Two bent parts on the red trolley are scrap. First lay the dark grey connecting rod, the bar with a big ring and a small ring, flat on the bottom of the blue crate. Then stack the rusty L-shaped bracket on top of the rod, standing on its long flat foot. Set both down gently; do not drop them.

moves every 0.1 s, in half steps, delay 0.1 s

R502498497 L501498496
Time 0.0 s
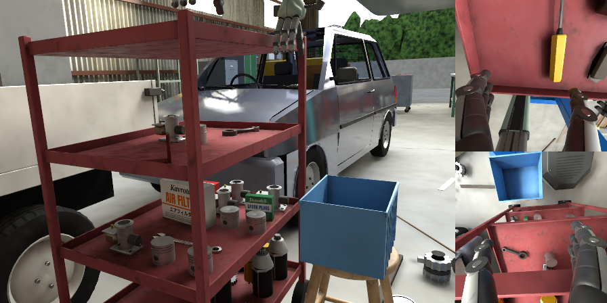C511 R550480526500600499449499414126t500425645i523574647m500574647r477574647e620384521 L487455469499600500550500586126t500576645i523426647m500426647r477426647e485372393

Ri500503499r500503499
Ri500511495r500511495
Ri500517491r500517491
Ri500519489r500519489
R499498497i500514491r500514491
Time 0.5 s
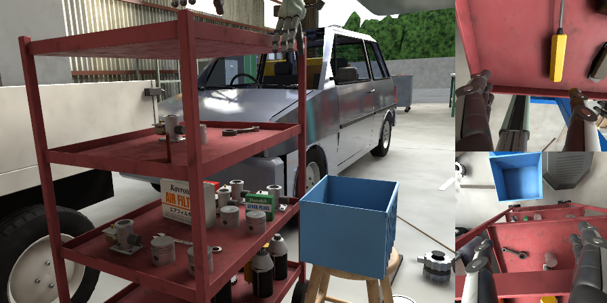C511 R550480526500600499449499414126t500425645i523585641m500574647r477585641e620384521 L487455469499600500550500586126t500576645i523426647m500426647r477426647e485371393

Ri500512491r500512491
Ri500509493r500509493
hold
Ri500504497r500504497
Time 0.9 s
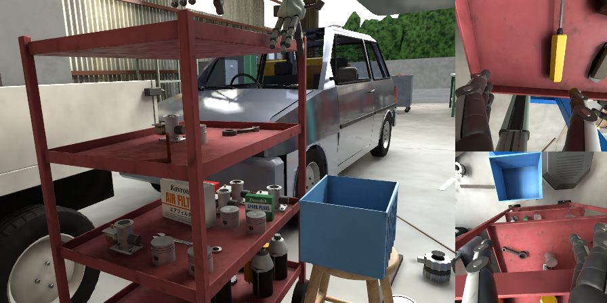C511 R550480526500600499449499414126t500424645i523600631m500574647r477600631e620384521 L487455469499600500550500586126t500576645i523426647m500426647r477426647e485371393

R519500493498498499500t500504500m500496500e509494494
R547502490495496497500t500507500m500493500e528490483
R568508499494496498500t500510500m500490500e548506482
R577518517494496498500t500511500m500490500
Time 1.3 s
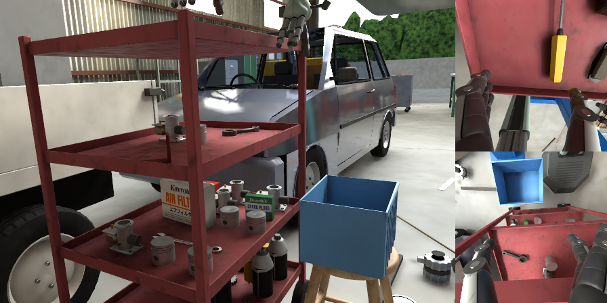C511 R556481526502600496451498413121t500429645i523603629m500568647r477603629e623383519 L487455469500600500550500586126t500576645i523426647m500426647r477426647e485371393

R570530532494500501500t500510500m500490500 L504498498
R557540540497504505500t500508500m500489500
R540552541502508508500t500506499m500489499
R528566538506510513500t500506499m500489499
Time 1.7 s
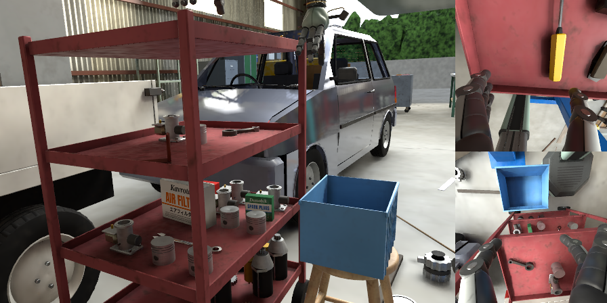C511 R570489533498600493450493413098t500440646i523603629m500556647r477603629e636389516 L487455469499600500550500586126t500576645i523426647m500426647r477426647e485372394

R509580530512514518500t500506500m500489499
R487588523517518521500t500507500m500489495
R470584516519520522500t500508500m500489490
R459572511520520525500t500509499m500489486
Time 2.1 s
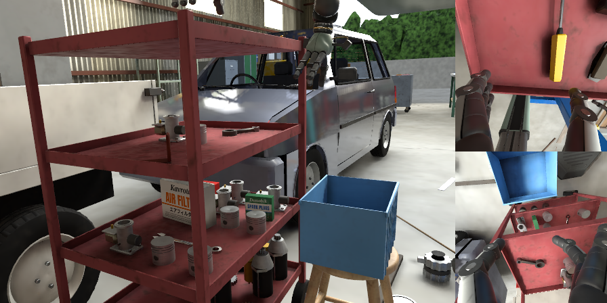C511 R569507540485599502442493419077t500446645i523603629m500541644r477603629e641396516 L487455469499600500550500586126t500576645i523426647m500426647r477426647e485372393

R453560510520520525500t500509497m500490489
R450546510520520525500t500509493m500490493
R450534510518518527500t500509491m500496498
R452524511517518528500t500510488m500497499
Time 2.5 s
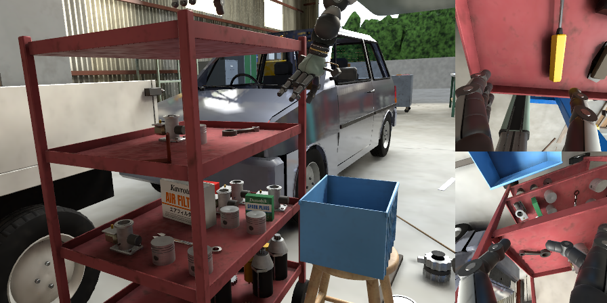C511 R559520544469593519432492427054t500457642i523603629m500529631r477603629e641405520 L487455469499600500550500586126t500576645i523426647m500426647r477426647e485372393

R455514511517518528500t500510489m500497500
R456504512517518528500t500510493
R455500511516518530500t500508496
R455496511515518532500t500497504i500499501m500496499r500499501
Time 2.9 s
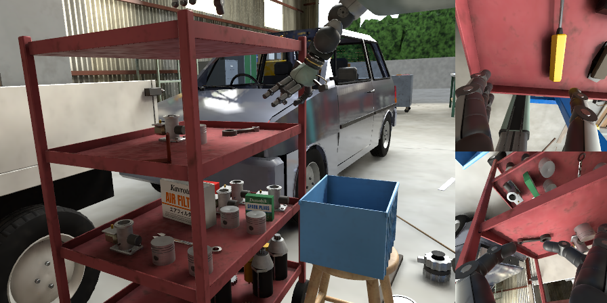C511 R549523547454582535425485436039t500469629i523603629m500526631r477603629e640412522 L487455469499600500550500586126t500576645i523426647m500426647r477426647e485372393

R453496512513518530500t500501502i500497503m500488495r500497503
R452496514512518529500t500502500i500500499m500501500r500500499
R452498514511520531500i500501499m500503501r500501499
R453500512509520530500i500502498r500502498
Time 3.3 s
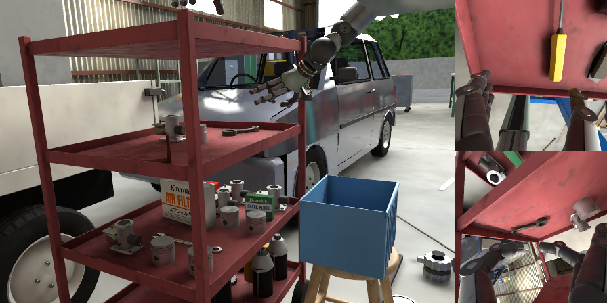C511 R538522551444567549421473445032t500471630i523601631m500520629r477601631e638421525 L487455469499600500550500586126t500576645i523426647m500426647r477426647e485372393

R453496512509520530500
R453492512507520529500
R453492512507522529500
R453490512507522529500
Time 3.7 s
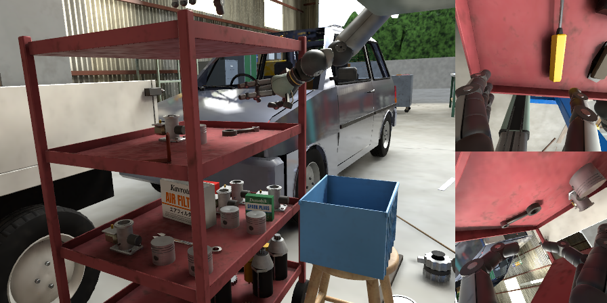C511 R526521556440549563421457457034t500473629i523603629m500525630r477603629e632440528 L487455469499600500550500586126t500576645i523426647m500426647r477426647e485372393

R452492514507524526500
R448496516505528525500
R447504515503530521500
R447514515502532518500
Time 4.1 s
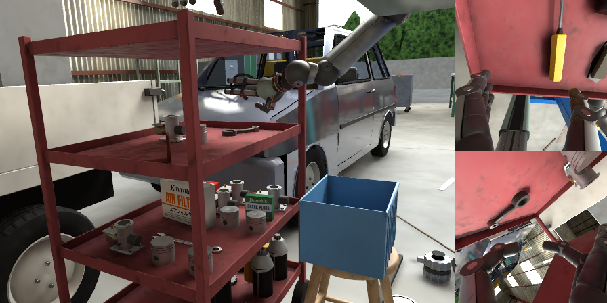C511 R517521560444538574422445470034t500473629i523603629m500525630r477603629e625454527 L487455469499600500550500586126t500576645i523426647m500426647r477426647e485372393

R448516516500534514500
R450514517497534512500
R454512515493530510500
R463508512493526507500
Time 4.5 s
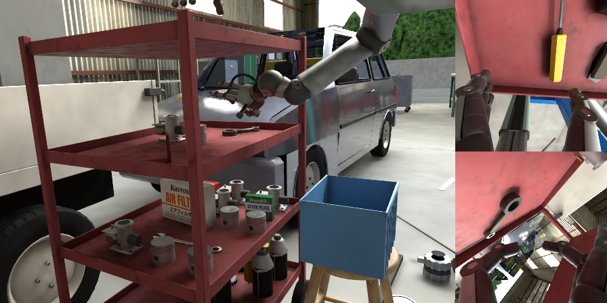C511 R506524564460534585424436490034t500473629i523603629m500525630r477603629e608475521 L487455469499600500550500586126t500576645i523426647m500426647r477426647e485371393

R478502507495518504500
R490500501
hold
hold
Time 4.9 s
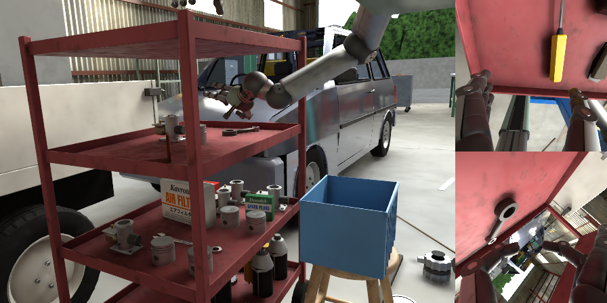C511 R502526566469536588425434500034t500473629i523603629m500525630r477603629e598481518 L487455469499600500550500586126t500576645i523426647m500426647r477426647e485371393

hold
hold
R501496496
R502494494
hold
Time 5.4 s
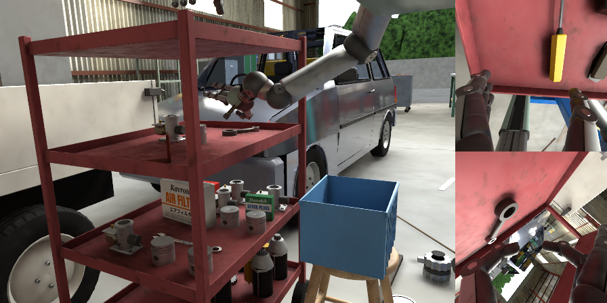C511 R502526566468536588425434500034t500473629i523603629m500525630r477603629e598481518 L487455469499600500550500586126t500576645i523426647m500426647r477426647e485371394

hold
hold
R497504505496508499500
R494510513489516498500e476506496
R492514516483520496500
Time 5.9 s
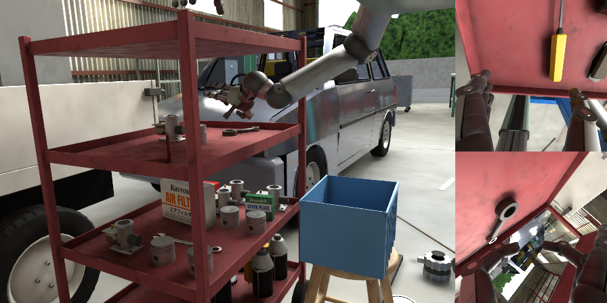C511 R502526566471537588425434503034t500473629i523603629m500525630r477603629e597481518 L487455469499600500550500586126t500576645i523426647m500426647r477426647e485371394

R494512520479524498500
R501512517477524499500
R506510516477524499500
R508514517475522498500
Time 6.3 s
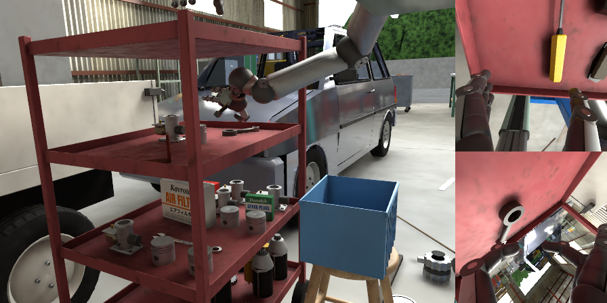C511 R501530571486551585426438525034t500473629i523603629m500525630r477603629e592484515 L487455469499600500550500586126t500576645i523426647m500426647r477426647e485371394

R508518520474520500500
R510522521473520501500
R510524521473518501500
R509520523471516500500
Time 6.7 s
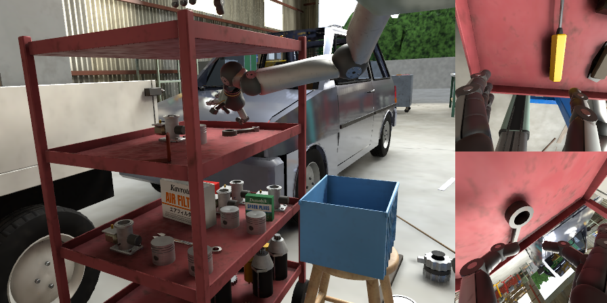C511 R503535576500567575431446548034t500473629i523603629m500525630r477603629e587492508 L487455469499600500550500586126t500576645i523426647m500426647r477426647e485371393

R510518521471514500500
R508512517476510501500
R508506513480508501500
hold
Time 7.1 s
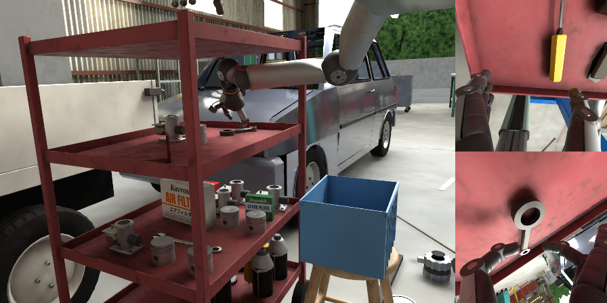C511 R505540581507581558438458566034t500473629i523603629m500525630r477603629e578495502 L487455469499600500550500586126t500576645i523426647m500426647r477426647e485371394

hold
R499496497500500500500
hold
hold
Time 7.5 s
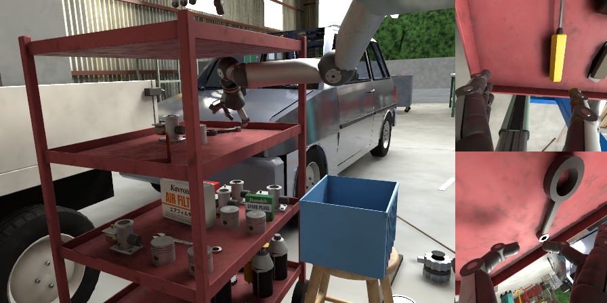C511 R506540582508584554439461569034t500473629i523603629m500525630r477603629e576495501 L487455469499600500550500586126t500576645i523426647m500426647r477426647e485371393

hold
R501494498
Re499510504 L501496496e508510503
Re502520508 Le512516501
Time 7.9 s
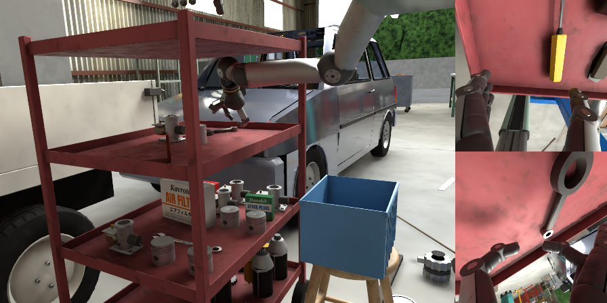C511 R506540582508584554439461569034t500473629i523603629m500525630r477603629e576495501 L487455469499600500550500586126t500576645i523426647m500426647r477426647e485371393

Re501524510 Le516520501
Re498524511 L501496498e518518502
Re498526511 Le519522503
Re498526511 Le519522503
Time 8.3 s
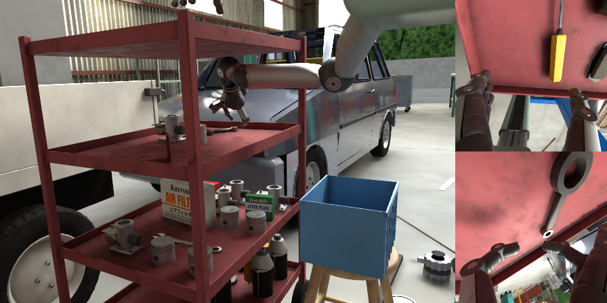C511 R506540582507583555439461569034t500473629i523603629m500525630r477603629e577500503 L487455469500600500550500586126t500576645i523426647m500426647r477426647e488375393

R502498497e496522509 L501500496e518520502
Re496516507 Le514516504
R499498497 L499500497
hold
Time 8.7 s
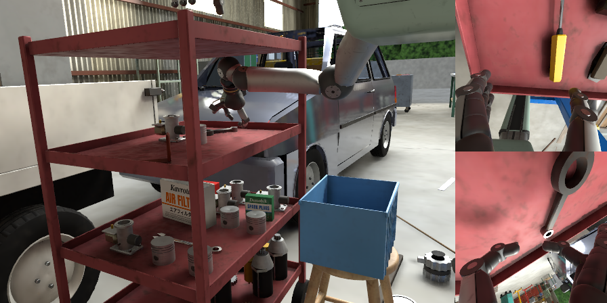C511 R506540582508583555439461569034t500473629i523603629m500525630r477603629e577505506 L487455469500600500550500586126t500576645i523426647m500426647r477426647e491379392

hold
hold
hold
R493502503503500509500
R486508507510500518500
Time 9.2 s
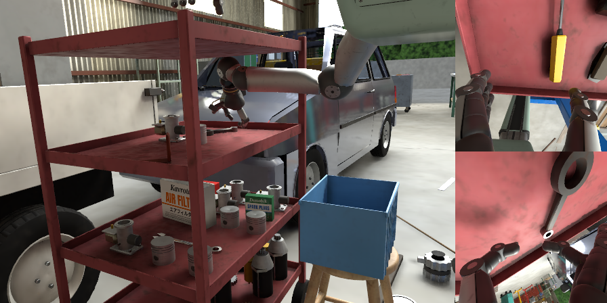C511 R506540582508583555439461569034t500473629i523603629m500525630r477603629e577505506 L487455469500600500550500586126t500576645i523426647m500426647r477426647e491379393

R479508510511500527500
R474504514511498531500
R471498515508498534500
R471494515504500534500
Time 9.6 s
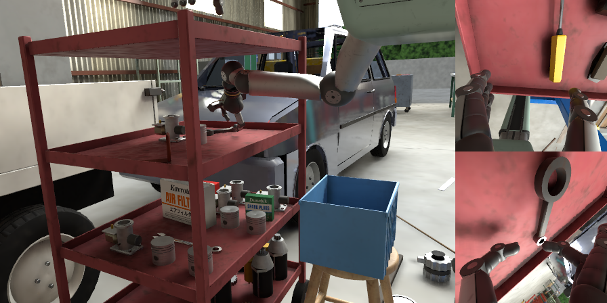C511 R501542585493580560447446566034t500473629i523603629m500525630r477603629e576510499 L487455469500600500550500586126t500576645i523426647m500426647r477426647e491379393

R471494515500498536500
R470494513497496534500
R473496508492496531500
R474494507486496529500
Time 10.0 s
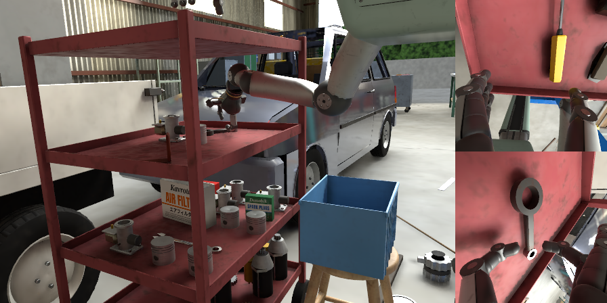C511 R493541589470575559463434566034t500473629i523603629m500525630r477603629e566514486 L487455469500600500550500586126t500576645i523426647m500426647r477426647e491379393

R476496503481496526500
R479494503478494519500
R483494501473494511500
R487492498472494506500 L502498497
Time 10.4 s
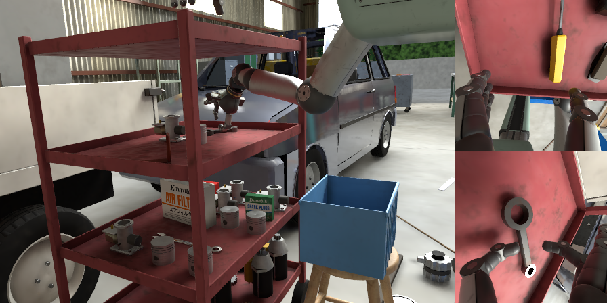C511 R488541590456576548472438573034t500473629i523603629m500525630r477603629e556511484 L487455469500600500550500586126t500576645i523426647m500426647r477426647e491379393

R491490496476496503500
R495492497480496501500
hold
R501494498
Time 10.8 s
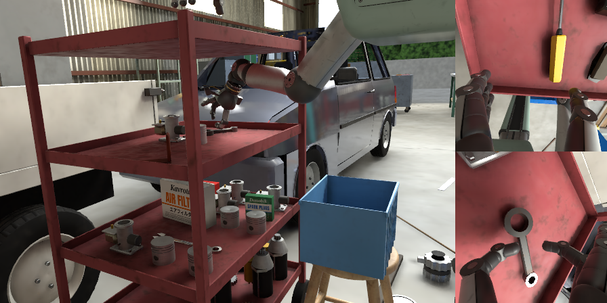C511 R486540590452582531471452582034t500473629i523603629m500525630r477603629e550504489 L487455469500600500550500586126t500576645i523426647m500426647r477426647e491379393

R502496497500500500500
R501496498
R501500498498500499500
R504510501494500498500
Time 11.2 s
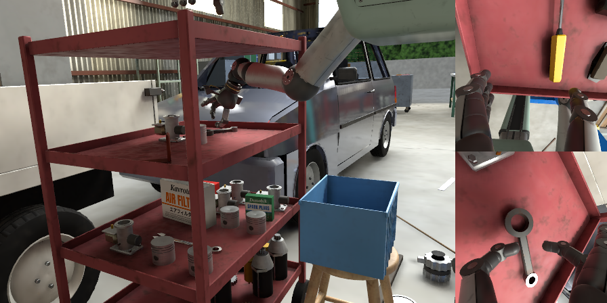C511 R486540590452583530470453583034t500473629i523603629m500525630r477603629e549503490 L487455469500600500550500586126t500576645i523426647m500426647r477426647e491379393

R506520502491498496500
R504526501486498493500
R503526499482498491500
R500520500482498491500
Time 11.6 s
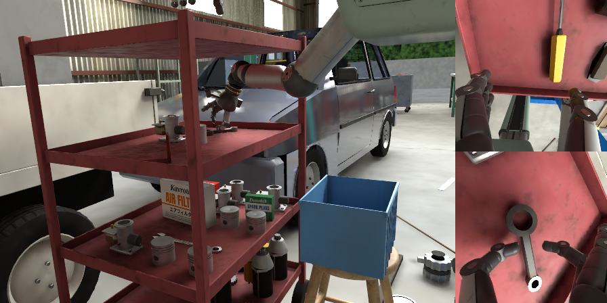C511 R487545590455586523468460586034t500473629i523603629m500525630r477603629e549501494 L487455469500600500550500586126t500576645i523426647m500426647r477426647e491379393

R499518497484498492500t500503500m500498500
R499512497490498493500t500503499i500499501m500498499r500499501
R502508497493498496500t500505498i500496504m500494498r500496504
R502506497t500506497i500494505m500491496r500494505
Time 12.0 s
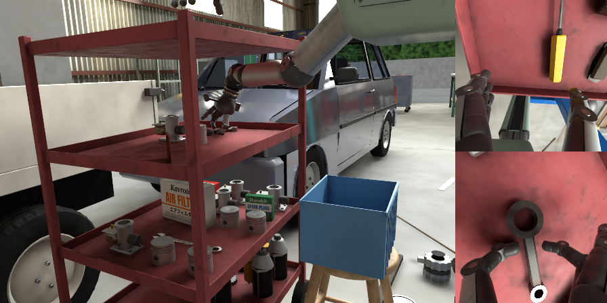C511 R486549590460591512464472589032t500474629i523603629m500524630r477603629e549494501 L487455469500600500550500586126t500576645i523426647m500426647r477426647e491379393

Rt500506498i500494505m500491497r500494505
Rt500499502i500503498m500503502r500503498
Rm500503503
Rt500501502
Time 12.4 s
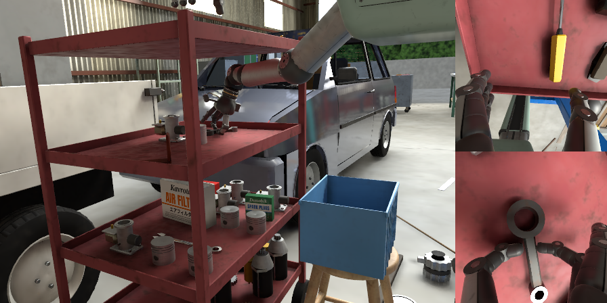C511 R487550590461591510464474590019t500479627i523598633m500516628r477598633e549493503 L487455469500600500550500586126t500576645i523426647m500426647r477426647e491379393

Rt500504501m500501501
Rt500505500
Rt500505500
Rt500504500
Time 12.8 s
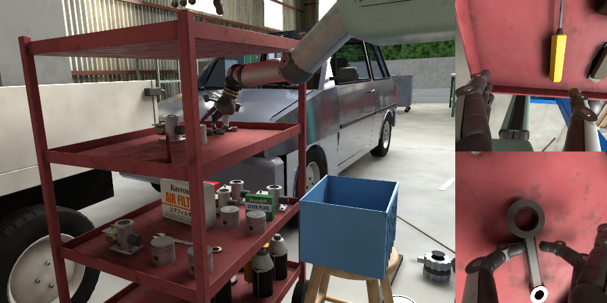C511 R487550590461591510464474590020t500482629i523602629m500520630r477602629e549493503 L487455469500600500550500586126t500576645i523426647m500426647r477426647e491379393

Rt500499500m500498500
Rt500503498i500497503m500491496r500497503
Rt500507495i500494505m500484492r500494505
Rt500511493m500481488
Ri500494505m500483490r500494505
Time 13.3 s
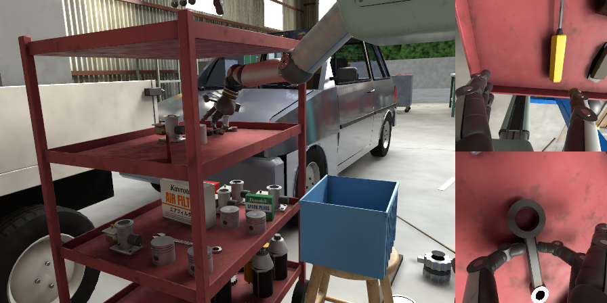C511 R487550590461591510464474590015t500483628i523599632m500516629r477599632e549493503 L487455469500600500550500586126t500576645i523426647m500426647r477426647e491379393

R499496497t500513493i500494505m500482490r500494505
R499492497503502502500i500493505r500493505
R501486496507502504500t500512494i500493505m500484492r500493505
R504486493508502506500t500508496i500495504m500490497r500495504
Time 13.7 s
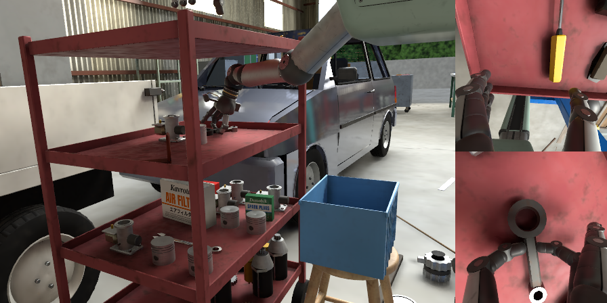C511 R486549590460591511464473590013t500483629i523592638m500514628r477592638e549493502 L487455469500600500550500586126t500576645i523426647m500426647r477426647e491379393

R508486491510502507500t500506497i500494504m500494499r500494504
R511490491508502506500t500506496i500497502r500497502
Ri500499500m500494497r500499500
Rt500507496i500503498m500491495r500503498
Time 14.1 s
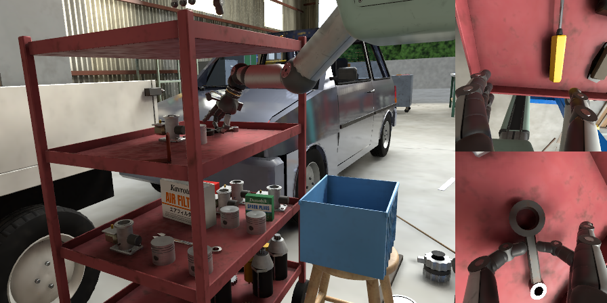C511 R488548589457589517467467588013t500485628i523585643m500515631r477585643e550499496 L487455469500600500550500586126t500576645i523426647m500426647r477426647e491379392

Rt500508496m500489494
Rt500509496m500487493
R502492497t500510495i500504497m500484490r500504497
R506486494504500501500t500511494m500481488
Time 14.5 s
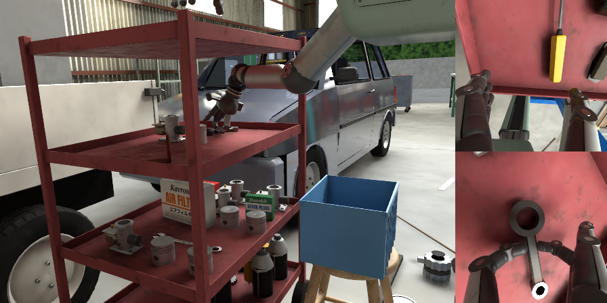C511 R488548589457589517467467588012t500485628i523585642m500515631r477585642e550499496 L487455469500600500550500586126t500576645i523426647m500426647r477426647e491379392

R512478493506500502500t500513492m500479486
R522472488512500503500m500479485
R535470483517500504500t500515490m500478485
R552480472522502503500t500514491m500480487
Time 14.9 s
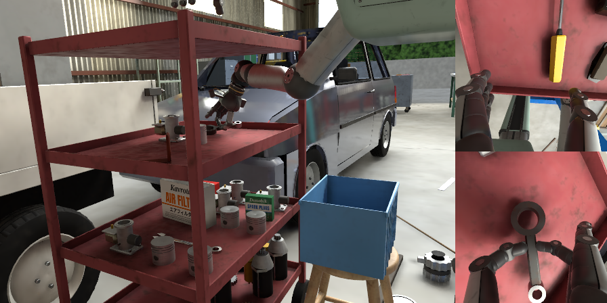C511 R491544588455586523467460586012t500485629i523584643m500514631r477584643e551502492 L487455469500600500550500586126t500576645i523426647m500426647r477426647e491379392

R566488462526502500500t500512493m500483490
R582496451528502497500t500513492m500481488
R590494447528502494500t500514491m500479486
R593492446523502491500t500515490m500478485
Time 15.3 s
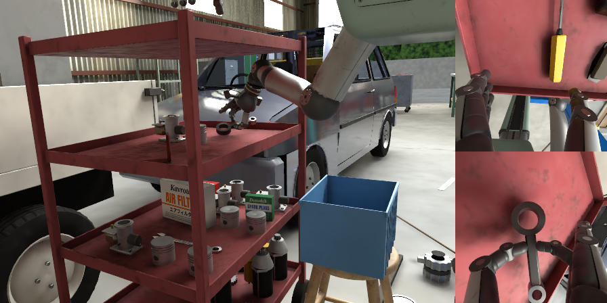C511 R507542580457581540468444577012t500485630i523584643m500514631r477584643e558515476 L487455469500600500550500586126t500576645i523426647m500426647r477426647e491379393

R592486448519502489500
R591478450516500487500
R590470451511498483500
R586460456507496483500
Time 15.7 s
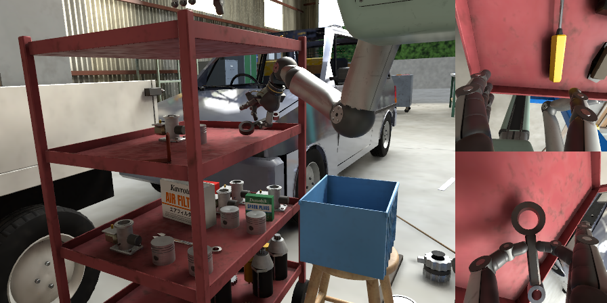C511 R530538568465578552462438568011t500485630i523584643m500514631r477584643e577525457 L487455469500600500550500586126t500576645i523426647m500426647r477426647e491379393

R587452459502494479500
R586448464498492477500
R590448469497488476500
R594462474494484477500
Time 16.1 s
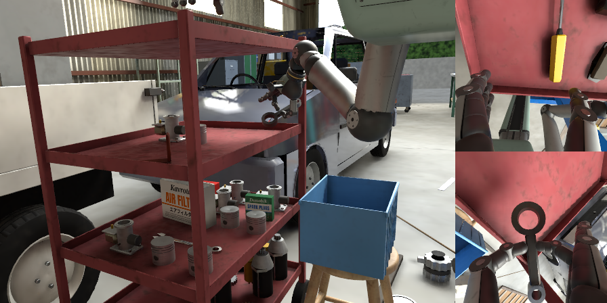C511 R547529561474582551450443565011t500485630i523584643m500514631r477584643e581526455 L487455469500600500550500586126t500576645i523426647m500426647r477426647e491379393

R594482481492482480500
R593506487490480482500
R589526489491480485500
R583546487490478486500
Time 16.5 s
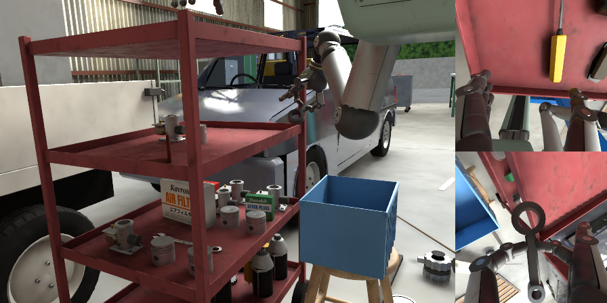C511 R567528557480588543434455560011t500485630i523584643m500514631r477584643e574525455 L487455469500600500550500586126t500576645i523426647m500426647r477426647e491379393

R576556486489478491500
R573566484488476492500
R569572479487476494500
R564578473488476497500
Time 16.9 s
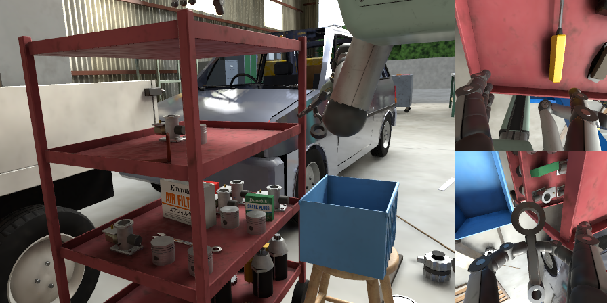C511 R584542554479592533421465550011t500485630i523584643m500514631r477584643e567523456 L487455469500600500550500586126t500576645i523426647m500426647r477426647e491379393

R556580465488476499500
R548582457487474501500
R538580453486474503500
R532580444486474503500
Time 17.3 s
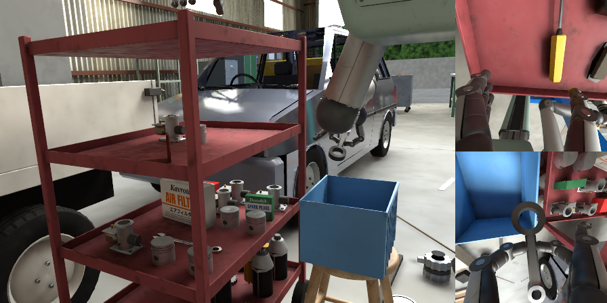C511 R595560546474595519413469537011t500485630i523584643m500514631r477584643e564521459 L487455469500600500550500586126t500576645i523426647m500426647r477426647e491379393

R527578437488474504500
R523574429487474506500
R518568426488474507500
R513554434489478505500
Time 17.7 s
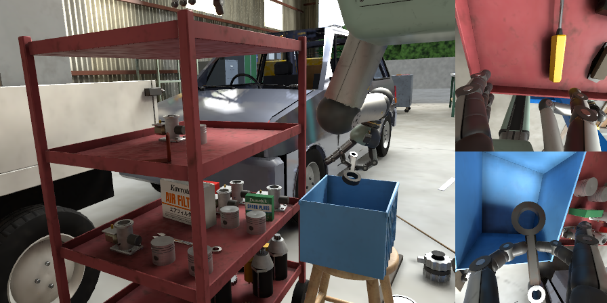C511 R601578531468595504408468522011t500485630i523584643m500514631r477584643e564521458 L487455469500600500550500586126t500576645i523426647m500426647r477426647e491379393

R509540446492484504500
R506522466495492504500
R502504489497498501500
R501496498
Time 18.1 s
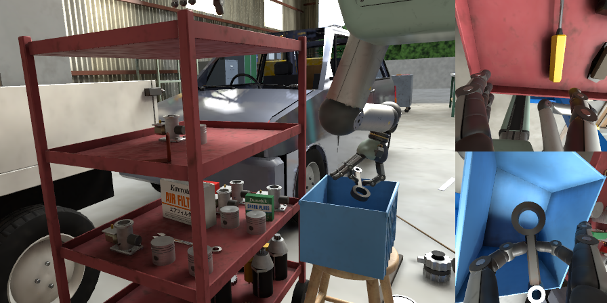C511 R602586522465594496407466515011t500485630i523584643m500514631r477584643e565522456 L487455469500600500550500586126t500576645i523426647m500426647r477426647e491379393

hold
R501500498
R498526499497496498500
R498554499491494496500
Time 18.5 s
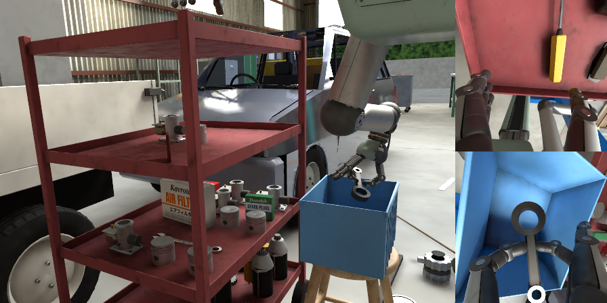C511 R602587522466594495407467515011t500485630i523584643m500514631r477584643e565522456 L487455469500600500550500586126t500576645i523426647m500426647r477426647e491379393

R498580496486492496500
R498594496484490495500
R497598493486490493500
R497594491487492494500
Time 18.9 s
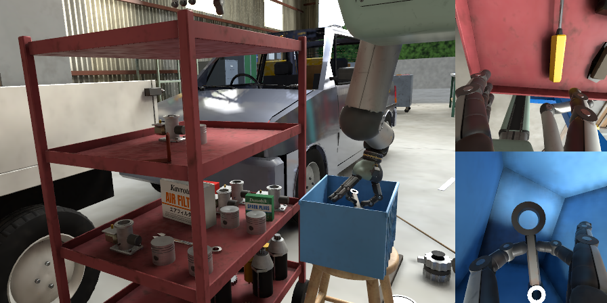C511 R601606521470594482405472511011t500485630i523584643m500514631r477584643e577525455 L487455469500600500550500586126t500576645i523426647m500426647r477426647e491379393

R498586489489494495500
R498570492491494496500
R498558492493496496500
R497544493497498498500
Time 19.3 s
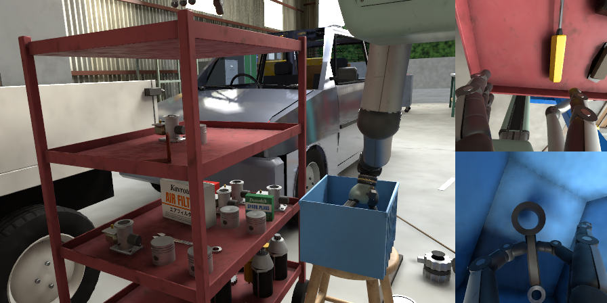C511 R601627519475593472403477509011t500485630i523584643m500514631r477584643e591526462 L487455469500600500550500586126t500576645i523426647m500426647r477426647e491379393

R500534493497498498500
R501526496
R499518497
R499514497e505504511
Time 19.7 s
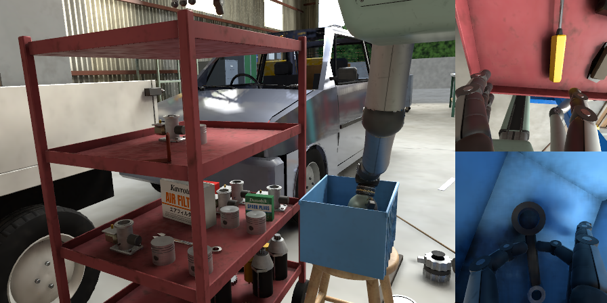C511 R601633518476592470403478509011t500485630i523584643m500514631r477584643e594526466 L487455469500600500550500586126t500576645i523426647m500426647r477426647e491379393

R500510500e505504511
R500510500e504500512
hold
hold
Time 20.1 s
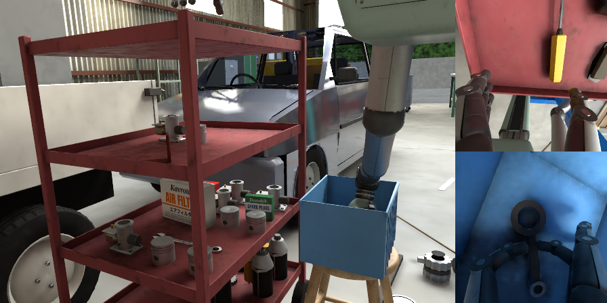C511 R600636518476592470403478509011t500487629i523584643m500515633r477584643e595526468 L487455469500600500550500586126t500576645i523426647m500426647r477426647e492379393

Rt500513492m500476482
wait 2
R501502498
R501506498
hold
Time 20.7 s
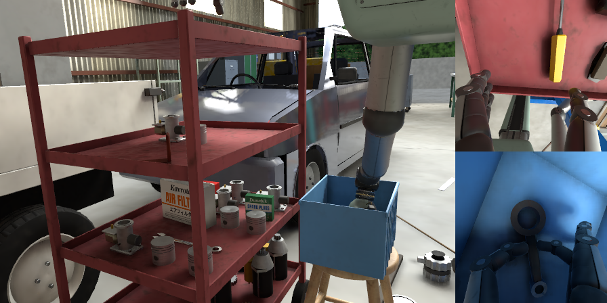C511 R600636518476592470403478508011t500487628i523584643m500516633r477584643e595526468 L487455469500600500550500586126t500576645i523426647m500426647r477426647e492379393

hold
hold
R499506497t500506497i500503498m500486492r500503498
Rt500500501i500501500m500499500r500501500
Rt500499500m500500501
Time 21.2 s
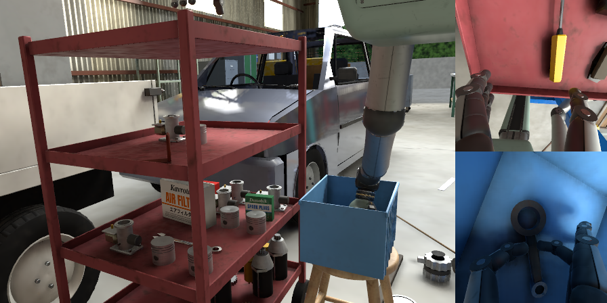C511 R601636518476592470403478509012t500487628i523584643m500516632r477584643e595526469 L487455469500600500550500586126t500576645i523426647m500426647r477426647e492379393

Rm500501500
Rt500498500m500501501
Rt500498500m500502501
Rt500493501i500504497m500505501r500504497
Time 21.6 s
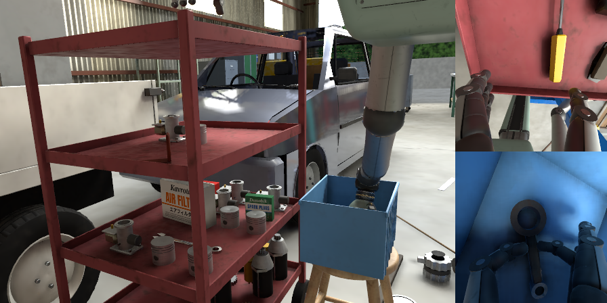C511 R600637518476592470403477508014t500486628i523584643m500517632r477584643e595526469 L487455469500600500550500586126t500576645i523426647m500426647r477426647e492379393

Rt500492500i500511493m500507499r500511493
R501498498t500493501
Ri500511492m500502499r500511492
Ri500509493m500499499r500509493
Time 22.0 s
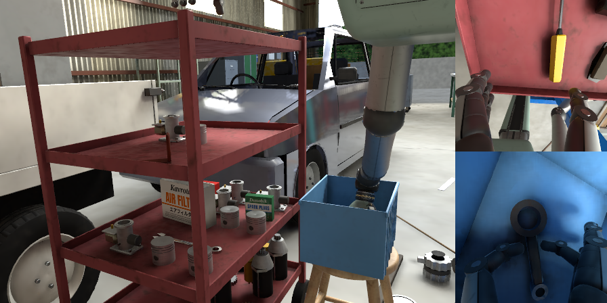C511 R600637518476592470403478508026t500479628i523592638m500523631r477592638e595526469 L487455469500600500550500586126t500576645i523426647m500426647r477426647e492379393

Ri500508494r500508494
R501494498t500496500m500501500
R501486498t500496500m500502500
R501480498501500503500i500502498r500502498
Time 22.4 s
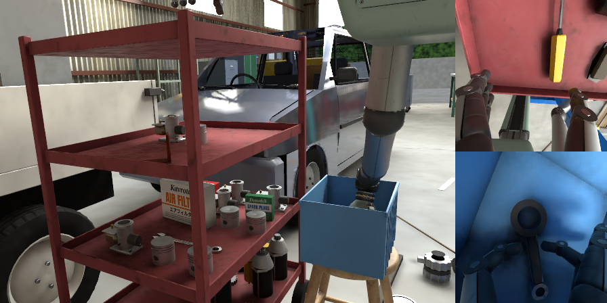C511 R600637518476592470403478508028t500477629i523601631m500523631r477601631e595526469 L487455469500600500550500586126t500576645i523426647m500426647r477426647e492379393

R499474497
R498464499502498501500m500501500
R502456501i500503497r500503497
R505448503502492497500
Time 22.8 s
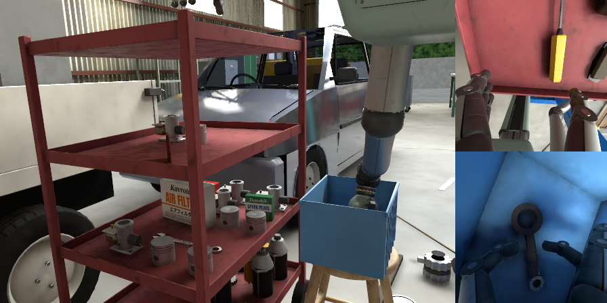C511 R600632518475592471403477508033t500474629i523600631m500524631r477600631e593527465 L487455469500600500550500586126t500576645i523426647m500426647r477426647e492379393

R508438506502484489500
R510434507504480486500
R507440507504482486500
R505458503502488489500
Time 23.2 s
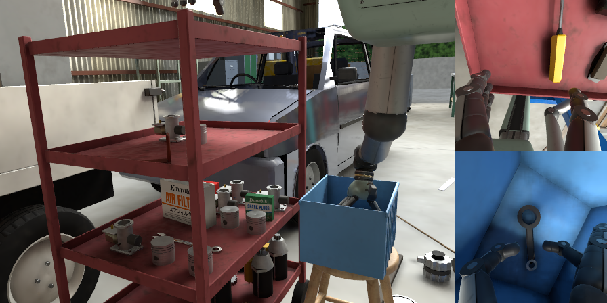C511 R602619520484594471402483498034t500473629i523601631m500525631r477601631e591528457 L487455469500600500550500586126t500576645i523426647m500426647r477426647e492379393

R503482502501494496500
R501496498
hold
hold
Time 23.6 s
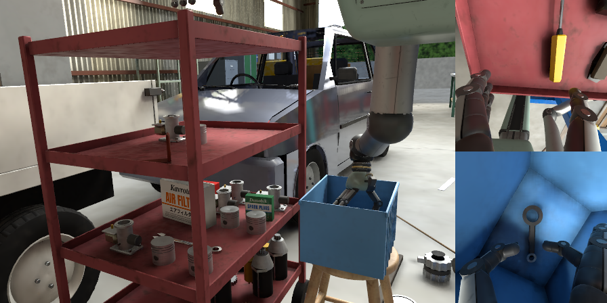C511 R603614521490595471401488492034t500473629i523601631m500525631r477601631e592528454 L487455469500600500550500586126t500576645i523426647m500426647r477426647e492379393

hold
hold
R500500500
hold
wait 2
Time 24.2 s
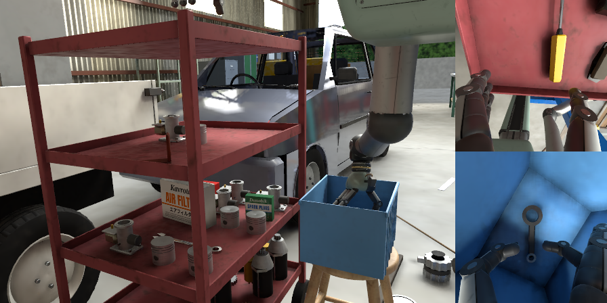C511 R603614521490595471401487492034t500473629i523601631m500525631r477601631e592528454 L487455469500600500550500586126t500576645i523426647m500426647r477426647e492379393

R501492498 L501494496
R501482498e502486501 L501484496e502486501
R500468500e501468503 L501468496e501468503
R500454500e502458501 L502452497e503458502
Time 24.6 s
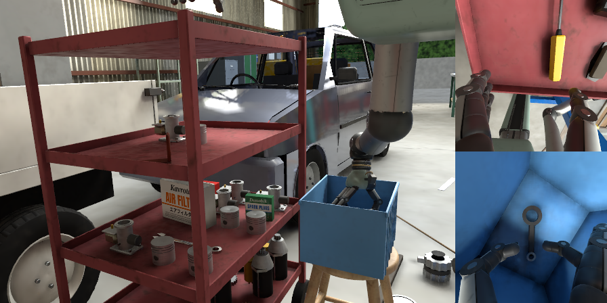C511 R603611521490595471401488492034t500473629i523601631m500525631r477601631e592527454 L487453469500600500550500586126t500576645i523426647m500426647r477426647e492378393

R501444498e498458499 L502444497e508454503
R502450497e500458500 L502450497e505458503
R499458497e502458501 L501458496e501460503
R499458497e502458501 L501460496e501462503
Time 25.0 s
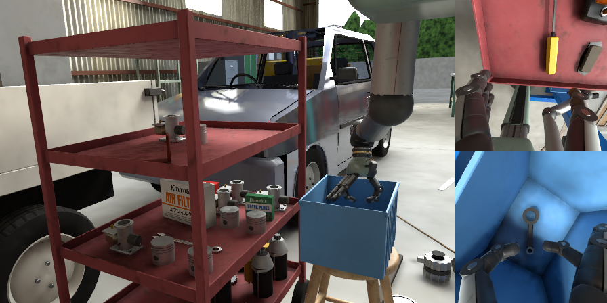C511 R603600521490595471401487492034t500473629i523601631m500525631r477601631e592515454 L487441469500600500550500586126t500576645i523426647m500426647r477426647e493366393

R498458499e502458501 L499458497e501460503
R501462498e502458504 L502462497e498462503
R501470498e506458506 L502470497e493466503
R501484498
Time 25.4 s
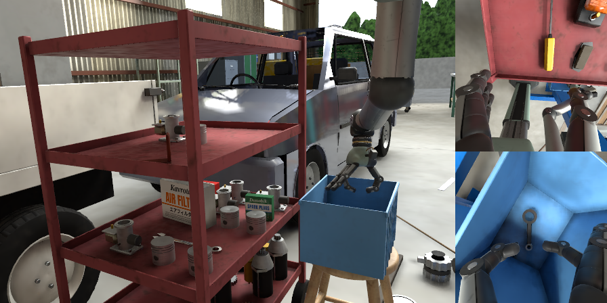C511 R603592521490595471401488492034t500473629i523601631m500525631r477601631e592508454 L487434469500600500550500586126t500576645i523426647m500426647r477426647e493359393

hold
hold
hold
L501496496
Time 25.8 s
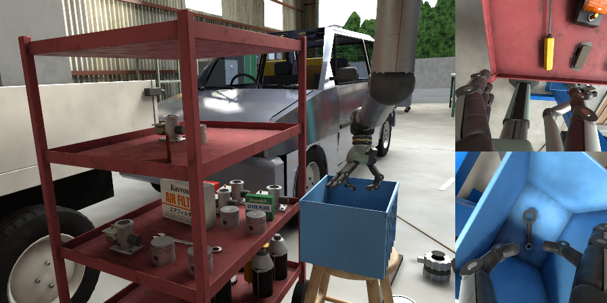C511 R603591521490595471401488492034t500473629i523601631m500525631r477601631e592506454 L487433469500600500550500586126t500576645i523426647m500426647r477426647e492357393

R499496497501500498500t500499500m500501500
R482482495506498492500t500497500m500503500
R459464492512494486500
R439456484517492482500
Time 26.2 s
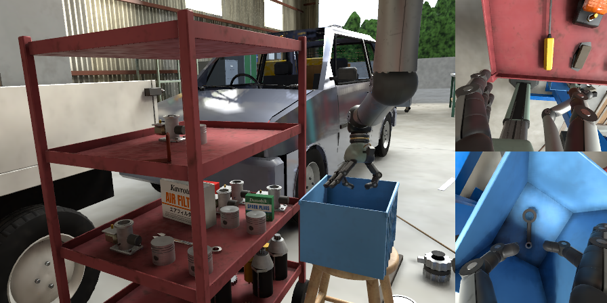C511 R598588521496597475401494489038t500472629i523601631m500527631r477601631e593506449 L487433469500600500550500586126t500576645i523426647m500426647r477426647e492357393

R429456477519494482500
R423466468523494484500
R426478463522494488500
R429488455523496494500
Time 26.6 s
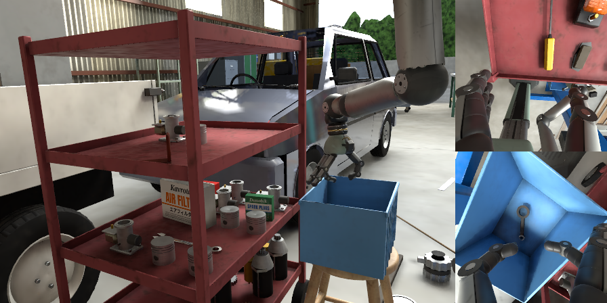C511 R584581516509599489401507485040t500471629i523601631m500528631r477601631e600505438 L487433469500600500550500586126t500576645i523426647m500426647r477426647e492357393

R432492448524496499500
R434496437524494507500
R437498432523494513500
R440496424524494518500e580468498
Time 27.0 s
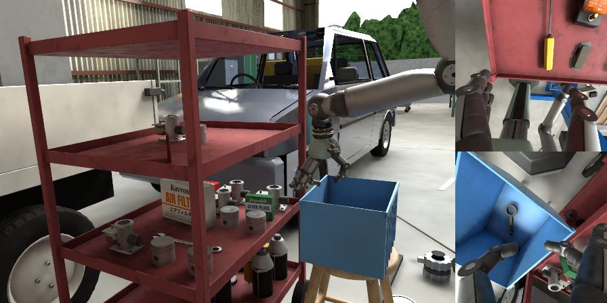C511 R569580504508599507402509483040t500471629i523601631m500528631r477601631e619501433 L487433469500600500550500586126t500576645i523426647m500426647r477426647e492357393

R445494420524494525500e577466503
R453486419521494530500e571462494
R461476424518494531500e557464483
R464460428517492533500e547462469
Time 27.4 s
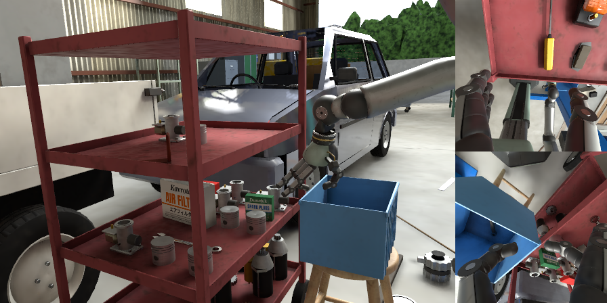C511 R557577488489597523402494480040t500471629i523601631m500528631r477601631e636493434 L487433469500600500550500586126t500576645i523426647m500426647r477426647e492357393

R461448431513492535500
R456434440510492535500
R448426449507492536500
R437426465503492535500
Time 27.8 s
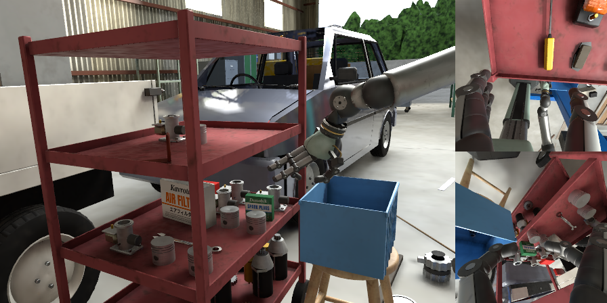C511 R547565474464588530408472473040t500471629i523601631m500528631r477601631e646485426 L487433469500600500550500586126t500576645i523426647m500426647r477426647e492357393

R426430478500494533500
R422436487500494529500
R419438492498494528500
R417438495497496527500
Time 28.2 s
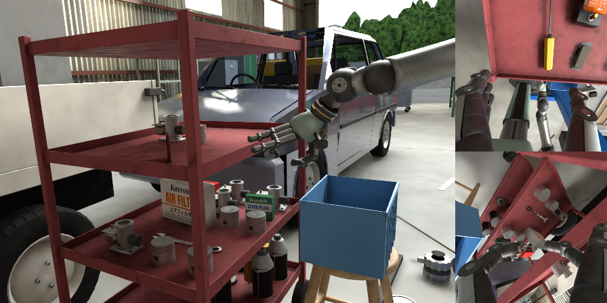C511 R531550470443577528419451469040t500471629i523601631m500528631r477601631e647483425 L487433469500600500550500586126t500576645i523426647m500426647r477426647e492357393

R416440500498496525500
R413440500497496522500
R412444502495496518500
R408450504495496516500
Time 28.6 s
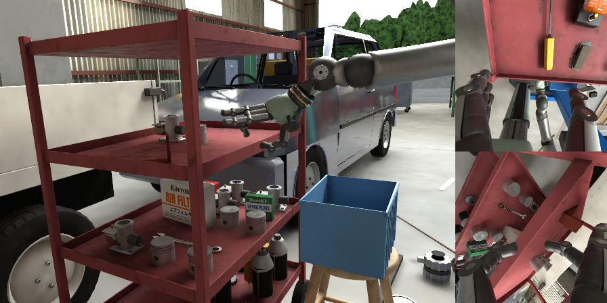C511 R511536470430566525429437468040t500471629i523601631m500528631r477601631e640490429 L487433469500600500550500586126t500576645i523426647m500426647r477426647e492357393

R403456505494496513500
R401468504494496508500
R397478506495498504500e396538513
R395488507494500498500
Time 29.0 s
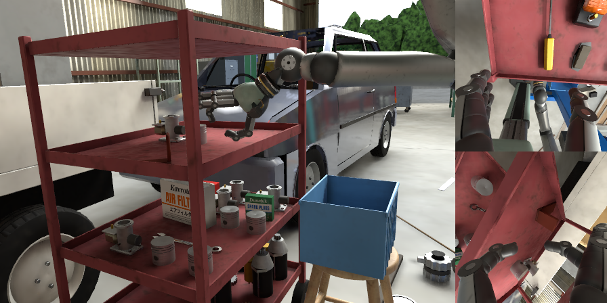C511 R490528472424562520435430470040t500471629i523601631m500528631r477601631e623499434 L487433469500600500550500586126t500576645i523426647m500426647r477426647e492357393

R397496506492500494500
R413502505494500491500
R435506505497500491500
R466504501499500494500
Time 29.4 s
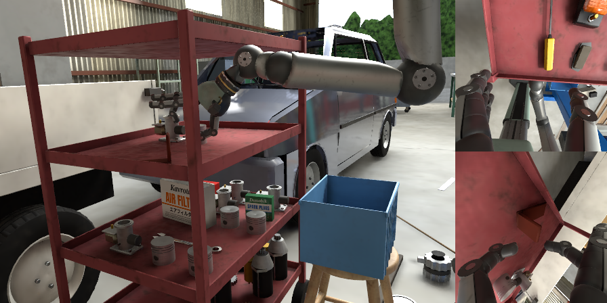C511 R469529473427566517432432473040t500471629i523601631m500528631r477601631e599505438 L487433469500600500550500586126t500576645i523426647m500426647r477426647e492357393

R488500499499500497500
hold
hold
hold
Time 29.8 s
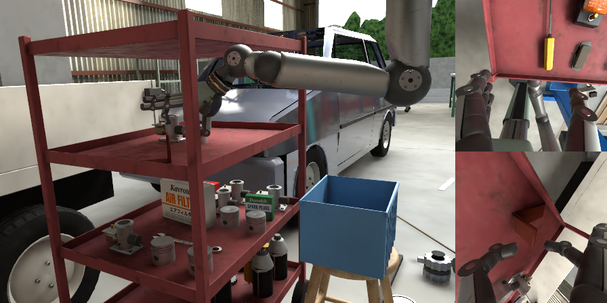C511 R466529474429568517430433474040t500471629i523601631m500528631r477601631e593505440 L487433469500600500550500586126t500576645i523426647m500426647r477426647e492357393

R501500498
hold
R503500499
hold
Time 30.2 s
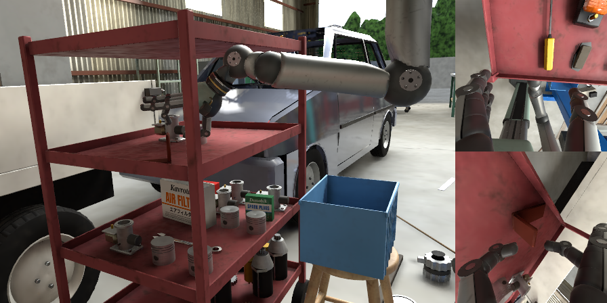C511 R466529474429568517430433474040t500471629i523601631m500528631r477601631e593505440 L487433469500600500550500586126t500576645i523426647m500426647r477426647e492357393

R502500497
hold
hold
R486506503501500496500
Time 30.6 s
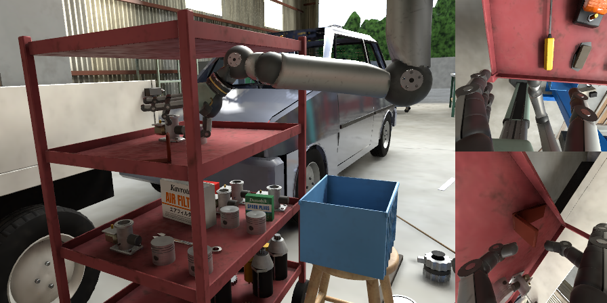C511 R466530473428568517430433474040t500471629i523601631m500528631r477601631e593505439 L487433469500600500550500586126t500576645i523426647m500426647r477426647e492357393

R471516507502500489500
R466524508502502487500
R471530507503502485500
R482530505502502482500
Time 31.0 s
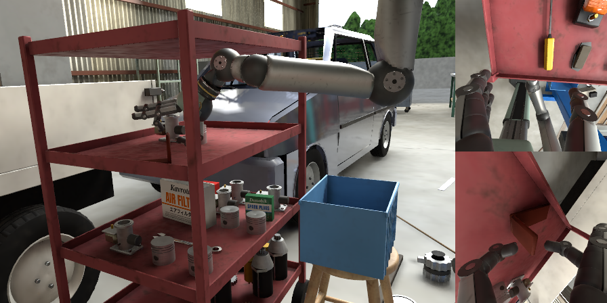C511 R460534475434573518425439474040t500471629i523601631m500528631r477601631e586505444 L487433469500600500550500586126t500576645i523426647m500426647r477426647e492357393

R493528503501502484500
R500524500500500486500
R503520499498500484500t500504500i500502498m500498500r500502498
R503512499500500486500t500507500m500495500
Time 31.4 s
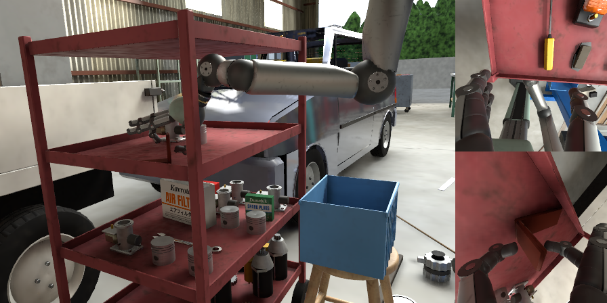C511 R458541476444580519418449474040t500471629i523601631m500528631r477601631e579504449 L487433469500600500550500586126t500576645i523426647m500426647r477426647e492357393

R503506499501500488500m500495500
Rt500504500m500495500
R503500499499500497500t500502500m500496500
hold
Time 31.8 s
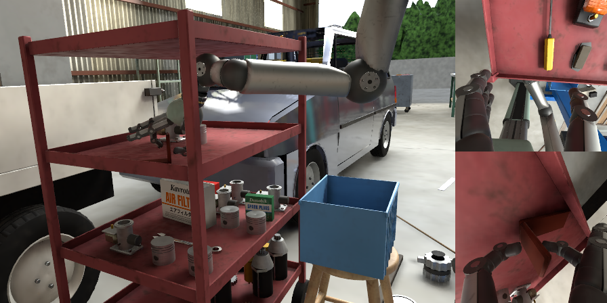C511 R459543476449584519415455474028t500477629i523600632m500523631r477600632e576504452 L487433469500600500550500586126t500576645i523426647m500426647r477426647e492357393

Rt500502500m500495500
Rt500503500m500495500
Rt500503500m500495500
Rt500504500m500495500
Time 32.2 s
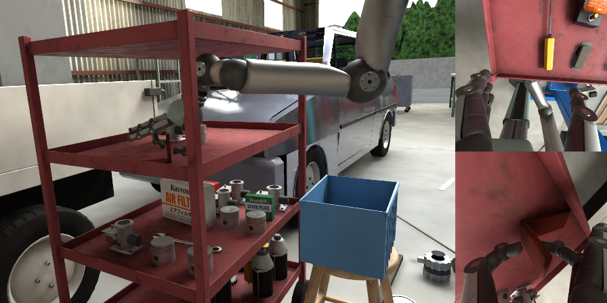C511 R459543476450584519415455474022t500478629i523600632m500518631r477600632e576503453 L487433469500600500550500586126t500576645i523426647m500426647r477426647e492357393

Rt500504500m500495500
Rt500504500m500495500
Rt500504500m500495500
Rt500504500m500495500
R501498498t500504499m500500499
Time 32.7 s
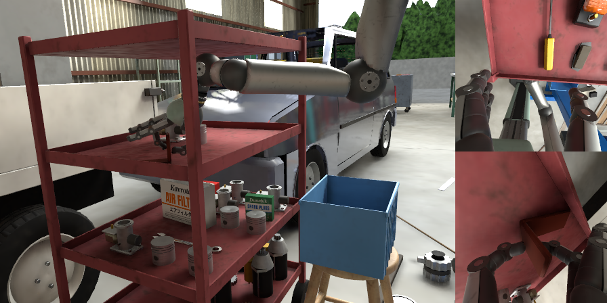C511 R459543476450584519415455474012t500483630i523600632m500512631r477600632e576503453 L487433469500600500550500586126t500576645i523426647m500426647r477426647e492357393

Rt500505499
Rt500502498m500495497
Rt500506495i500500499m500485492r500500499
Rt500510492i500497502m500478486r500497502
Rt500512492i500494504m500477485r500494504
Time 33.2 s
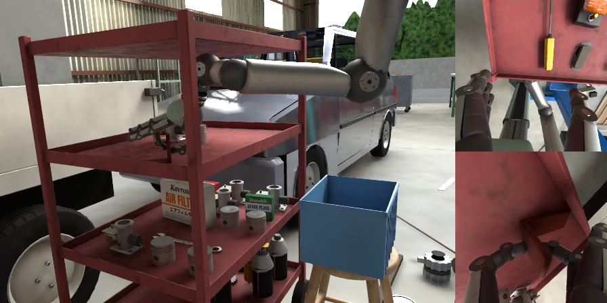C511 R459543476450585519415455474008t500485629i523598633m500510631r477598633e576503453 L487433469500600500550500586126t500576645i523426647m500426647r477426647e492357393

R501494498t500513492i500495504r500495504
R501490498i500497502r500497502
R501488498499502504500t500514491i500499501m500481487r500499501e501502488
R504486498502504508500i500499501m500482488r500499501
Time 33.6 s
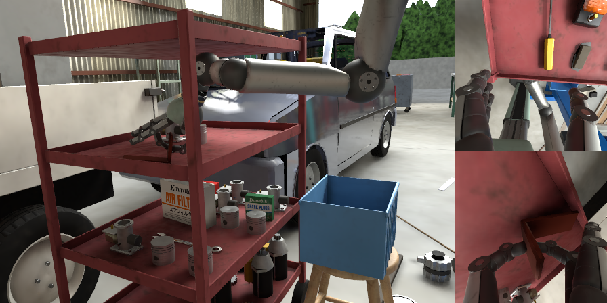C511 R459542477450585519414455474005t500485629i523590639m500507630r477590639e576503453 L487433469500600500550500586126t500576645i523426647m500426647r477426647e492357393

R512488501502504511500i500498501r500498502
R518490505502504511500
R522496507502506508500
R519496508502506508500
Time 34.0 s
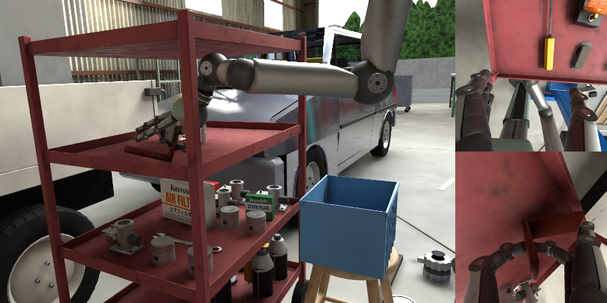C511 R462541478445581522417450477003t500485630i523584643m500506629r477588641e581505451 L487433469500600500550500586126t500576645i523426647m500426647r477426647e492357393

R514498504501504506500t500514490m500484489r500498501
R506494502
R504494498
R502496497499500502500r500498501
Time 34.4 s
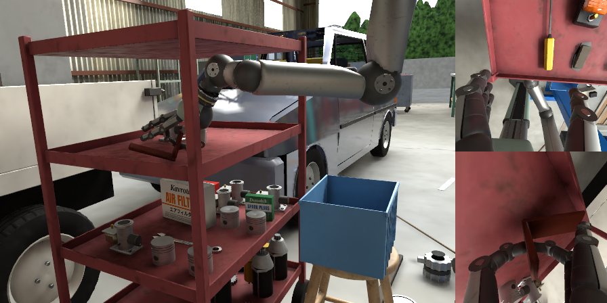C511 R463541479444579524417448478003t500485630i523583643m500506629r477586642e583505451 L487433469500600500550500586126t500576645i523426647m500426647r477426647e492357393

hold
Rr500498501
R508494503501502503500
R519492508501506506500r500498501
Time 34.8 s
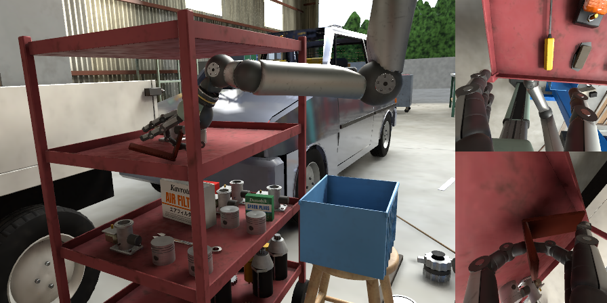C511 R464541479443579523418447478003t500485630i523583643m500506629r477584643e584505451 L487433469500600500550500586126t500576645i523426647m500426647r477426647e492357393

R535488516501510510500
R551480524502514516500
R567476532502520518500t500514489m500484490r500498501
R578470537501524520500
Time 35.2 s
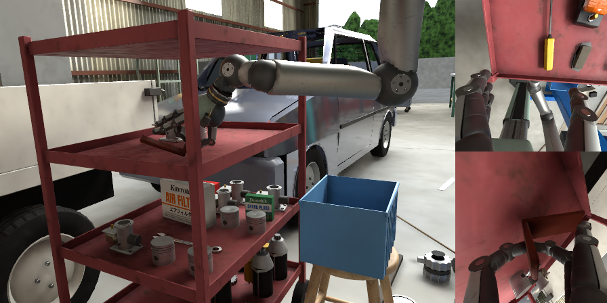C511 R472538484440574529421441485003t500485629i523583643m500506630r477583643e592506450 L487433469500600500550500586126t500576645i523426647m500426647r477426647e492357393

R584466539503526521500e580492476
R589466540503526521500
R589470535502528518500
R593474533502528516500
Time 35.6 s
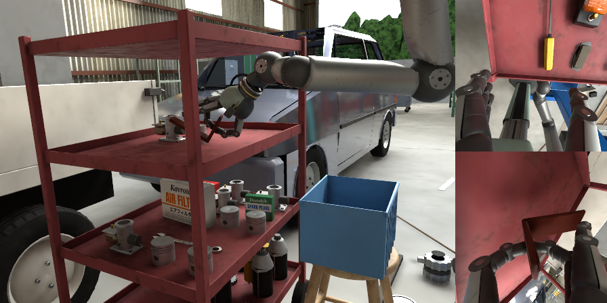C511 R491531493436565542429430499003t500485629i523583643m500506630r477581644e610504445 L487433469500600500550500586126t500576645i523426647m500426647r477426647e492357393

R594480528500528514500
R595484527500528514500
R597488523499526512500
R598492522499526509500
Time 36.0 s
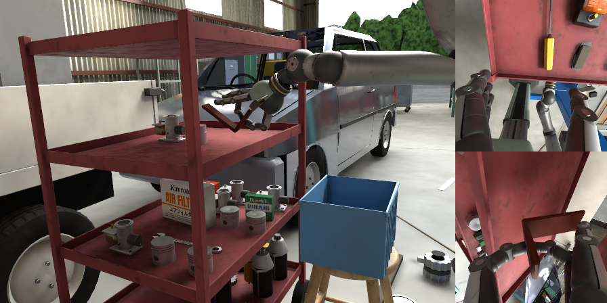C511 R511528500440558555437423513003t500486629i523583643m500506630r477581644e627499440 L487433469500600500550500586126t500576645i523426647m500426647r477426647e492357393

R600502518497528508500
R597512513497528505500
R596524511493528503500
R590534505493528500500
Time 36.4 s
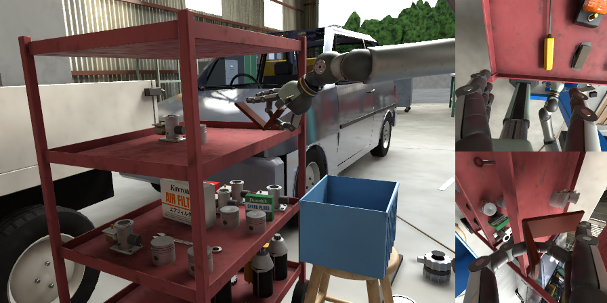C511 R533529504449558564445421528003t500486629i523583643m500507630r477581644e641490434 L487433469500600500550500586126t500576645i523426647m500426647r477426647e492357393

R589544504491528499500
R585550501489528498500
R587552502488528497500
R585554499488526497500
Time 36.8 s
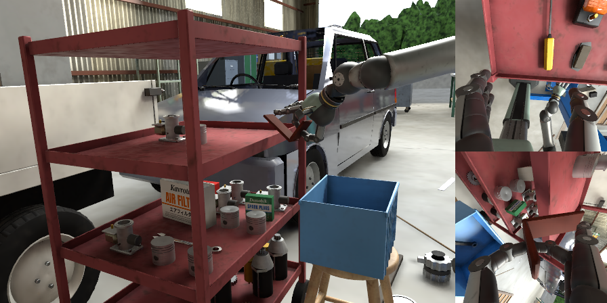C511 R553540506464564568452425545003t500486629i523583643m500507630r477581644e648484428 L487433469500600500550500586126t500576645i523426647m500426647r477426647e492357393

R580554498487526494500
R579558500486526493500
R573564502483526493500
R567570504483526493500
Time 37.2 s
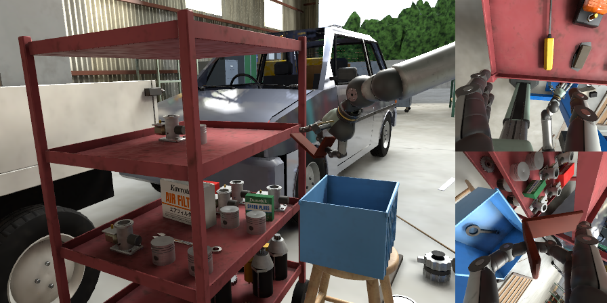C511 R571554506480572566459433561003t500486629i523583643m500507630r477581644e650480425 L487433469500600500550500586126t500576645i523426647m500426647r477426647e492357393

R562576508482526491500
R558580510482524491500
R551578510482524491500
R550580511481524490500
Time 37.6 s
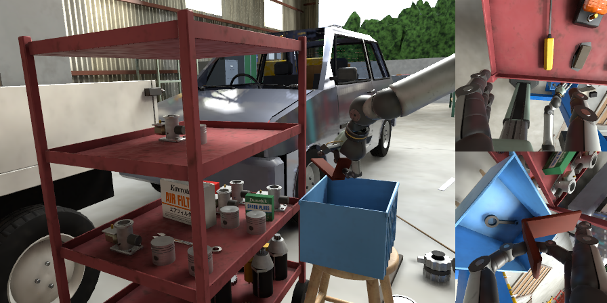C511 R584572508497582557468445577004t500486629i523583643m500507631r477581644e647484426 L487433469500600500550500586126t500576645i523426647m500426647r477426647e492357393

R546582514479524491500e465534527
R546584514479524491500
R541576515482522491500
R533564512484520492500
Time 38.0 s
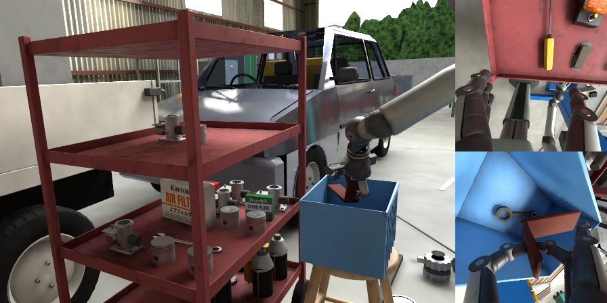C511 R595593512514590542481461590004t500486629i523583643m500507631r477581644e637493432 L487433469500600500550500586126t500576645i523426647m500426647r477426647e492357393

R522542507489514495500
R509514501
hold
R499494497500500500500
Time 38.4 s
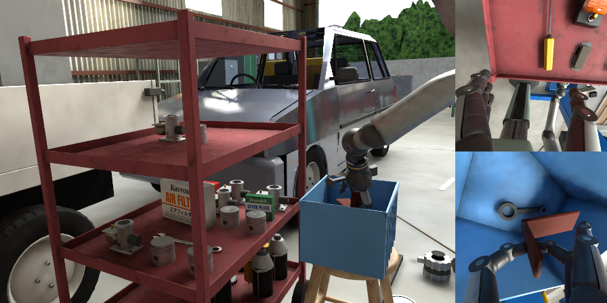C511 R598599513519592535486467593004t500486629i523583643m500507631r477581644e632495434 L487433469500600500550500586126t500576645i523426647m500426647r477426647e492357393

hold
hold
R506520502501504498500
R511548502497508498500
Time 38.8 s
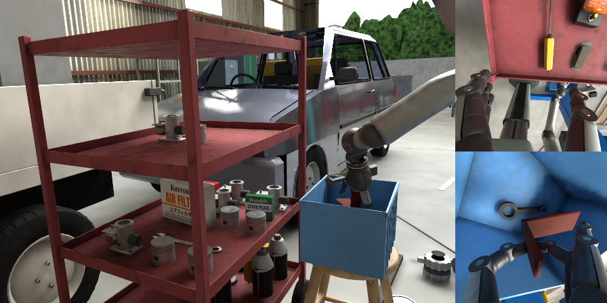C511 R598600513519592535486467594004t500486629i523583643m500507631r477581644e632495434 L487433469500600500550500586126t500576645i523426647m500426647r477426647e492357393

R511562498495510497500t500516490m500480487r500499500
R510566492495510497500
R506560487496508499500
R502548487497506501500m500479485r500497501
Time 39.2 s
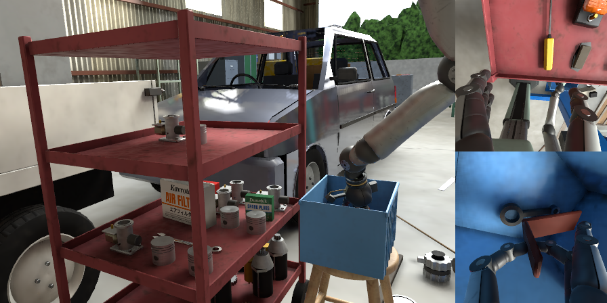C511 R601615513524593529492472596003t500487629i523583643m500508632r477580644e624500439 L487433469500600500550500586126t500576645i523426647m500426647r477426647e492357393

R500538486500504500500
R497530486
R497524491
R498518496
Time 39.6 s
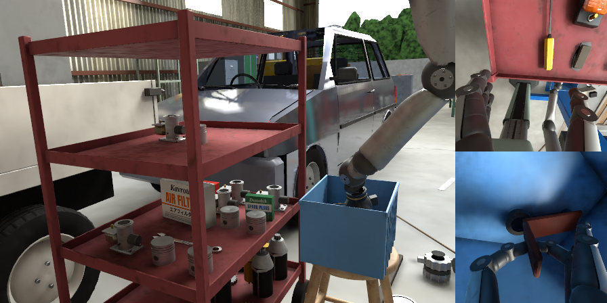C511 R600624510525593528495473596003t500487629i523583643m500508632r477578645e616503443 L487433469500600500550500586126t500576645i523426647m500426647r477426647e492357393

R501512498
R501508498
R501502498
hold
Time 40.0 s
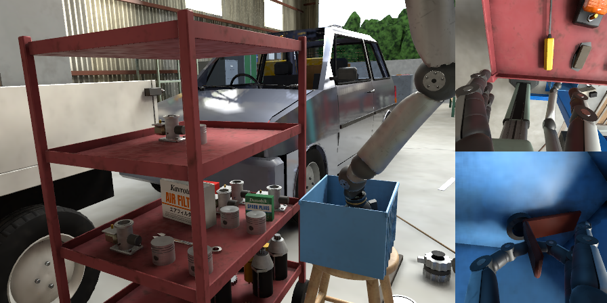C511 R600626510525593528495473596003t500487629i523583643m500508632r477578645e614503445 L487433469500600500550500586126t500576645i523426647m500426647r477426647e492357393

Rm500478484
hold
R501502498500500500500t500511493i500504497m500482488
Rt500504498i500502499m500493497
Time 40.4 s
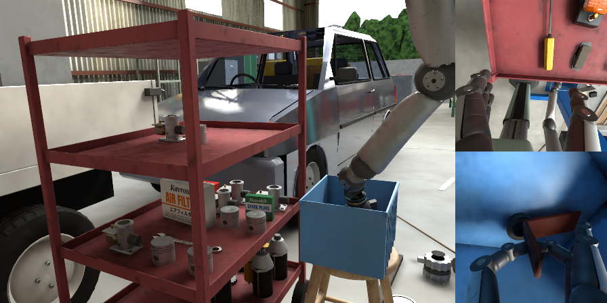C511 R600626510525593528495473596003t500487629i523583643m500508632r477578645e614503445 L487433469500600500550500586126t500576645i523426647m500426647r477426647e492357393

Rt500499500i500501500m500499500
Rm500499500
R502502497t500499500m500500499
Rt500498500m500500499
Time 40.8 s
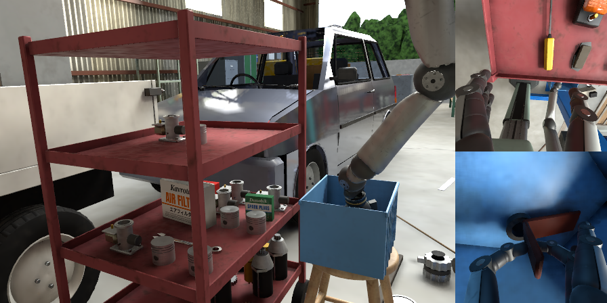C511 R600627510525593528495473596005t500487628i523584643m500509633r477578645e614503445 L487433469500600500550500586126t500576645i523426647m500426647r477426647e492357393

Rt500496500i500503498m500503499r500505498
Rt500493500i500508495m500508498r500511494
Rt500491501i500513491m500512498r500514492
Ri500513491r500514492
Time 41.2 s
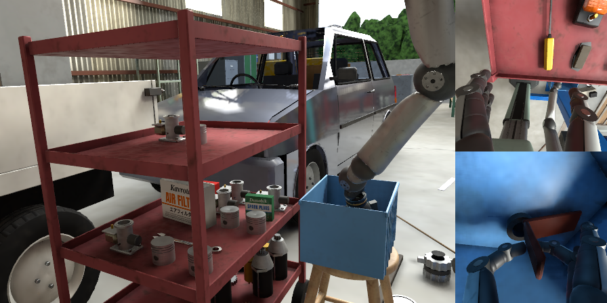C511 R601627510525593528495473596014t500482628i523588641m500514631r477584642e614503445 L487433469500600500550500586126t500576645i523426647m500426647r477426647e492357393

Rt500496500i500509493m500505499r500512492
Rt500499500i500507494r500511492
Rm500499500r500506495
R501492498t500497500i500504497m500503500r500507494
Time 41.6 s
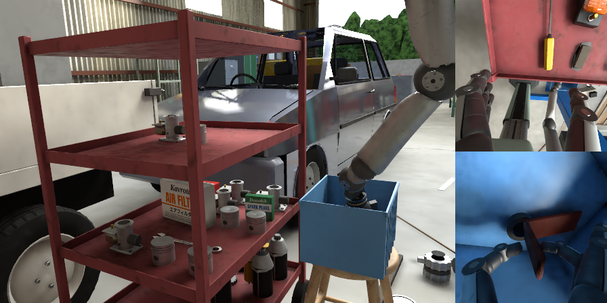C511 R601627510525593528495473596026t500477629i523600632m500521630r477598634e614503445 L487433469500600500550500586126t500576645i523426647m500426647r477426647e492357393

R501486496498500499500t500493501m500507501r500504497
R501478496
R501472496497500501500t500495500m500505500
R501462496i500502498
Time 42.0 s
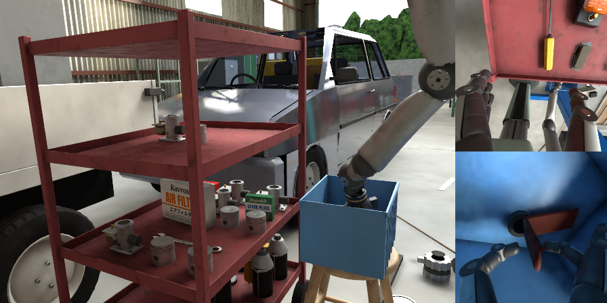C511 R601624510525593527495474596037t500472629i523601631m500527631r477602630e616503443 L487433469500600500550500586126t500576645i523426647m500426647r477426647e492357393

R499452497
R501438498498502499500
R500426500497502501500
R501414503e545478479
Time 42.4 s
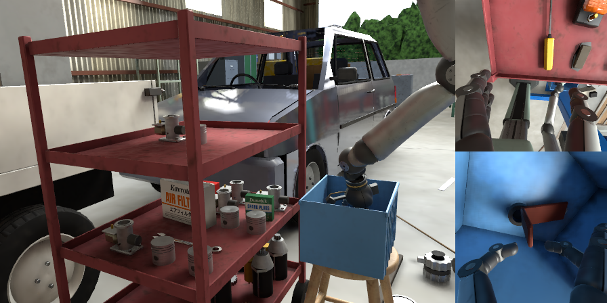C511 R601612509525594525495475597040t500471629i523601631m500528630r477602629e622500438 L487433469500600500550500586126t500576645i523426647m500426647r477426647e492357393

R501402506499502502500
R502396508
R503402507501500503500
R503414507
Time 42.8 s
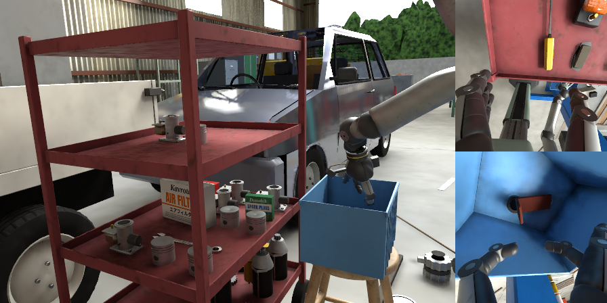C511 R601591511524594524497476597040t500471629i523601631m500528630r477602629e632495433 L487433469500600500550500586126t500576645i523426647m500426647r477426647e492357393

R502428504
R501458503
hold
hold
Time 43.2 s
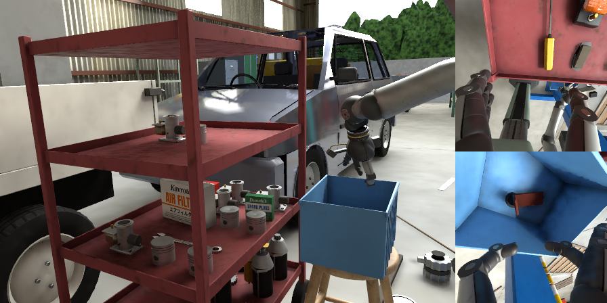C511 R601579512523594524497476597040t500471629i523601631m500528630r477602629e637492431 L487433469500600500550500586126t500576645i523426647m500426647r477426647e492357393

hold
hold
hold
hold
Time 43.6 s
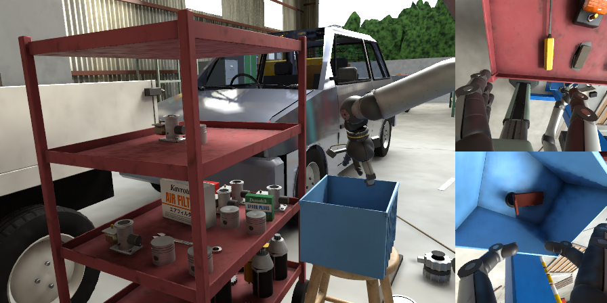C511 R601579512523594524496476597040t500471629i523601631m500528630r477602629e637492431 L487433469500600500550500586126t500576645i523426647m500426647r477426647e492357393

R501496498
hold
hold
hold
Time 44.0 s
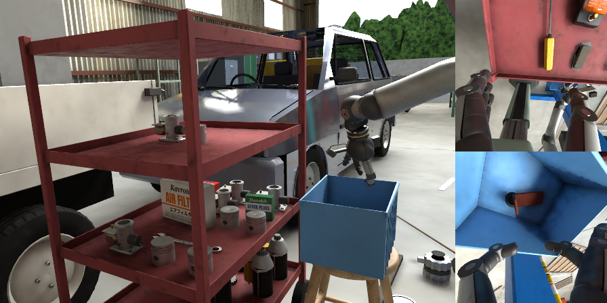C511 R601579512523594524496476597040t500471629i523601631m500528630r477602629e638492431 L487433469500600500550500586126t500576645i523426647m500426647r477426647e492357393

hold
hold
hold
hold
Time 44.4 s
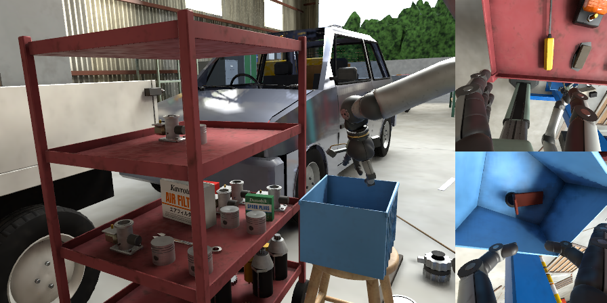C511 R601579512523594524496476597040t500471629i523601631m500528630r477602629e638492431 L487433469500600500550500586126t500576645i523426647m500426647r477426647e492357393

hold
hold
hold
hold
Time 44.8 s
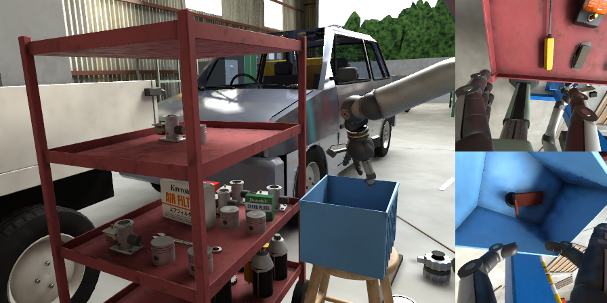C511 R601579512523594524496476597040t500471629i523601631m500528630r477602629e638492431 L487433469500600500550500586126t500576645i523426647m500426647r477426647e492357393

done
